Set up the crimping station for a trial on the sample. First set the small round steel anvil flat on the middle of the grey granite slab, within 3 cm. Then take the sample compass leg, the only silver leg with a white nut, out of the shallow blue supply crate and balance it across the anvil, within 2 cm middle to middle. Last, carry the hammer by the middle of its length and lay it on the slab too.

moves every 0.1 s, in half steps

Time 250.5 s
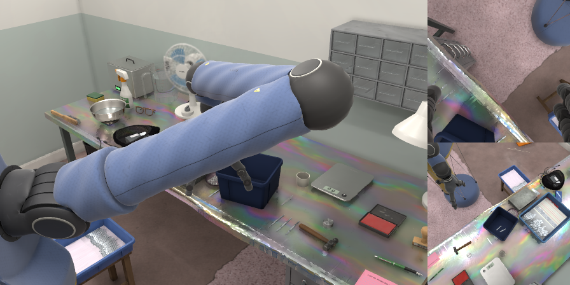C529 R492679511500600500400500501152t500408677i515590678m485590678e536566416

R497496499
hold
hold
R498498497
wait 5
R500498500t500501500i500499500m500499500
R515504502500502500500t500509500i500491500m500491500e490480495
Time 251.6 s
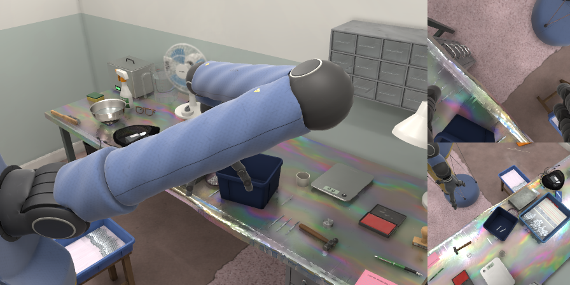C529 R492679511500600500400500501152t500408677i515590678m485590678e536566416

R536512506500506500500t500512500i500488500m500488500e481462495
R562522509500510500500t500511499i500489499m500489499e489476493
R581530513502512499500t500508499i500490499m500490499e502504492
R597538516502516499500t500506500i500489500m500489500
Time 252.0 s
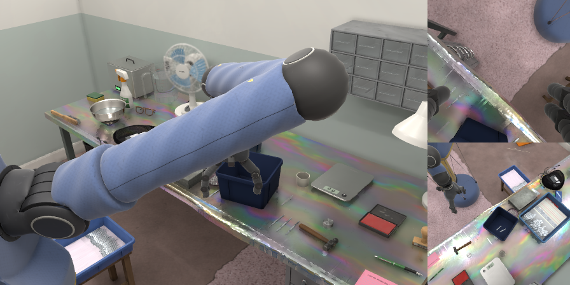C529 R502682513500600499400500506133t500421677i515577678m485577678e534562415

R602540517502520499500t500506500i500488500m500488500
R603542519502522499500t500506500i500488500m500488500
R604542520501524497500t500507500i500488500m500488500
R603542519501524497500t500508500i500488500m500488500
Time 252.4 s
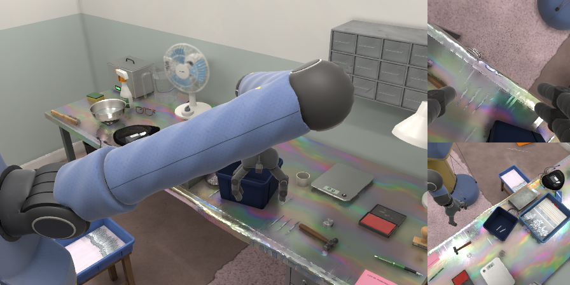C529 R524692517499600500402499520111t500429677i515562678m485562678e536567416

R601542520501524497500t500509500i500488500m500488500
R601544520501524497500t500509500i500488498m500488498
R601544522501524497500t500509500i500488492m500488492
R599546524501522497500t500509500i500488487m500488487
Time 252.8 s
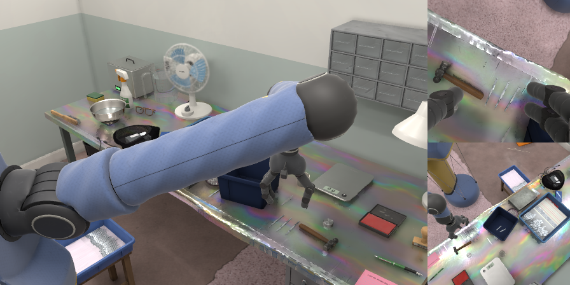C529 R548702522499600499408499539081t500441677i515545675m485545675e540575421

R598550526501520497500t500510500i500490485m500490485
R598554529501520497500t500510498i500496493m500496493
R594554531501518497500t500512490i500498495m500498495
R585554532501512497500t500512486
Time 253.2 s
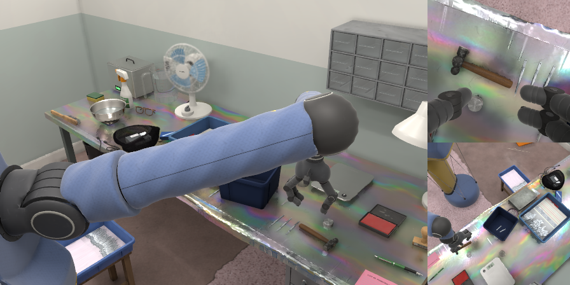C529 R566712527499600499413499550061t500452676i515535662m485535662e544589429

R578554532t500510488i500499499m500499499
R561556523502502496500t500508499i500496498m500496498e516590537
R543558516t500498502i500500499m500500499e512586528
R530556510t500500496e510584520
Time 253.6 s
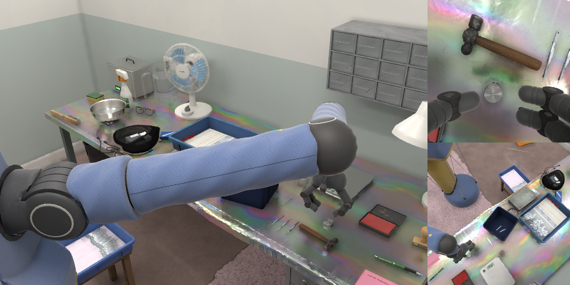C529 R583726534499600500415499553046t500464665i515533660m485533660e548605436

R515550505t500500493e505558520
R504538500e501524513
R498518497t500500498e500510512
hold
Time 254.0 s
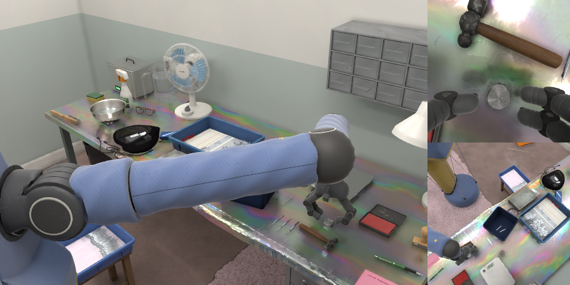C529 R585735535500600500415500553047t500465659i515534660m485534660e548611439

hold
hold
hold
R499500498e500510512
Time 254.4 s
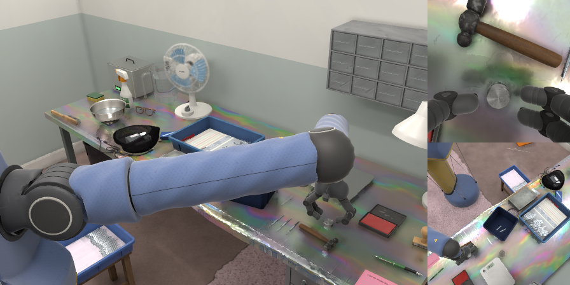C529 R585735535500600500415500553048t500464658i515534660m485534660e548610439

R500504500501500502500e499502517
R500506500e498498520
R500504500501500502500e498496515
R499504498504500502500e499500510
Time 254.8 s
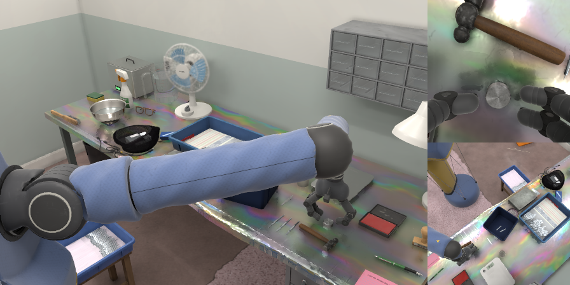C529 R586737536498600500415498553048t500464658i515534660m485534660e548609441

R500506496e500506504
R500506496e501516506
R497508495501500502500e501518506
R497508495e500512504
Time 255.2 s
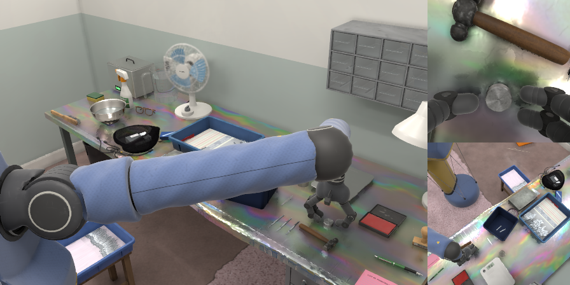C529 R586740536497600502415497553048t500464658i515534660m485534660e548611441

R497506495
R494506494
R494506494
R497508495
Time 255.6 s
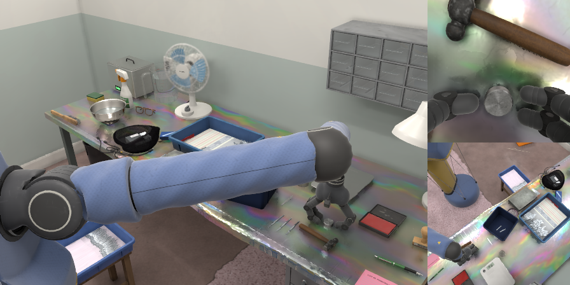C529 R586742536497600502415497553048t500464658i515534660m485534660e548612442

R497494495
hold
R497494495t500499501
hold
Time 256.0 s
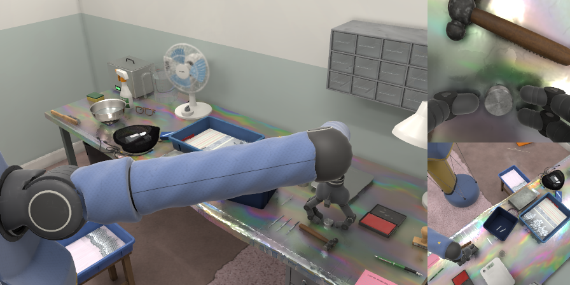C529 R586741536497600502415497553048t500464658i515534660m485534660e548612442

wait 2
R496496493t500503500i500497500m500497500
R497498495t500511500i500488500m500488500
R497498495t500511500
Rt500512500i500488500m500488500
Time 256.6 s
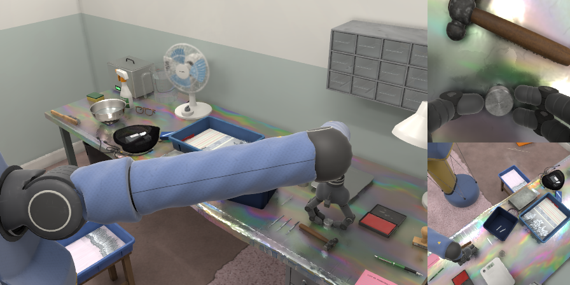C529 R586742536497600501415497553031t500472658i515526660m485526660e548612442

Rt500498500i500495500m500495500
Rt500495500i500501500m500499500
Rt500499499i500497498m500499499
Rt500505498i500495498m500497498
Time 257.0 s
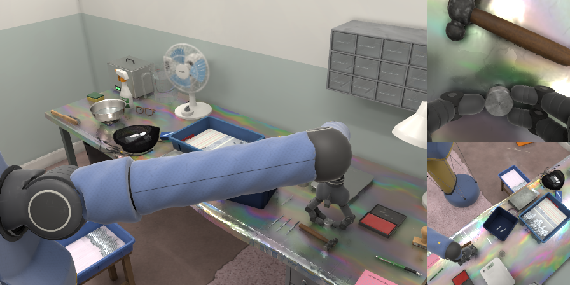C529 R586742536497600502415497553029t500472658i515524660m485522660e548612442

Rt500508497i500492497m500494497
hold
Rt500508498i500491497m500493498
R497488495
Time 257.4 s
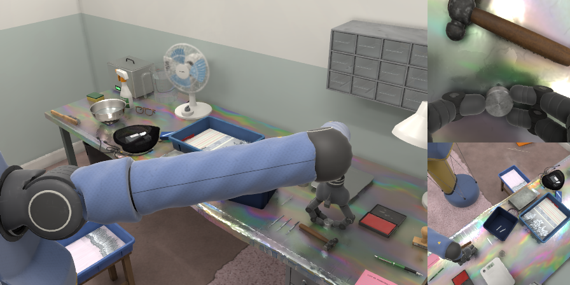C529 R586742536497600502415497553025t500474657i515522660m485520659e548612442

R497480495
R496464493t500508497m500493497
R494448494
R489448493e498474492
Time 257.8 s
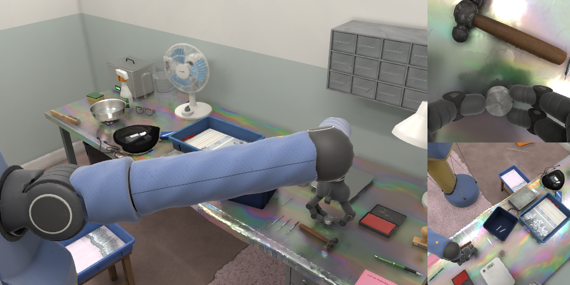C529 R586736536497600502415496553025t500474658i515522660m485520660e548610440

R483456487502500499500e496460493
R479466485503500501500e493450493
R480466487e492454495
R480468487503500501500e493462493
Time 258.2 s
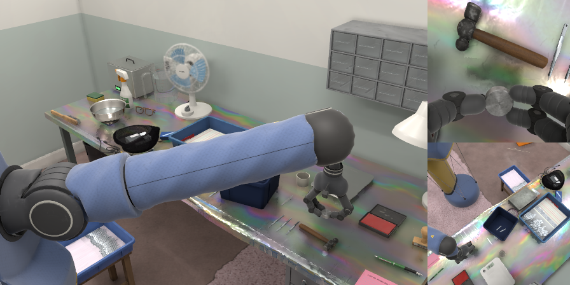C529 R583729534497600503416496553025t500474658i515522660m485520660e546598438

R476470484504500500500
R467476478506500501500
R457482472507500500500
R454484472507500500500
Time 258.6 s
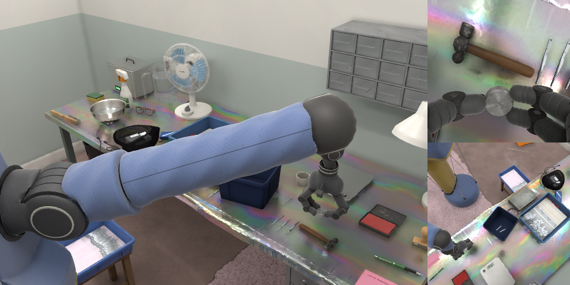C529 R578725531497600506416494553025t500474658i515522660m485520660e544588432

R454484472507500500500
R443484465512502500500
R425482455517502501500
R407480449518502503500
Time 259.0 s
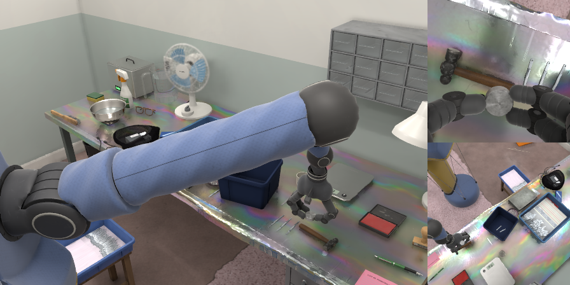C529 R567723525498599513416491554025t500474658i515522660m485520660e540577421

R397480455518504503500
R391484468518504503500
R385488481517504501500
R384492494513502502500
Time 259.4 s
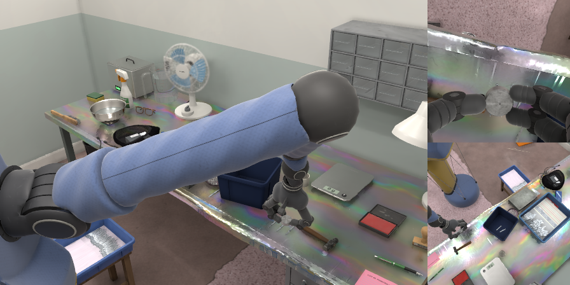C529 R543720517498596527418483554025t500474658i515522660m485520660e535568408

R383494509507502503500
R387496518502504503500
R385498526499504503500
R389500533499504503500
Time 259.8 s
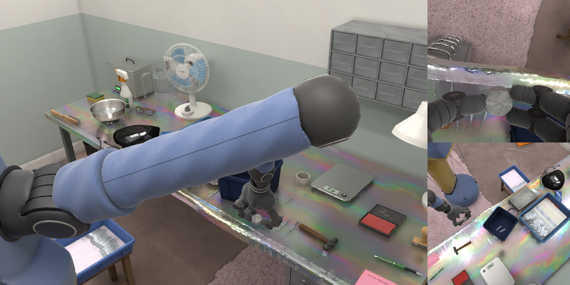C529 R522720519498595530419481556025t500474658i515522660m485520660e537571409

R390502539499504503500
R393502544499504503500
R394500549499504503500
R402498551501504502500
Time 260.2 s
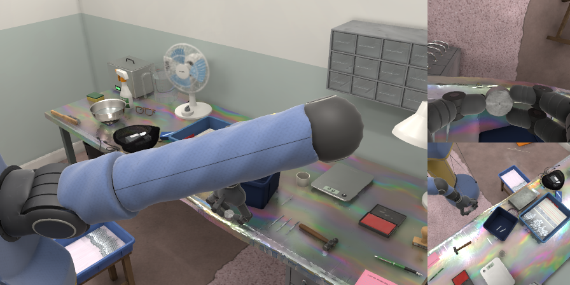C529 R497721529497595530422480558025t500474658i515522660m485520660e543586419

R418498546500504500500
R427498542
R435498543501502502500
R444496542501502502500
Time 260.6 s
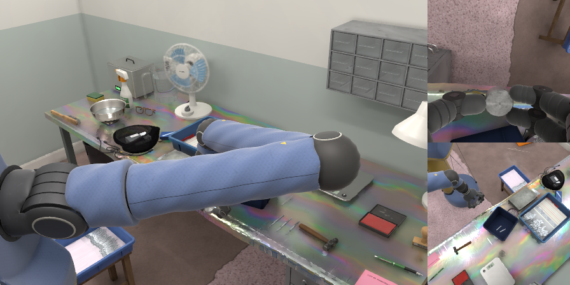C529 R482721539497595530423479560025t500474658i515522660m485520660e549612431

R452494541500504500500
R454496540e495638560
R460496534e490604556
R470494528
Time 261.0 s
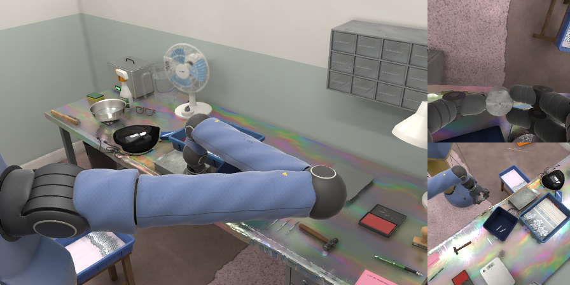C529 R473721547497595530424478561025t500474658i515522660m485520660e548639443

R478494521500502500500
R479496520e492530529
R480494521e493514530
R480494521e494498532
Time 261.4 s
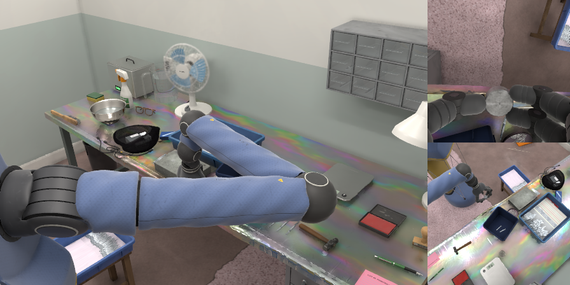C529 R469720552497595530425478562025t500474658i515522660m485520660e545647451

R480494521e496490528
R479494523e494490532
R479492527500502500500e495488534
R479492531e493488537
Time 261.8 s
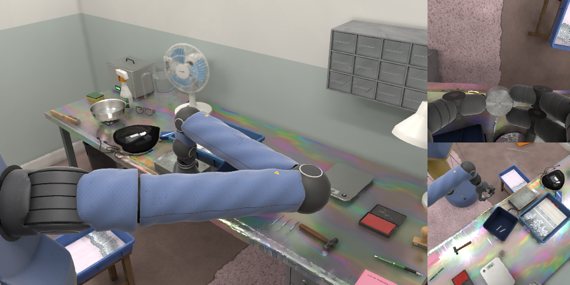C529 R465720557498595530425478563025t500474658i515522660m485520660e544646459

R479494534e493488537
R479492534e491488539
R478492533500502500500e493490535
R475490544e490492544
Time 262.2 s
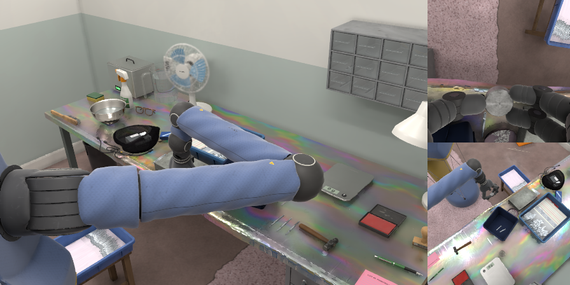C529 R461719565498595530426478563025t500474658i515522660m485520660e542644469

R471490563500502500500e481490564
R467490579500502500500e473492578
R467490588498502501500e467486584
R471490591496502500500e464480586
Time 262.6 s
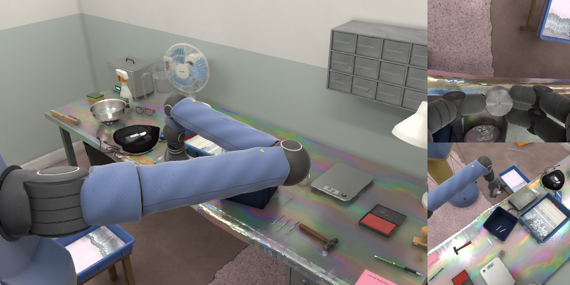C529 R455718580497596529427479565025t500474658i515522660m485520660e536642485

R477488589493502500500e461472585
R483490583488500500500e458458585
R487492578486500499500e454452585
R491492585481500500500e443446594
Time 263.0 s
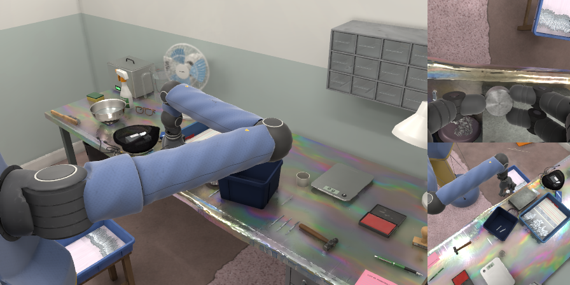C529 R452717596497598522427483566025t500474658i515522660m485520660e527634504

R492492601476500499500e423432611
R495494614478500499500
R494496616483500499500
R497512598487500498500e409420589
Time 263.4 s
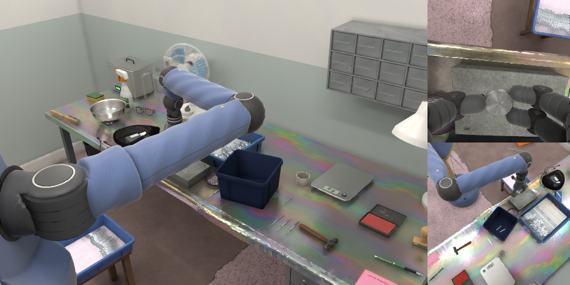C529 R451717620497600504427495568025t500474658i515522660m485520660e510624526

R498534577e423420569
R502544546e450448540
R501546516e473486521
R500530500e493492504
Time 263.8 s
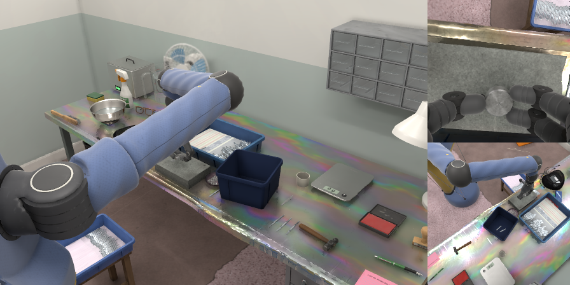C529 R451724631498600501427498568025t500474658i515522660m485520660e498611536

R498512497
hold
hold
hold
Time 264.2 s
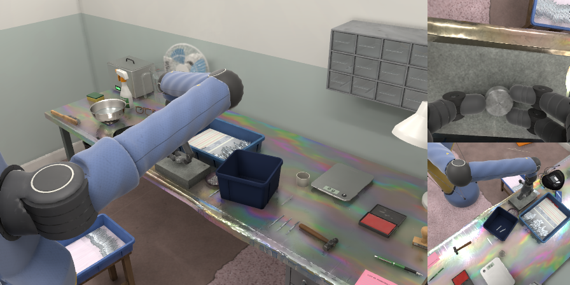C529 R451727632498600502427497568025t500474658i515522660m485520660e498610536

hold
R498496497
R497494495
hold
hold
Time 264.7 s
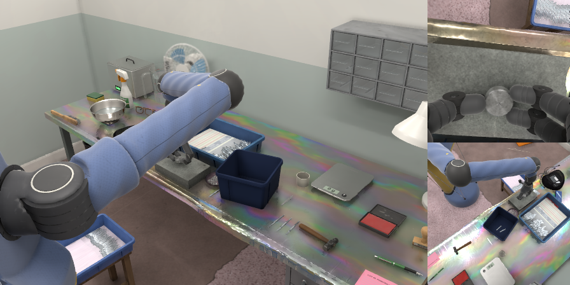C529 R450727631498600502427497568025t500474658i515522660m485520660e498610536

R499494498
Ri500491495m500494497
R499496498
R499500498
R499504498
R498508497
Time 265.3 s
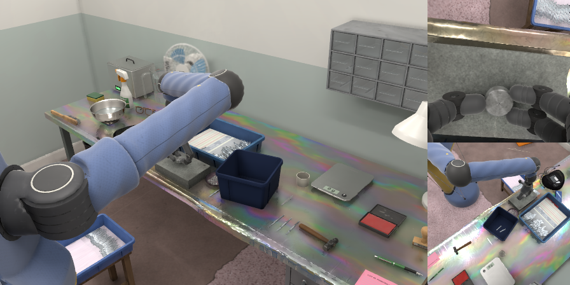C529 R451728631498600502427497568025t500474658i515522660m485520660e498611536

R498508497
R499508498
R499506498
R497506499
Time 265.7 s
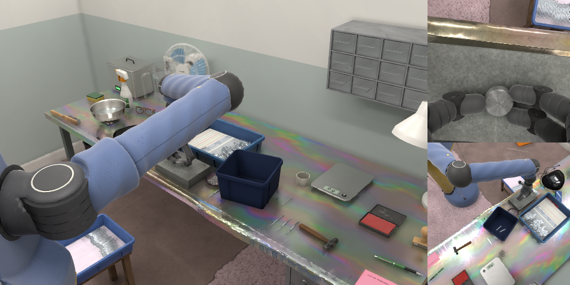C529 R451730631498600502427497568025t500474658i515522660m485520660e498612536

R497506499
R498506497
R499496498
hold
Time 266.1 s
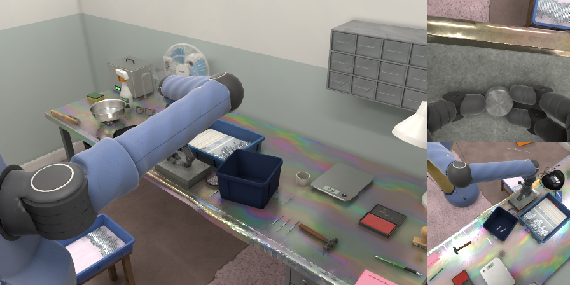C529 R451731631498600502427497568025t500474658i515522660m485520660e498613536

hold
R498496497
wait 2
R498494497t500507498i500492496m500495498
R498492497t500503499i500496498m500498499
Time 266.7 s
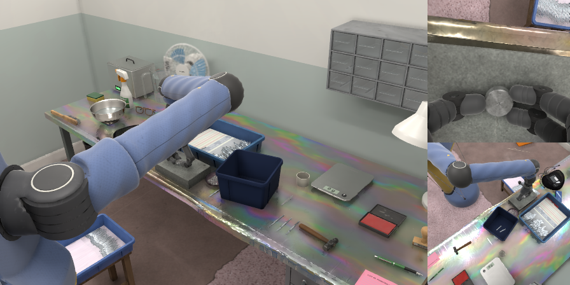C529 R451731631498600502427497568025t500474658i515522660m485520660e498613536

R499486498t500499500i500501500m500501500
R497478499t500498500i500502500m500502500
R497460499t500497500i500503500m500503500e496476500
R499440503t500496500i500504500m500504500e489454502
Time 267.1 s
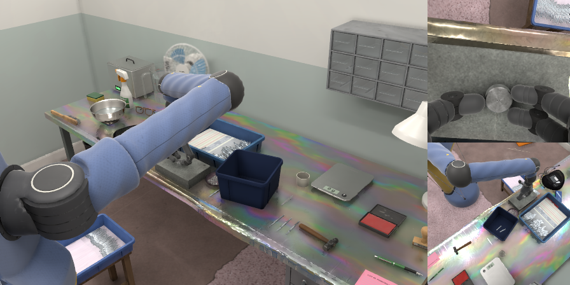C529 R451727631497600502427497568029t500471658i515524660m485522660e498610535

R507424519501500497500t500492501i500510500m500512500e479448508
R514422538501500494500t500490508i500518513m500520513e467456518
R526442566504500491500t500479518i500522518m500524518e448472534
R535468584505500485500t500477516i500526515m500527515
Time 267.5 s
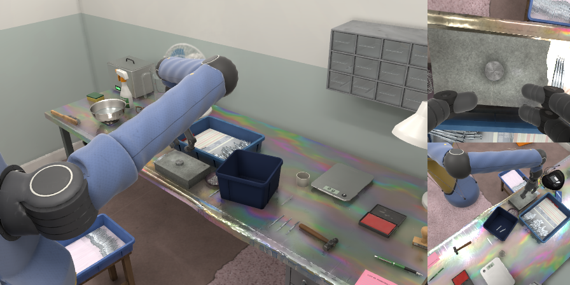C529 R454713639500600504427498568062t500458667i515543672m485542672e493600538

R541486597506500482500t500474509i500526506m500526506
R539492598507500481500t500475502i500525501m500525501
R541494597509500480500t500474500i500521500m500526500
R540498595509500480500t500478500i500523500m500520501e397526561
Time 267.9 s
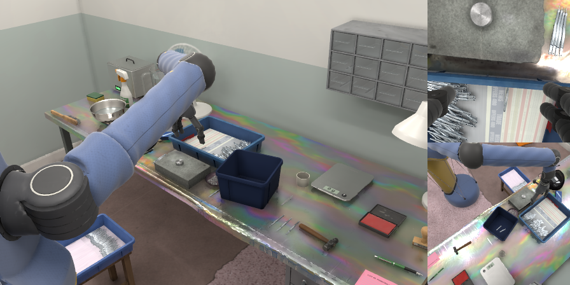C529 R462712657510599507427503568120t500429677i515571679m485571678e476601549

R538514589507500481500e393546559
R531536582508498483500i500509499m500507499e395572558
R523560552506498487500t500495499m500504499
R511570526t500497499
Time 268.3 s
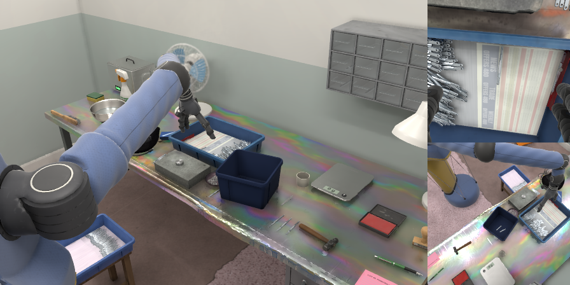C529 R470718676521597510427509568152t500410677i515590678m485589678e457611560

R504562507
R501544497
R497520495
R497506495
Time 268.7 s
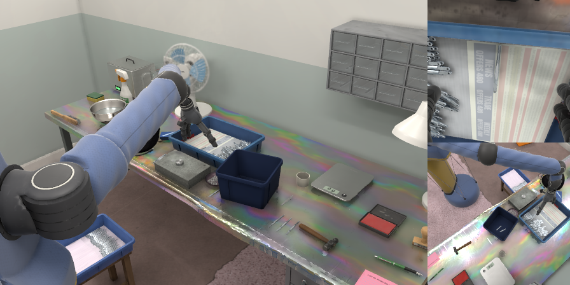C529 R471728678523597511427509568152t500408676i515590678m485591678e455618561

hold
hold
hold
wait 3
R497496495
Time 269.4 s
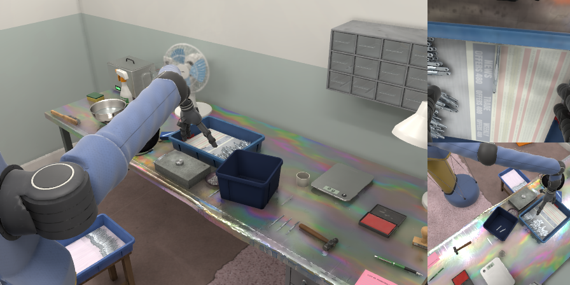C529 R471728678523597512427509568152t500408676i515590678m485591678e455618561

R491498494
R489498493
R487498494
R487498494
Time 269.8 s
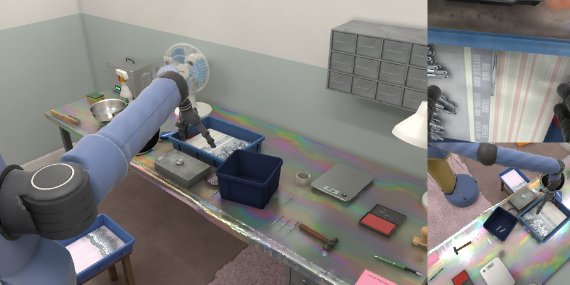C529 R469729677523597512427509568152t500408676i515590678m485591678e456618560

R487500494
R487500494
R487500494
R489502497
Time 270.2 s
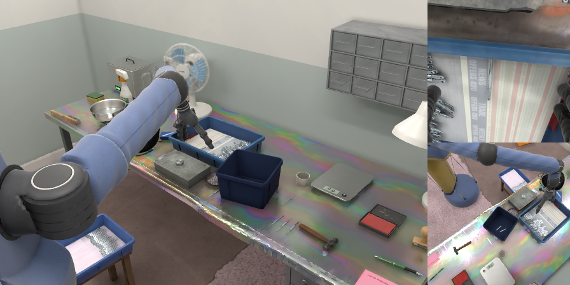C529 R467729677523597512427509568152t500408676i515590678m485591678e456618560

R490504499
R492504502
R495504503
R496504505
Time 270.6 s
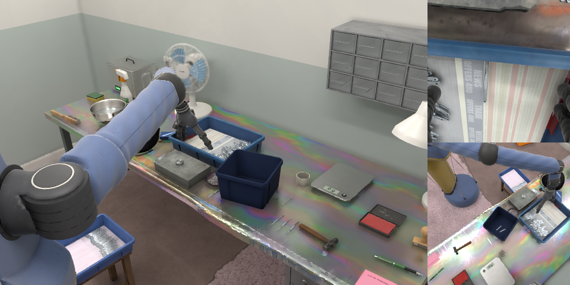C529 R466731678523597512427509568152t500408676i515590678m485591678e453620561

R495504503
R499496494
hold
Ri500502500
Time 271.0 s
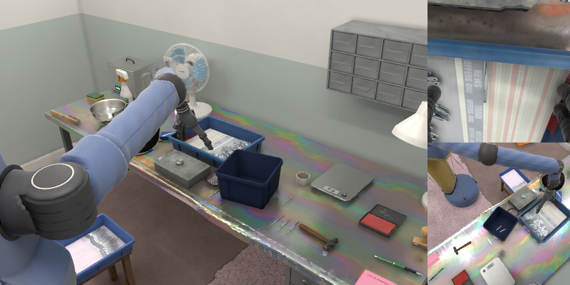C529 R466731678522597512427508568152t500408676i515590678m485591678e454620561

R496496498i500501500
hold
hold
hold
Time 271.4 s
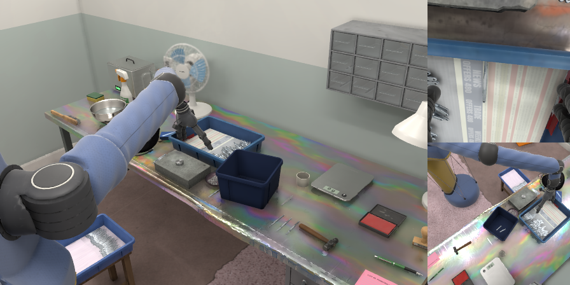C529 R466731678523597512427509568152t500408676i515590678m485591678e453620561

hold
hold
hold
R499498494i500501499
R502500492
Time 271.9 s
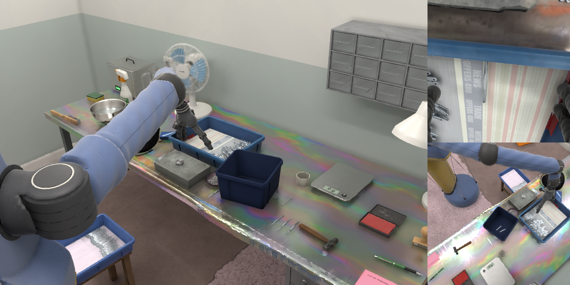C529 R466731678523597512427509568152t500408676i515590678m485591678e454620561

R504500491
R506500491i500501500
R506500491i500500501
R508500490i500498501
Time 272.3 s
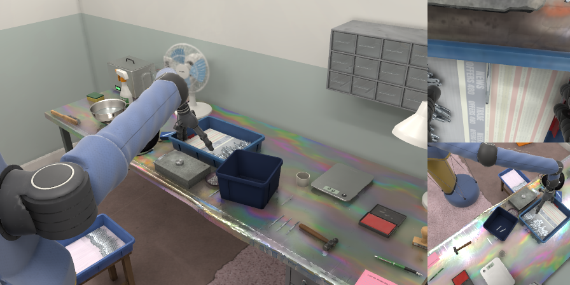C529 R467732677522597512427508568152t500408676i515594677m485591678e456619560

R505500490i500496502
R505500490
R505500490i500496502
R505498490
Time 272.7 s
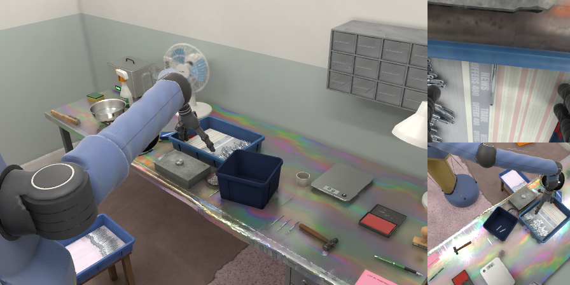C529 R468732675522597512427508568152t500408676i515591678m485591678e458619559

R504492491i500499500
R505486497i500501499
R507482503
R505484511
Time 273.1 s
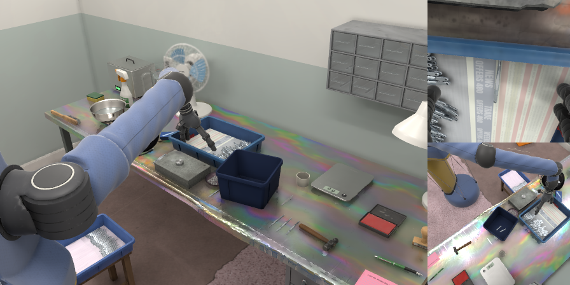C529 R470731675523597512427509568152t500408676i515590678m485591678e459618559

R500488519
R496494517
R495496510
R498496504
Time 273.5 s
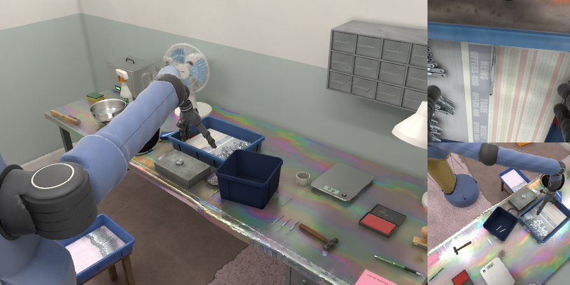C529 R470730679523597512427509568152t500408676i515591678m485591678e453621562

hold
R500496496
hold
hold
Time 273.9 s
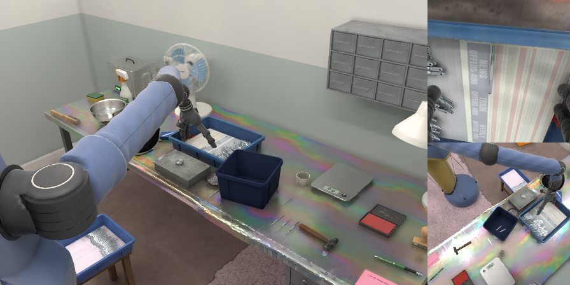C529 R470730679523597512427509568152t500408676i515591678m485591678e452621562

hold
R497496495
R495496496
hold
hold
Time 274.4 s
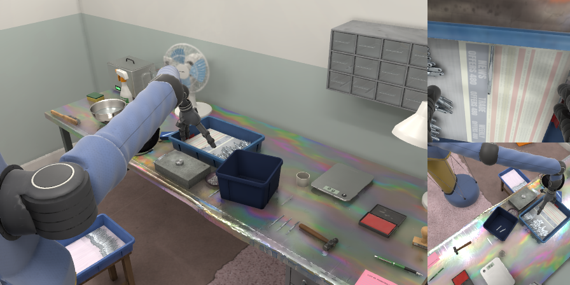C529 R470730679523597512427509568152t500408676i515591678m485591678e452621562

hold
R497498495
R492498495
R489496493
R487496494
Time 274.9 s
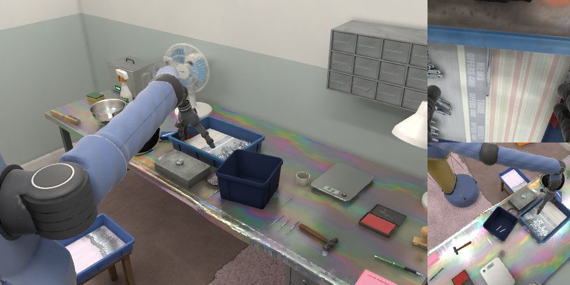C529 R468730679523597512427509568152t500408676i515591678m485591678e452621562

R489496493
R487498494
R489500493
R490502495
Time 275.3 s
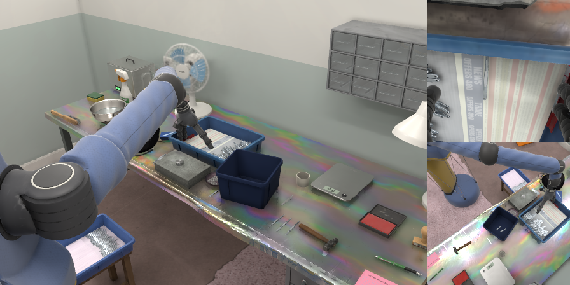C529 R466731678523597512427509568152t500408676i515591678m485591678e452620562

R492504495
R495506496
R497506495
R500494496
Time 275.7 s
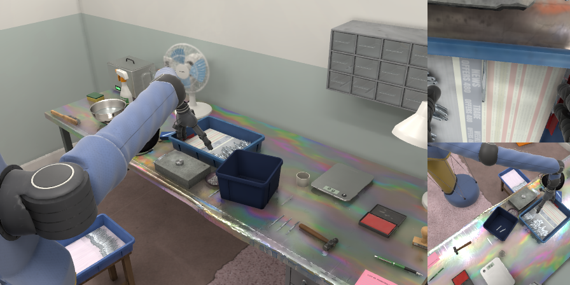C529 R466731678522597512427508568152t500408676i515590678m485591678e453621562

Ri500501500
hold
hold
hold
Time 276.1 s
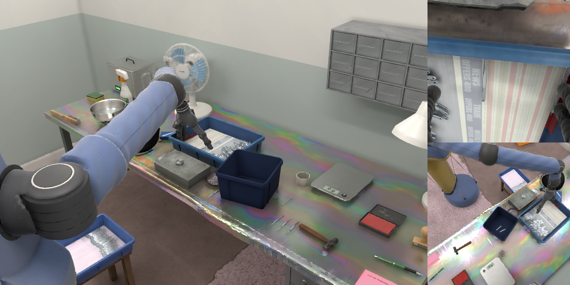C529 R466731678523597512427509568152t500408676i515590678m485591678e453621562

R498496497
hold
R497498495
R499500494
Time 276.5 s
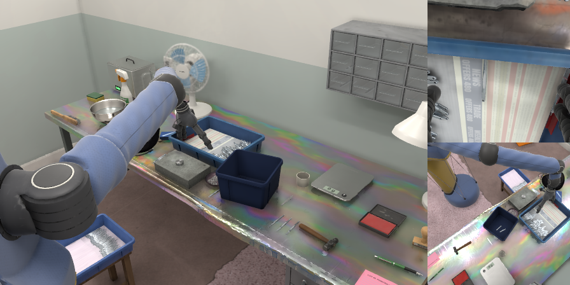C529 R466731678523597512427509568152t500408676i515590678m485591678e453621562

R501500494
R501500494
R502500492
R504500491
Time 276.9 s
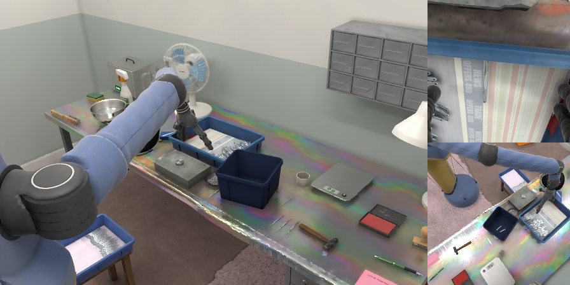C529 R466732678522597512427508568152t500408676i515591678m485591678e454620561

hold
hold
R500498496i500498501
hold
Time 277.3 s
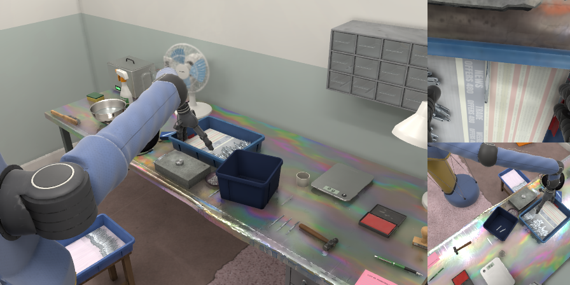C529 R467732677522597512427508568152t500408676i515592677m485591678e455620561

hold
Ri500497501
hold
Ri500496501
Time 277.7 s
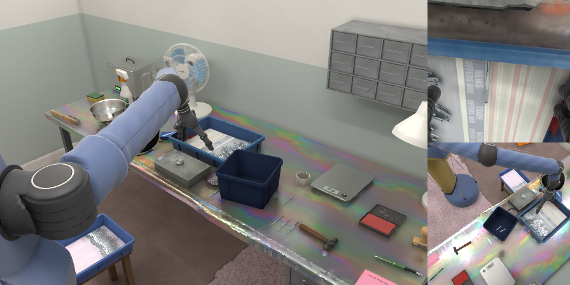C529 R467732677522597512427508568152t500408676i515592677m485591678e455620561

hold
hold
Ri500496502
hold
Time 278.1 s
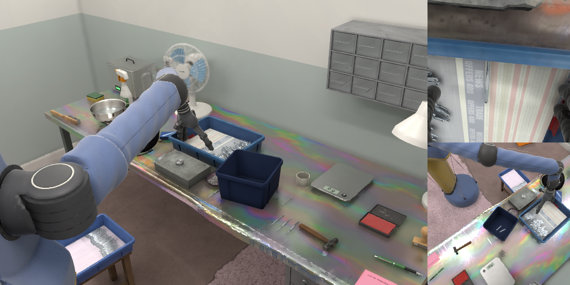C529 R467732677522597512427508568152t500408676i515592677m485591678e455620561

R498496497
R495492496
R494490494i500496502
R491488494
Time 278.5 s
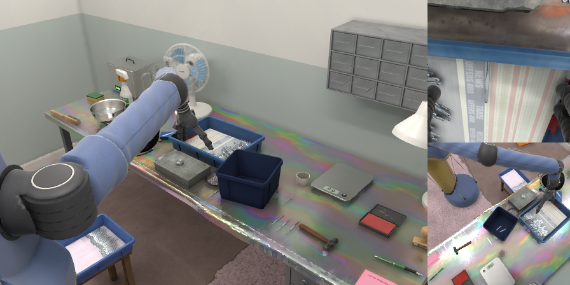C529 R466731677522597512427508568152t500408676i515589679m485591678e455620561

R489490490
R486494485i500501499
R487498482i500503498
R486502485
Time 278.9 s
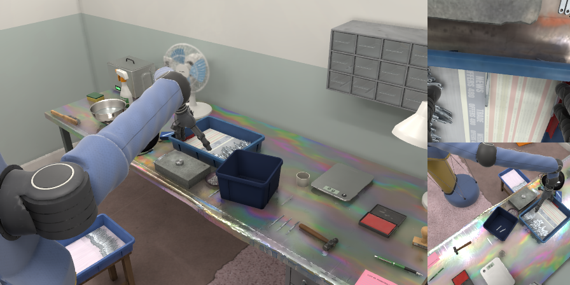C529 R464731675523597512427509568152t500408676i515589678m485591678e458618560

R488504488i500502499
R491502494
hold
R498496497
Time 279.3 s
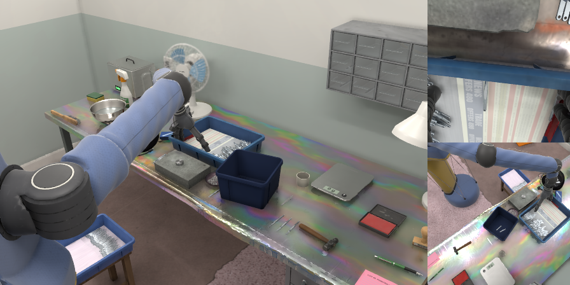C529 R463732674523597512427509568152t500408676i515590678m485591678e458618560

hold
hold
R496500498
R496504498
R496506498
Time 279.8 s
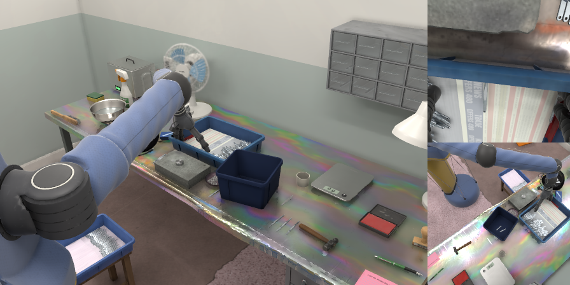C529 R463732674523597512427509568152t500408676i515590678m485591678e458619560

R496504498
R498496497
hold
hold
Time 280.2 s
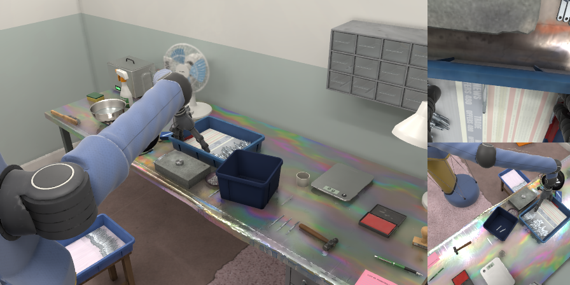C529 R463733674522597512427508568152t500408676i515590678m485590678e459619559

hold
hold
hold
Ri500500501
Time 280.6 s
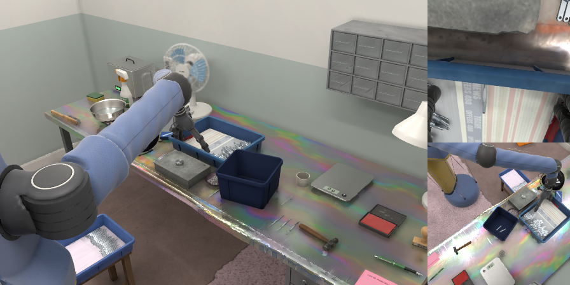C529 R462733674523597512427509568152t500408676i515590678m485590678e458619560

hold
hold
hold
R501498497
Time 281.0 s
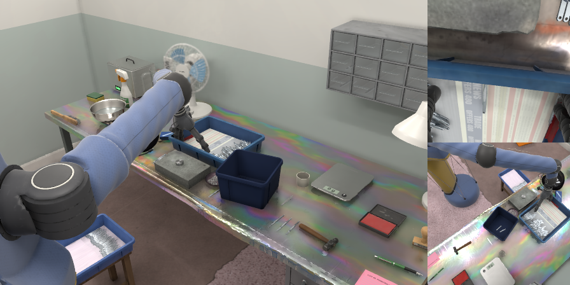C529 R462733674522597512427509568152t500408676i515591679m485590678e458619559

R502500496
R507500496
R509498495
R513498494i500499500
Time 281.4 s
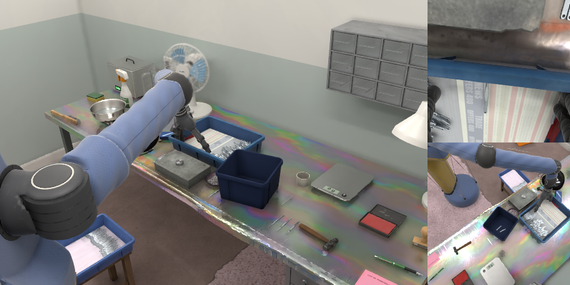C529 R464733674522597512427508568152t500408676i515592678m485590678e459619559

R514498492i500498500
R515498491
R511496491i500497501
R507496493i500496501
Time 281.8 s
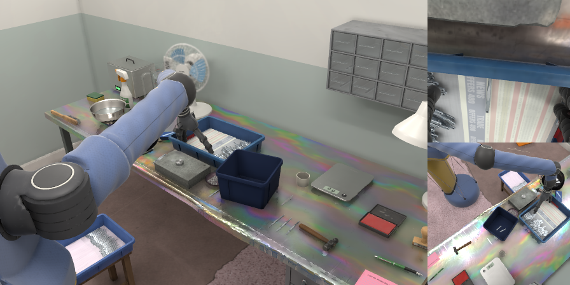C529 R466733673522597512427508568152t500408676i515593677m485590678e462619558

hold
Ri500496501
hold
R500498496i500498501
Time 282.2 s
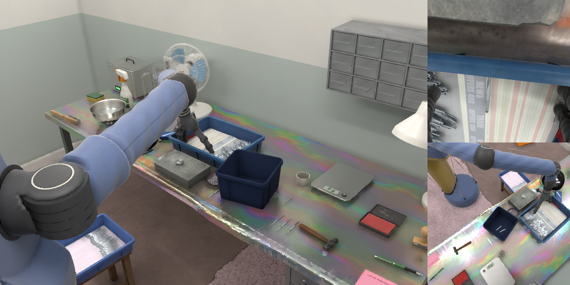C529 R467733672522597512427508568152t500408676i515590678m485590678e462619558

hold
hold
Ri500498502
hold
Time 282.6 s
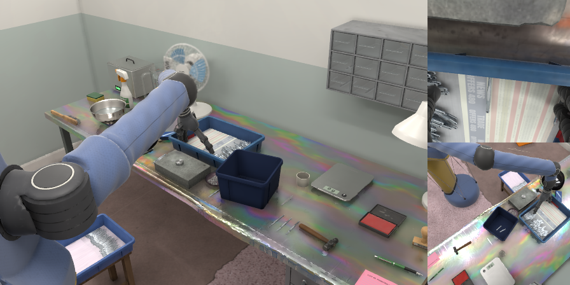C529 R467733672522597512427508568152t500408676i515591678m485590678e463619558

R496492498
R497488499
R499484503
R504482507i500500499
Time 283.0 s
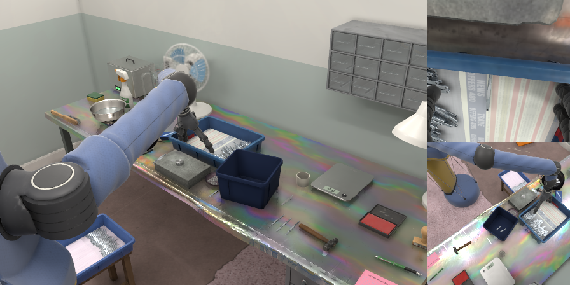C529 R467732673522597512427509568152t500408676i515589679m485590678e462618558

R510484517i500501499
R517488524i500502499
R518494526
R516496523
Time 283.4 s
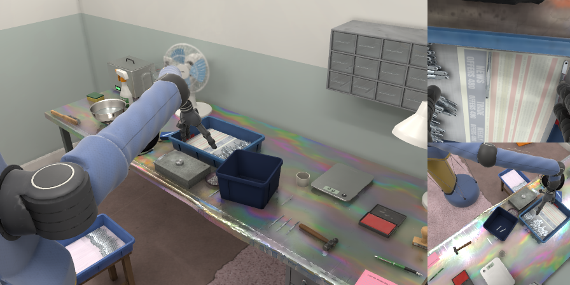C529 R470730677522597512427509568152t500408676i515590678m485590678e455621561

R509498511
hold
hold
hold
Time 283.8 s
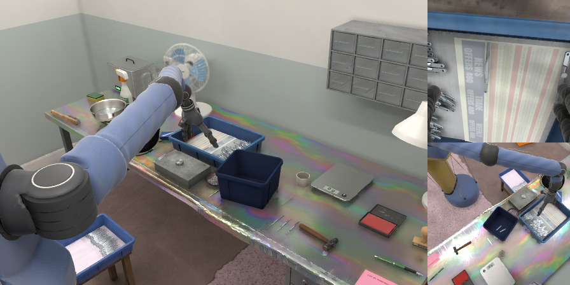C529 R472730680523597512427509568152t500408676i515591678m485590678e451623562

hold
R493500497502500499500
R490502499502500496500
R490504499504500495500
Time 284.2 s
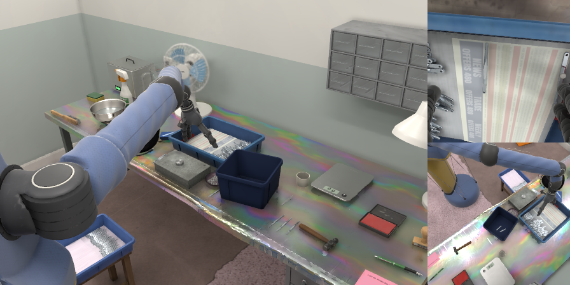C529 R471730680524596512427509568152t500408676i515591678m485590678e452623562

R491504496
R497506495
R497508495
R496508498
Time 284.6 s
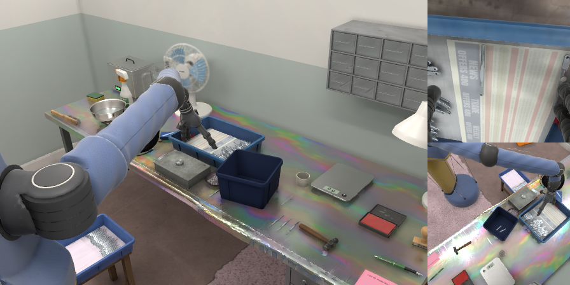C529 R471732680525596514427509568152t500408676i515591678m485590678e453623562

R498494497
hold
Ri500498500
Ri500499500
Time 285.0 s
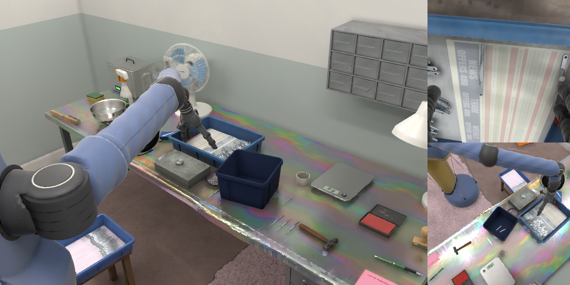C529 R471732680524596514427509568152t500408676i515591678m485590678e453623562

hold
hold
hold
hold
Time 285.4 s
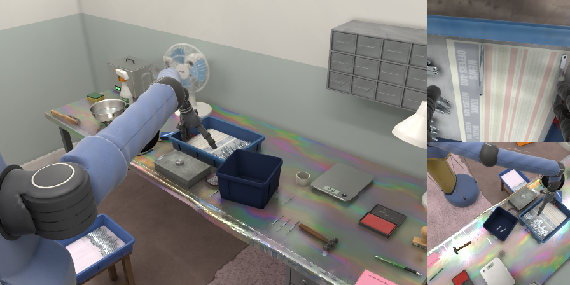C529 R470732680525596514427509568152t500408676i515591678m485590678e453623562

hold
R499498494502500499500
hold
R500496493i500499501
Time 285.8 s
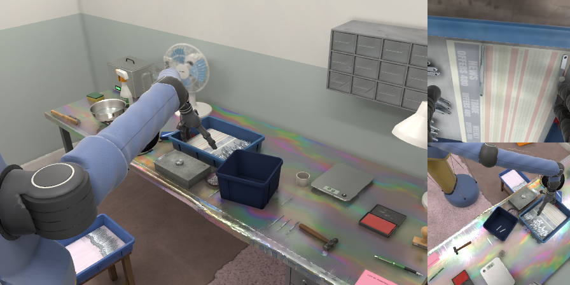C529 R471732680525596515427509568152t500408676i515591678m485590678e454623561

R500496493
R502496492501500497500
R502496492
R500494496
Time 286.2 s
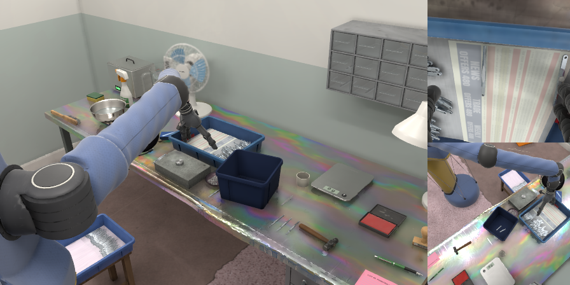C529 R471732679526595515427509568152t500408676i515591678m485590678e456622561

R494494499
R489496502
R489498505500502500500
R494500501i500500499
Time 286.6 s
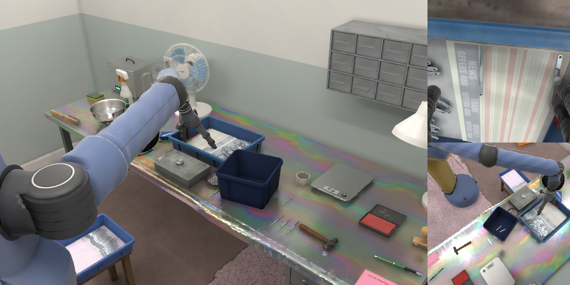C529 R470732680526595515428509569152t500408676i515590679m485590678e453622561

R498500497500500500500
R507498489
R511494484499500498500i500501500
R515492479498500497500
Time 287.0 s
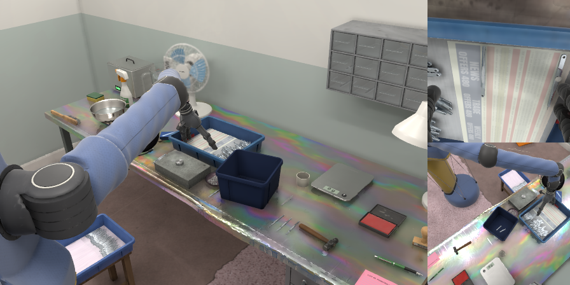C529 R471732679526595514428509569152t500408676i515590678m485590678e455622561

R517492478495500496500
R522492475494500494500
R520492476494500494500
R522492475
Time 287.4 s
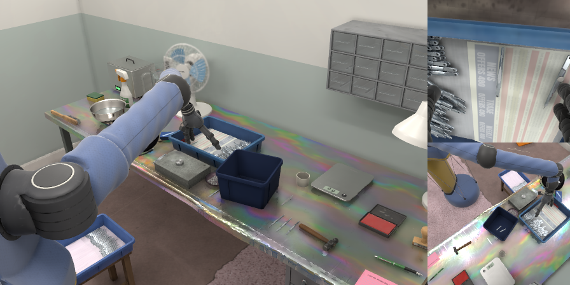C529 R475731675529595512428514568152t500408676i515591678m485590678e458621560

R520494476
R520494476499500498500
R515494482
R504492491
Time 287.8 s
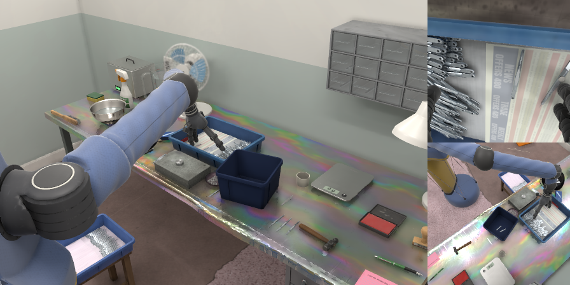C529 R480731671530595510428516568152t500408676i515591678m485590678e464619557

R498488497
R494484501
R496482500
R497486499
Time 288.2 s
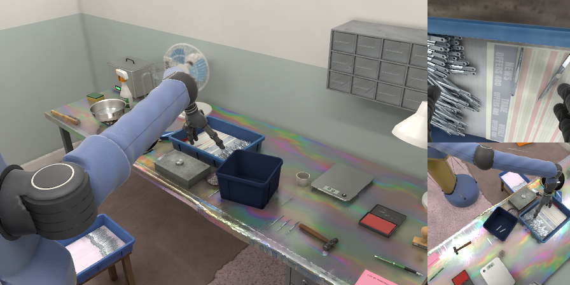C529 R479729671530595510428516568152t500408676i515591678m485590678e463618558

R498492497
hold
hold
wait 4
R497496499
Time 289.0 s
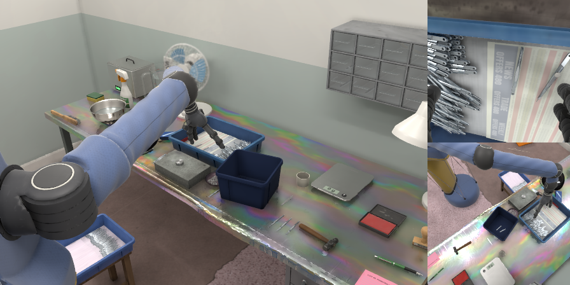C529 R479728671530595510428516568152t500408676i515591678m485590678e463617558

hold
hold
hold
R496490498t500509500i500492500m500491500
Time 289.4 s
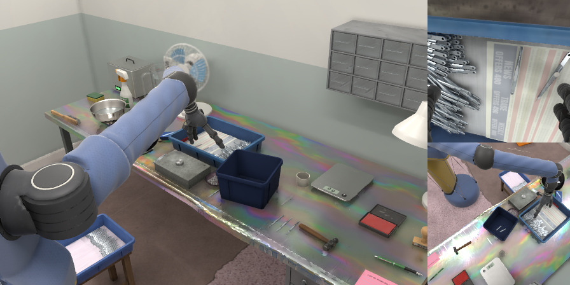C529 R479728671530595510428516568152t500409676i515590678m485590678e463618558

R493486500t500513500i500488500m500488500
R488484503t500512500i500489500m500489500
R484486505t500509500i500489500m500489500
R478488506499502503500t500507500i500489500m500489500
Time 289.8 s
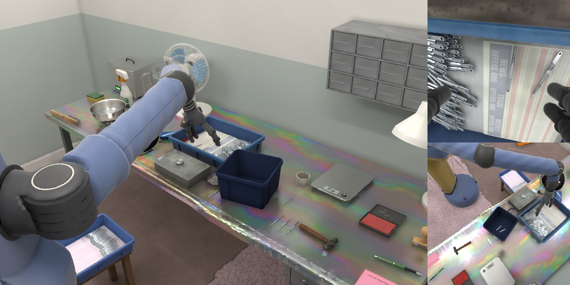C529 R477726673530595510428516568128t500424677i515574679m485574678e461617558

R475492509500504504500t500506500i500489500m500489500
R476494507501508509500t500506500i500489500m500489500
R477498505500510512500t500506500i500489500m500489500
R479498504500510512500t500507500i500489500m500489500
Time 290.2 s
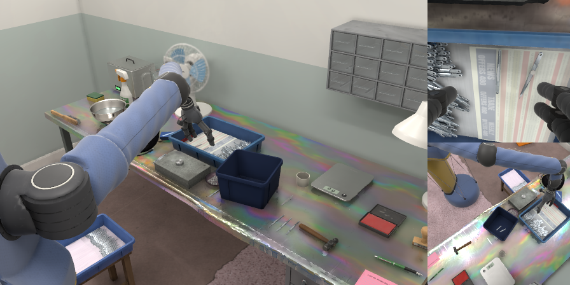C529 R472726675524597508431511572106t500432677i515561678m485560678e456619560

R479498504500510512500t500508500i500489500m500489500
R483498503503512512500t500509500i500489500m500488500
R484502501501512513500t500509499i500489496m500488495
R486504499501510513500t500509500i500488491m500488490
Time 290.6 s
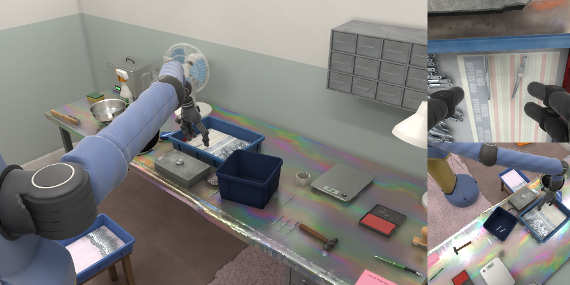C529 R469726676517598508436505577085t500441677i515549678m485547677e453622562

R482504502500510512500t500509500i500488485m500487483
R487504501500510512500t500509499i500488486m500489487
R484506501500510512500t500511492i500489491m500490492e448532515
R487510498500512512500t500512487i500490496m500490498e450534514
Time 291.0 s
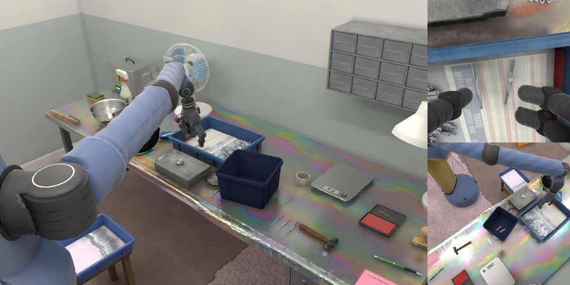C529 R466729678508599506443499582053t500455672i515531661m485531661e447626563

R487510498501512513500t500512484i500490499m500488499e445542513
R487514498501510513500t500511489m500495499e440550513
R487516498502510511500t500508495i500495500m500495500e447548509
R486518497501506506500t500506499i500495500m500496500e465540508
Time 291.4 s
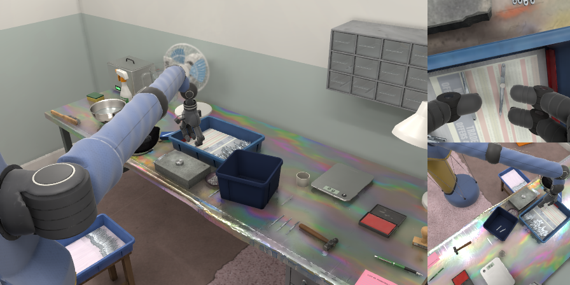C529 R463732680500600507449494586031t500469659i515522660m485522660e438632566

R491512496502504503500t500505500
R492508495t500505500
R496506493t500507500e506506499
R495502491e511500498
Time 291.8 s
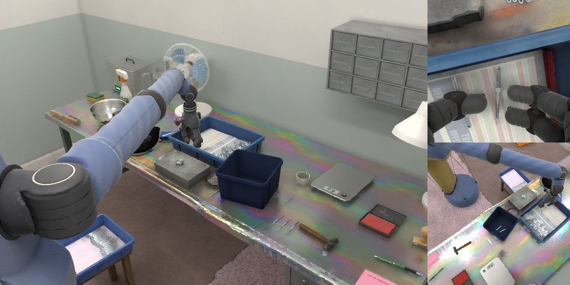C529 R462735681498600507450493586022t500474659i515519660m485519660e436635566

Rt500505500e507502500
R496496490500500500500t500501499i500498499m500498499
Rt500502500i500499500m500500501
Ri500501500m500501500
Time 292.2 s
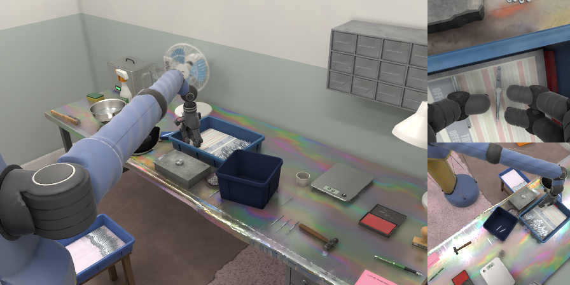C529 R462735681499600507450494586017t500479659i515518660m485518660e437634566

R496496490i500501500m500501500
R496500490
R496504490500498500500
R495506491500496500500
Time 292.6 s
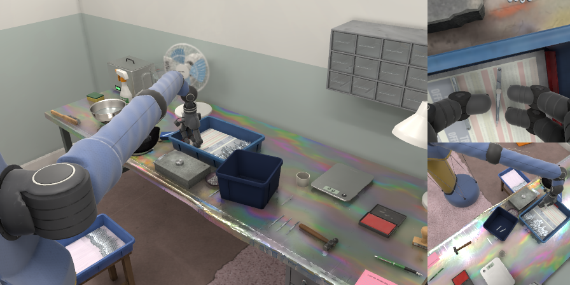C529 R462736680498600506450494586017t500480659i515519660m485519660e436635566

R496506493502496499500
R498506492
R498508489
R496508490
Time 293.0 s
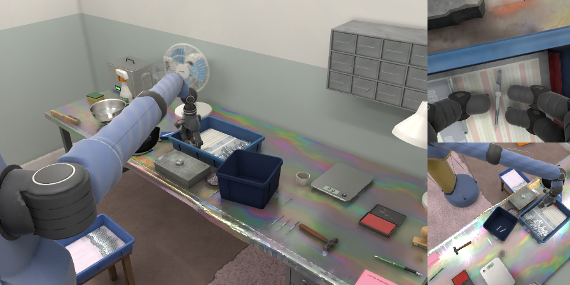C529 R462739681499600507448494585017t500480659i515519660m485519660e436636566

R496506490
R496506490
R499506491
R496494490
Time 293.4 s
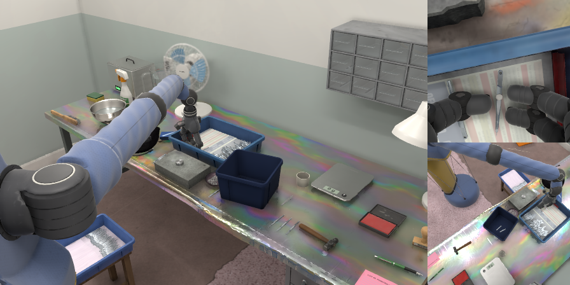C529 R462740680499600507448494585016t500480658i515519660m485519660e436637566

hold
R498494492
hold
hold
hold
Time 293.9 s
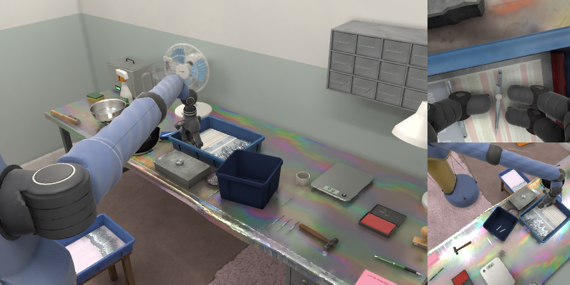C529 R462740681499600507448494585017t500480659i515519660m485519660e436637566

R498496492t500502500i500498500m500499500
R498498492t500505500i500495500m500495500
hold
Rt500504500i500495500m500495500
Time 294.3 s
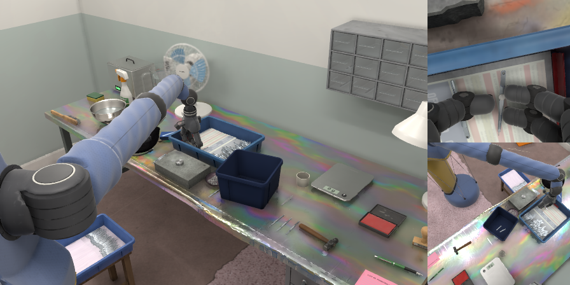C529 R462740681499600507448494585008t500484658i515515660m485515660e436637566

R496498490t500503500i500495500m500495500
Rt500503500i500495500m500495500
Rt500503500i500495500m500495500
R498498492t500503500i500495500m500495500
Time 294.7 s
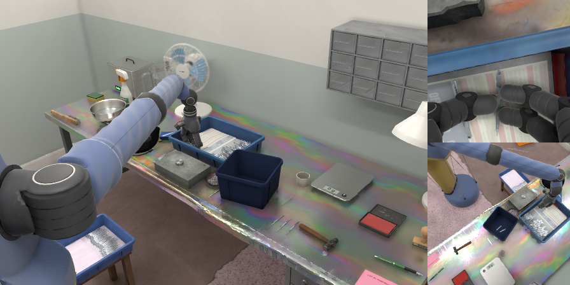C529 R462740681499600507448494585000t500487658i515510660m485510660e436637566

Rt500499500i500499500m500499500
Rt500502499i500498499m500498499
Rt500503498i500497498m500497498
hold
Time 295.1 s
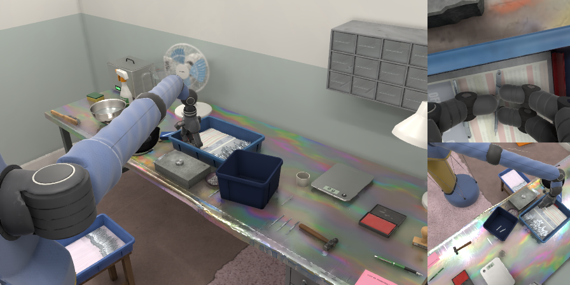C529 R462740681499600507448494585000t500487658i515509660m485509660e436637566

hold
R496492490
R496486490
R498478492
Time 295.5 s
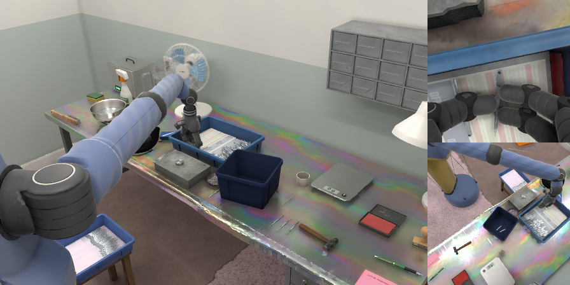C529 R462739681499600507448493585000t500487658i515509660m485509660e436637566

R498472492
R496464490t500502499i500498499m500499499
R497454488
R497436488e530450496
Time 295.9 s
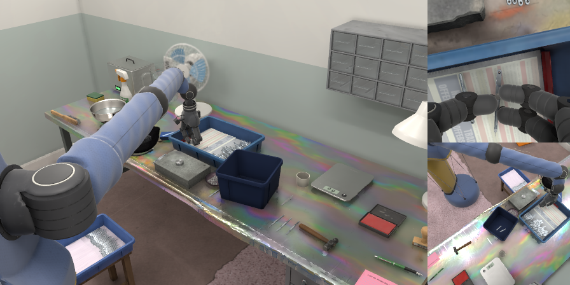C529 R462732681499600507448493585000t500487658i515509660m485509660e438632566

R497424483e547430492
R494428464498496501500e573422481
R487438445498492501500t500503499m500498499e592428467
R483462426497490499500e601448459
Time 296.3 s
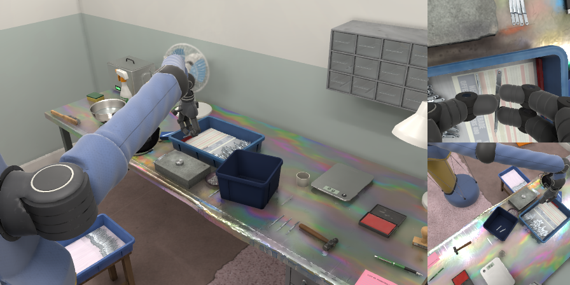C529 R461718674499600507445494583000t500487658i515509660m485509660e457613560

R477480418497488499500i500497499
R475496414496484500500
R474498412496484500500
R473500411496484500500
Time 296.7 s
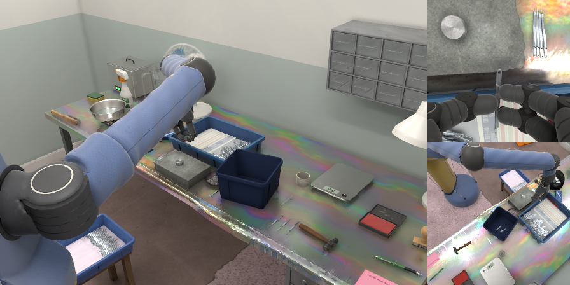C529 R456717657500600506437495577000t500487659i515509660m485509660e478605549

R475500410496484500500e555486464
R476498411494484501500
R476500411494486501500
R477510418496490500500
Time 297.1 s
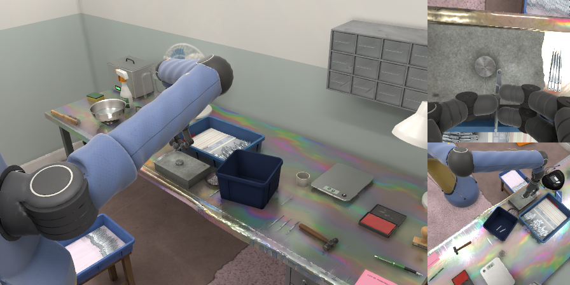C529 R452717639499600504429497571000t500487659i515509660m485509660e491601540

R480522425497492499500
R486530450
R493532476e500518504
R495524491t500502499
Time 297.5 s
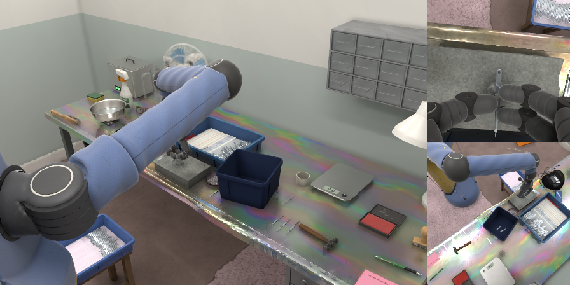C529 R450722630500600503427498569000t500487659i515509660m485509660e497603535

R496508498498500501500
hold
hold
hold
R499498498
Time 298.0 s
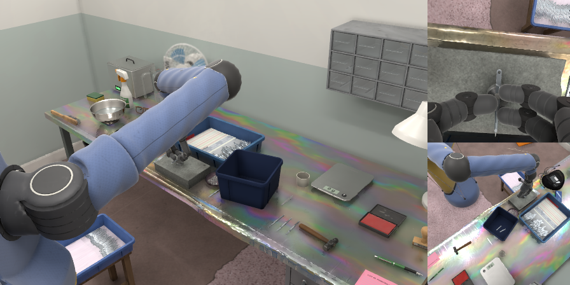C529 R450724630499600502428498569000t500487659i515509660m485509660e496603536

R499504498
R498506497
R498506497
R499506498
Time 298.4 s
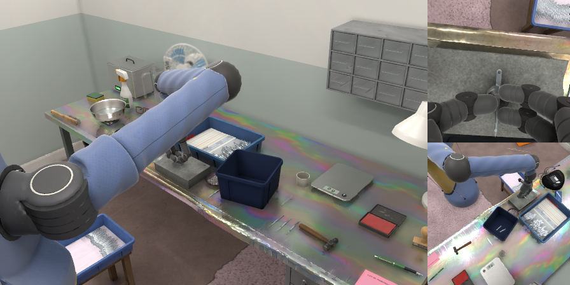C529 R449725630499600502427498569000t500487659i515509660m485509660e496604536

R499508498
R497508499
R498506497
R499496498
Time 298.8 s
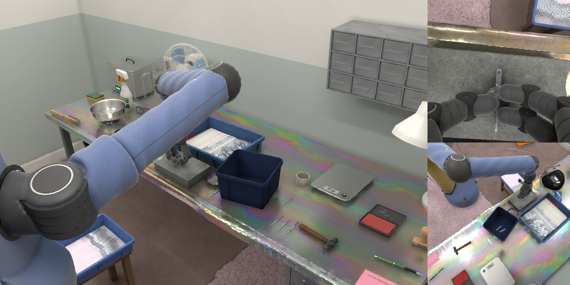C529 R449727630499600502427498569000t500487659i515509660m485509660e496605536

hold
hold
hold
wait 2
Rt500503498m500499500
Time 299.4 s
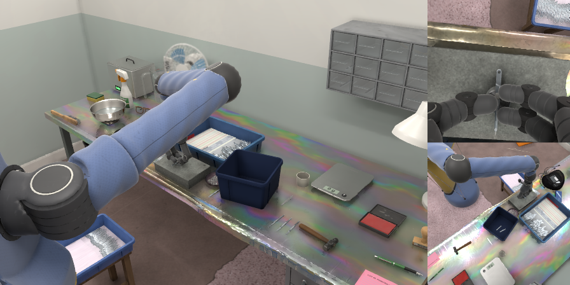C529 R450727630499600502427498569000t500487659i515509660m485509660e496605536

R498496497t500501499i500499499
R498494497t500499500i500501500m500501500
R498490497t500498500i500502500m500502500
R497484499t500497500i500503500m500503500
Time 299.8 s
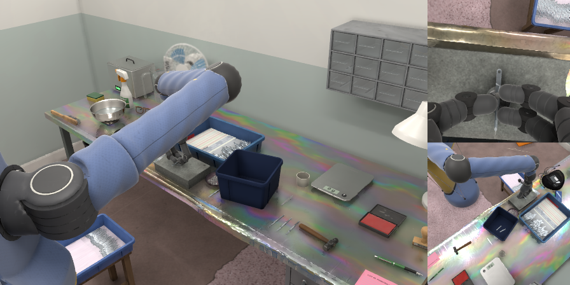C529 R450727630499600502427498569001t500486659i515510660m485509660e497605536

R499468498t500490500i500511500m500511500
R499450494t500483501i500517500m500517500
R504438469504500500500t500485501i500517500m500517500
R510438440506498499500i500512500m500512500
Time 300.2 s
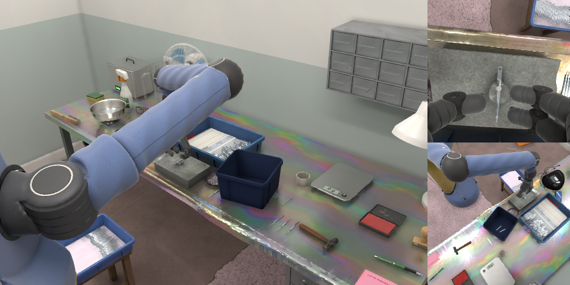C529 R450720629499600503427497569026t500474659i515522660m485522660e499601533

R519458409513492499500e581484417
R520480391518484498500e596496396
R522496379522478498500t500500499e600514384
R520498380521474496500e594522381
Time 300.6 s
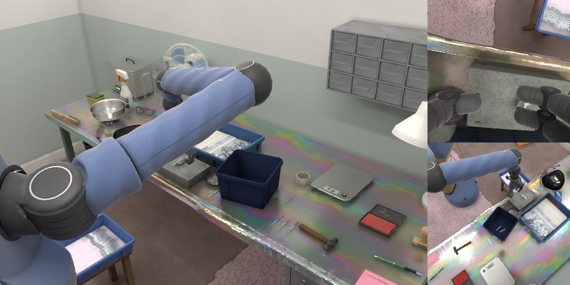C529 R454713608500599516421490560040t500468659i515531660m485530660e518599512

R521498381518470496500e584526380
R522496383513468494500e572528385
R525496384506464491500e562530391
R530496388501464490500e554528396
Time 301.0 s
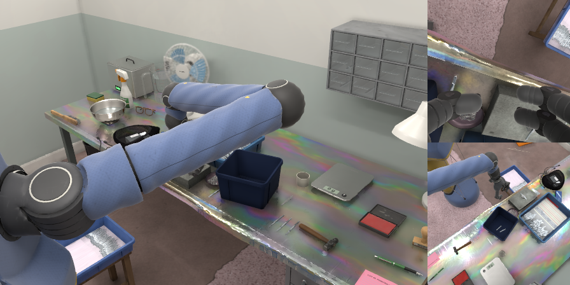C529 R459713584500596527409489539040t500468658i515531660m485531660e534604488

R535498389499464491500e547532393
R541496390498462489500
R550496399498462489500
R560496407498462489500
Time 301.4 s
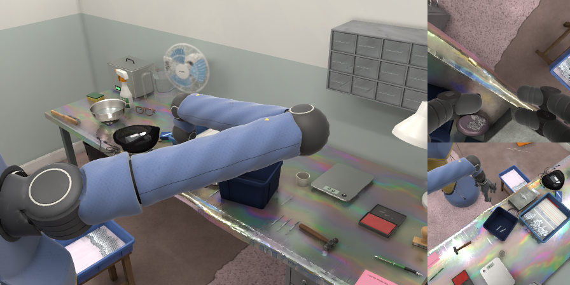C529 R468713561499596527401495513040t500468658i515531660m485531660e544612464

R572500411496462490500
R577506415497462488500
R579510418497462488500
R579514418498464489500
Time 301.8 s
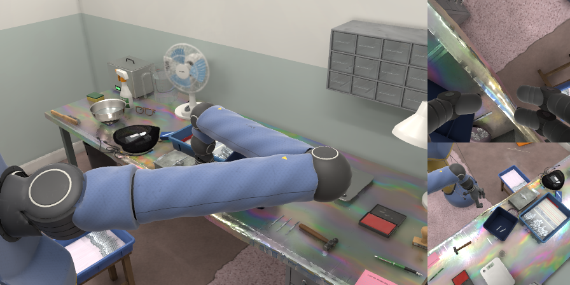C529 R481714546499596527401502489040t500468658i515531660m485531660e549625437

R577520415498464489500e496580364
R579522414500464488500e487578365
R577522420500466488500e480576372
R583524421498468489500e474568378
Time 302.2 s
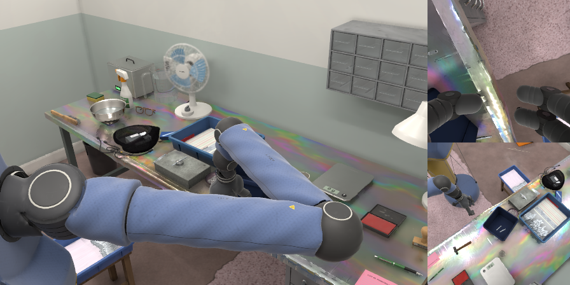C529 R500719526499597526409510461040t500468658i515531660m485531660e547641409

R589518435499470491500
R599518446499472491500
R606512463495476491500
R612508476490480492500e497482476
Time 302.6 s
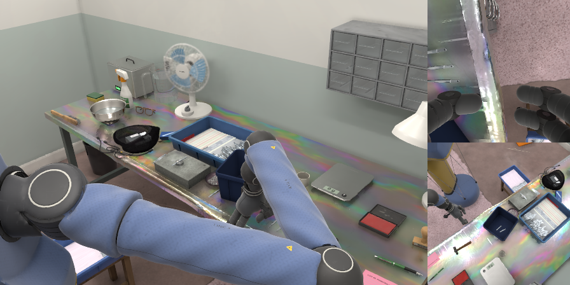C529 R520723515499597525419513443040t500468658i515531660m485531660e542649390

R609502494485488495500e512452516
R603500507483496496500e521430541
R587498515485500498500e522430555
R570496515485502498500e518444557
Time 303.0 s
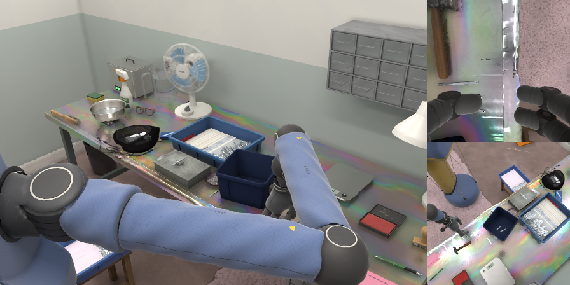C529 R542724514498599514423508437040t500468658i515531660m485531660e545637395

R559494513486502497500e516450556
R555494513489502497500e514452553
R552498512490500499500e511462548
R550496512492500498500e508472544
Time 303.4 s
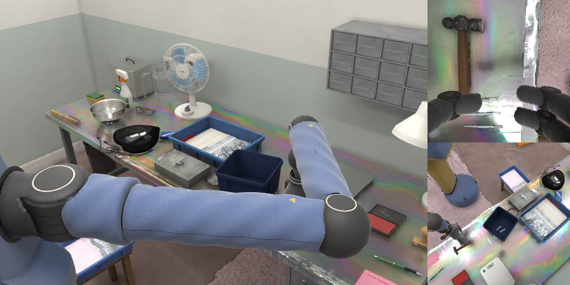C529 R554724517498600506422502437040t500468658i515531660m485531660e547628405

R548498510493500497500e507478538
R548496510493500497500e505478539
R550504509494500499500
R556524510
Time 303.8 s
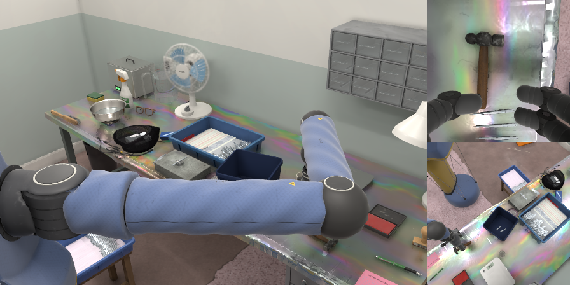C529 R565724519499600501423500437040t500468658i515531660m485531660e548624413

R554542507
R533544503
R510530501
R499514498
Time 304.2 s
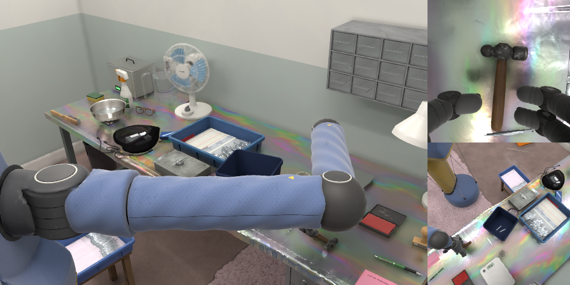C529 R573733521499600500423499437040t500468658i515531660m485531660e549624418

hold
hold
hold
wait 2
R498496501
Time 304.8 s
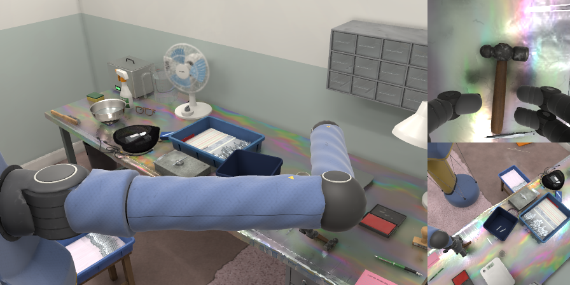C529 R573734520499600501422500437040t500468658i515531660m485531660e549624417

hold
hold
hold
R499498498
R498502497
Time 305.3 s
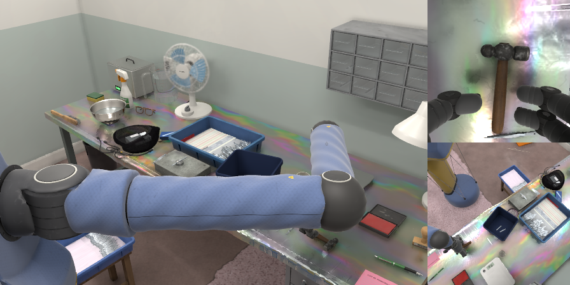C529 R573734521499600501422500437040t500468658i515531660m485531660e549624418

R498506497
R498508497
R498508497
R498506497
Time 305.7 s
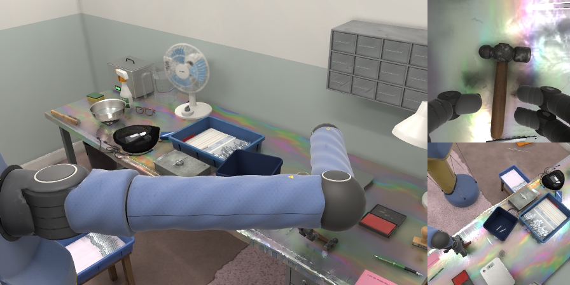C529 R573736520499600501422500437040t500468658i515531660m485531660e549624418

R498506497
R499508498
R499508498
R497508499
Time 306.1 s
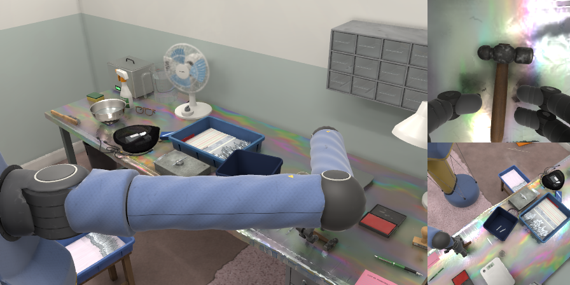C529 R573738520499600501422500437040t500468658i515531660m485531660e549624418

R496508498
R496508498
R499508498
R499506498
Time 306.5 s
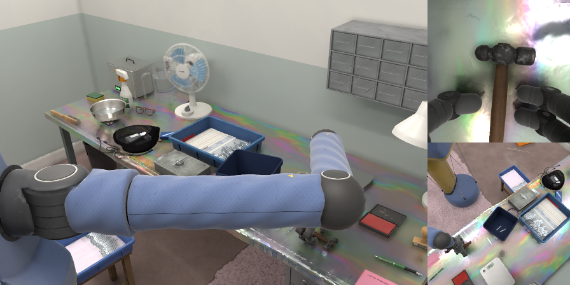C529 R573741520499600501422500437040t500468658i515531660m485531660e549624419

R497506499
R497506499
R499496498
hold
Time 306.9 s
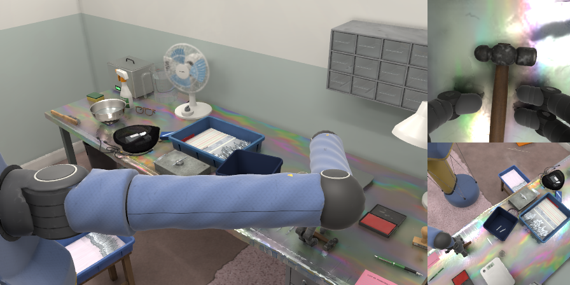C529 R573742520499600501422500437040t500468658i515531660m485531660e549624419

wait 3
R497496499
Rt500501500i500499500m500499500
Rt500505500i500495500m500495500
Rt500505500
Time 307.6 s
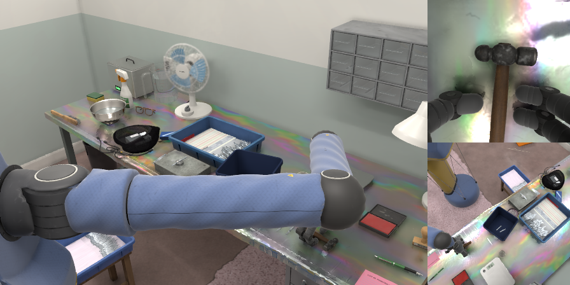C529 R573742520499600501422500437035t500471658i515528660m485528660e549624419

Rt500504500i500495500m500495500
Rt500502500i500495500m500495500
Rt500502500i500495500m500495500
Rt500502500i500495500m500495500
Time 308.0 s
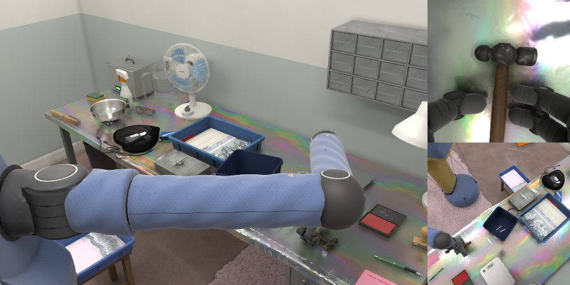C529 R573742520499600501422500437027t500474659i515523660m485523660e549624419

Rt500503500i500495500m500495500
Rt500504500i500495500m500495500
Rt500504500i500495500m500495500
Rt500504500i500495500m500495500
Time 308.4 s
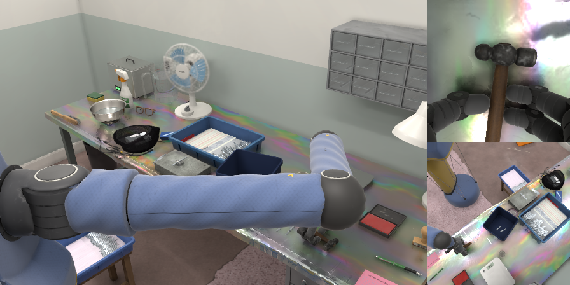C529 R573742520499600501422500437016t500478659i515517660m485516660e549624419

Rt500504500i500495500m500495500
Rt500499500i500501500m500495500
Rt500503498i500497498m500498499
Rt500508495i500493496m500495496
Rt500513493i500490495m500492495
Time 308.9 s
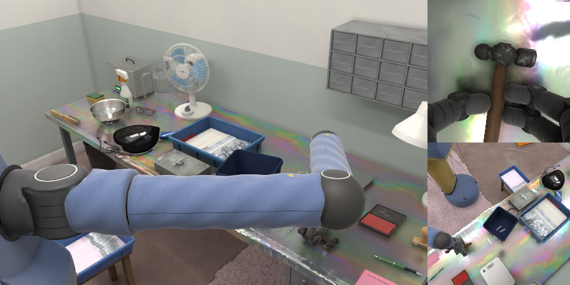C529 R573742520499600501422500437013t500479658i515515660m485514660e549624419

Ri500490495m500491495
Rt500513493i500489495m500490495
Rt500513494
hold
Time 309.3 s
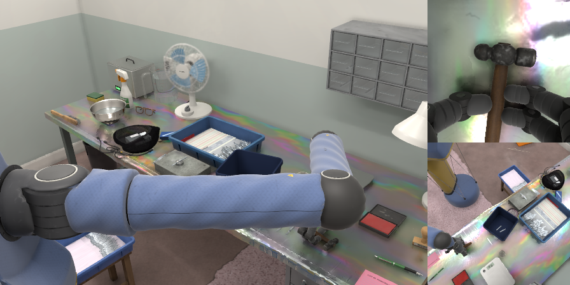C529 R573742520499600501422500437011t500481658i515515660m485513659e549624419

hold
hold
R497490499
R497480499
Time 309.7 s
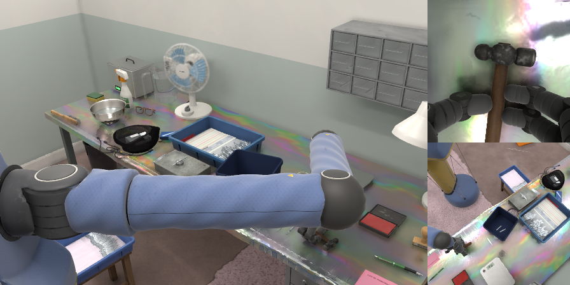C529 R573741520499600501422500437011t500481658i515515660m485514660e549624419

R497466499
R496452498t500512493i500489495m500489495
R491432501
R480416503502502499500
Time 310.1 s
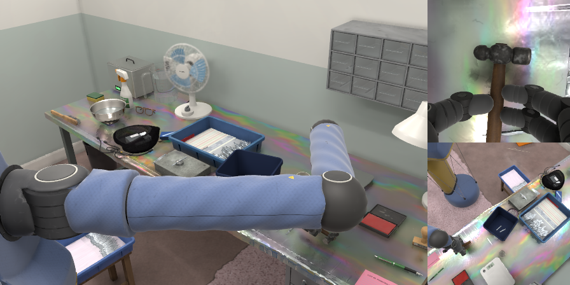C529 R572730521499600501422500437008t500482659i515513660m485513660e549624417

R465408508509508499500
R450408510514514501500
R437410513517520501500
R432414516519524505500
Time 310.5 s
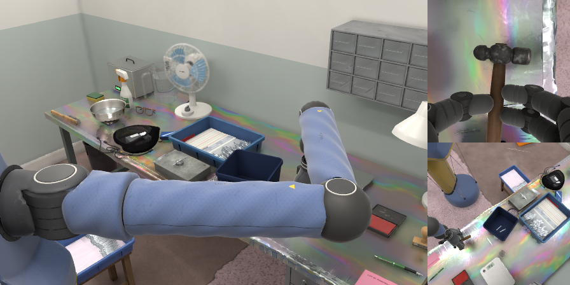C529 R561712523501599512416507446008t500482659i515513660m485513660e548622408

R428422521520528506500e486394459
R423428528520530506500e487392463
R406428542524536509500
R381416562528544511500
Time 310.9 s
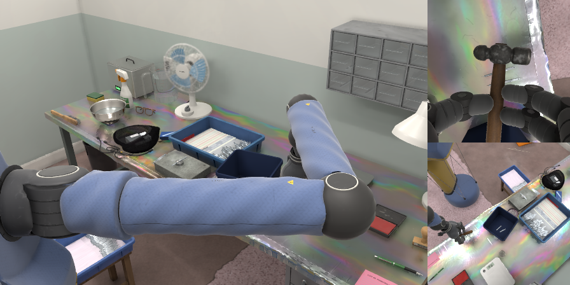C529 R552703528500598522408509461008t500482659i515512660m485513660e546615402

R367420575526548512500
R380444572518544515500
R408474568508536514500
R422484567504534514500
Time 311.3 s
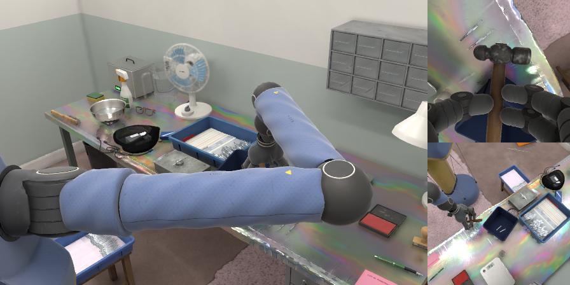C529 R529693543501594533400504492008t500482659i515512660m485513660e547612407

R418488569501536513500
R416490570501536513500
R418494569500534512500
R417496572498534513500
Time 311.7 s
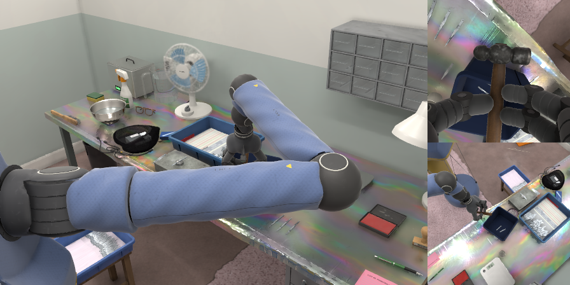C529 R512692558501594533402495517008t500482659i515512660m485513660e549619427

R420500573498536513500
R423502573500534512500
R427506568500532512500e489528601
R434506564499528510500e487510590
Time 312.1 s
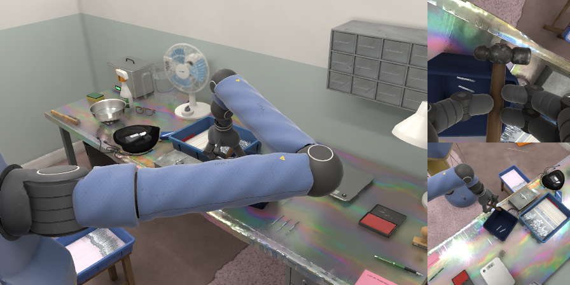C529 R497694573500594533410486540008t500482659i515512660m485513660e547628450

R436508568501528509500e484502588
R433512574501528509500e477506596
R432520580499528510500e474502598
R436526579498526508500e470490596
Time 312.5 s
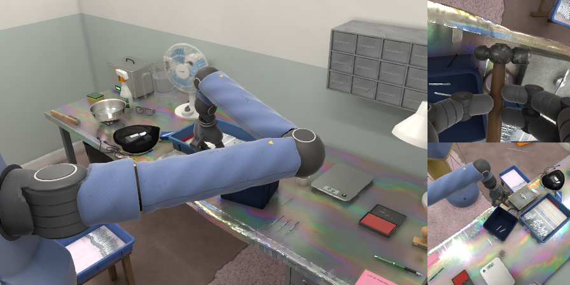C529 R484698589500595532420481557008t500482659i515512660m485513660e542628471

R443530580493524507500e462476606
R448532579480522505500
R453534576472516503500
R457536571468508501500
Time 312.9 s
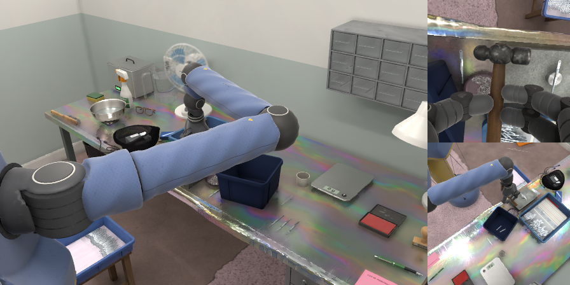C529 R474706605500599517430488570008t500482659i515512660m485513660e531624497

R464532567471502499500e415426625
R462540568476500499500e410430617
R465552561481500500500e412448601
R475562544e432464572
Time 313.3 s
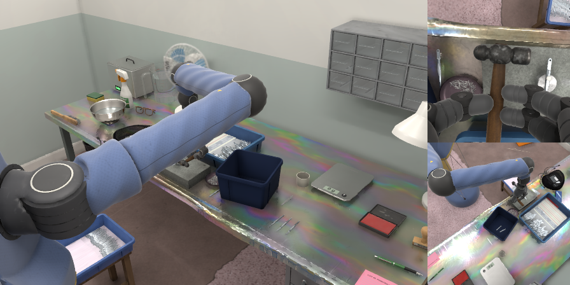C529 R467717619501600500430500572008t500482659i515512660m485513660e513610521

R486562523e462480537
R496550505e481494519
R496534498e490504511
R498514497
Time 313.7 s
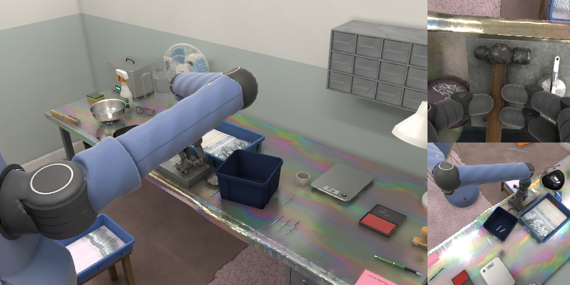C529 R466726621501600500430501571008t500482659i515512660m485513660e507606527

hold
hold
hold
R498496497
hold
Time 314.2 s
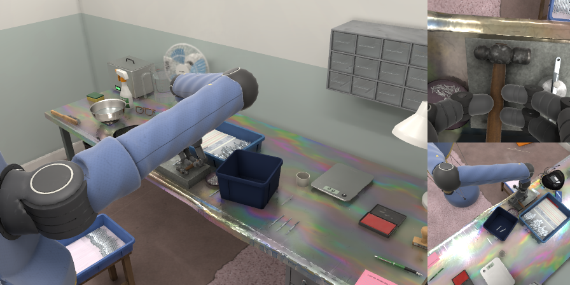C529 R466727621501600500430500571008t500482659i515512660m485513660e508607526

R498496497
hold
R498496497
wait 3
R499500498
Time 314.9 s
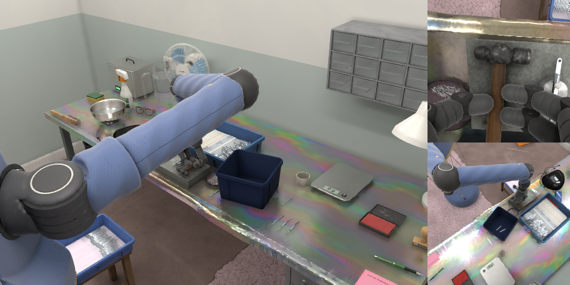C529 R466727620501600500430500571008t500482659i515512660m485513660e508607526

R499504498
R496506498
R496506498
R497504499
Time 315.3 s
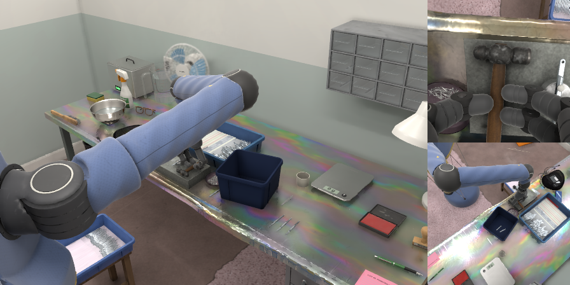C529 R466729620501600500430500571008t500482659i515512660m485513660e508608526

R499506498
R499508498
R499496498500500500500
hold
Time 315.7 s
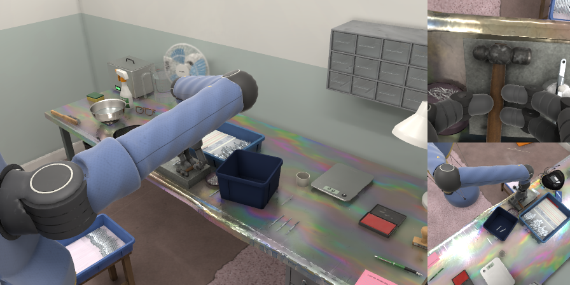C529 R466729620500600500430500571008t500482659i515512660m485513660e507608527

hold
hold
hold
hold
R498496497t500512493i500491495m500491495
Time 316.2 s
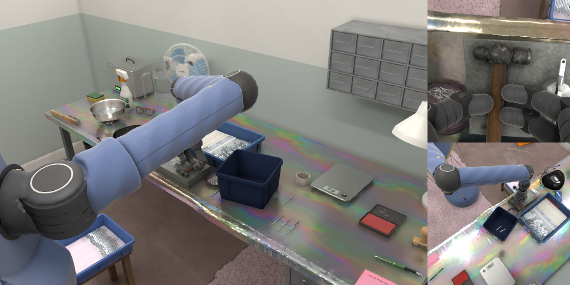C529 R466729620500600500430500571008t500482659i515512660m485513660e508608527

R498494497t500505497i500496498m500496498
R500492496t500499500i500501500m500501500
R501486494t500498500i500502500m500502500
R501474497t500497500i500503500m500503500
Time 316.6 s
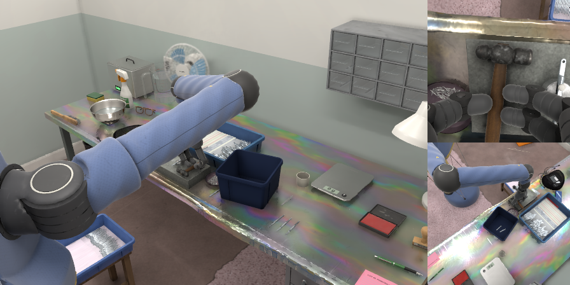C529 R466728620500600500430500571011t500480659i515514660m485514660e508608526

R499458498t500496500i500504500m500504500
R495436496t500492500i500510500m500510500e496468498
R493420488t500495500m500509500e495440491
R484406477e499436484
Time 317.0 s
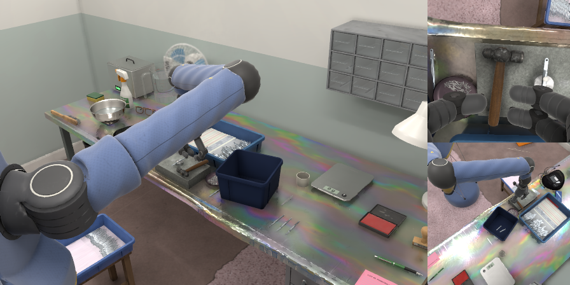C529 R465715619500600501430500571027t500474659i515523660m485523660e509600524

R477406463e509450476
R472418454e510458475
R472438454e504452479
R477456463e499462487
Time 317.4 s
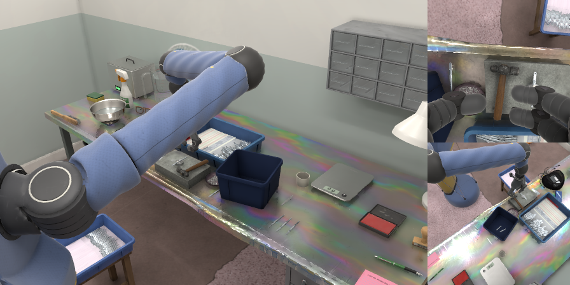C529 R461701611500600501430499571028t500473659i515524660m485524660e511589518

R482470474e501478490
R490484483e501496497
hold
hold
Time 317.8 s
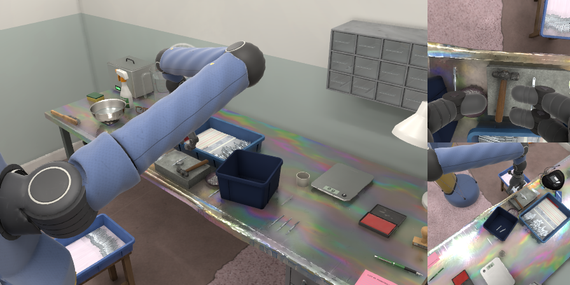C529 R458697607500600500430500571028t500473659i515524660m485524660e511586516

hold
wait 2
R497496499
hold
hold
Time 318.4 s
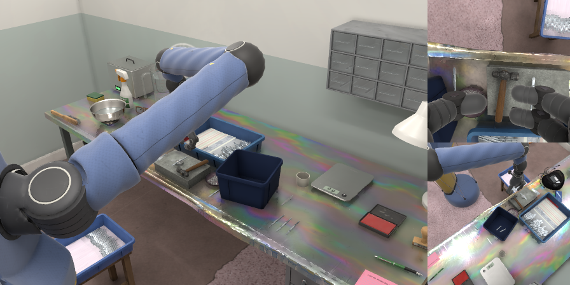C529 R458697608500600500430500571028t500473659i515524660m485524660e511586516

hold
hold
hold
hold
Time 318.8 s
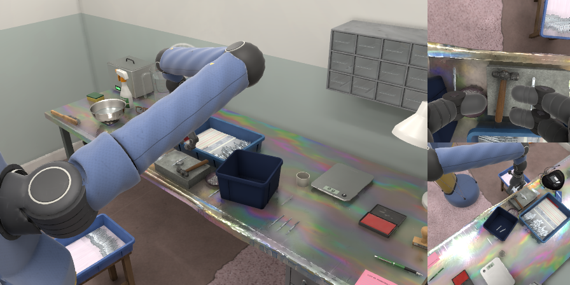C529 R458697608500600500430500571028t500473659i515524660m485524660e511586516

hold
hold
hold
hold
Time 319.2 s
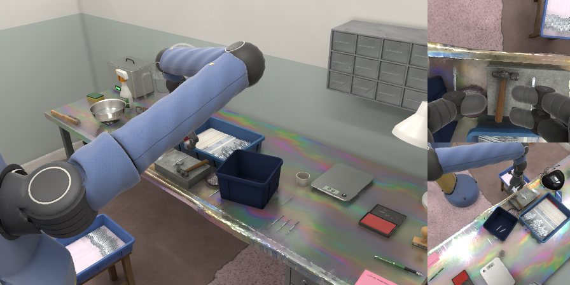C529 R458697608500600500430500571028t500473659i515524660m485524660e511586516

done
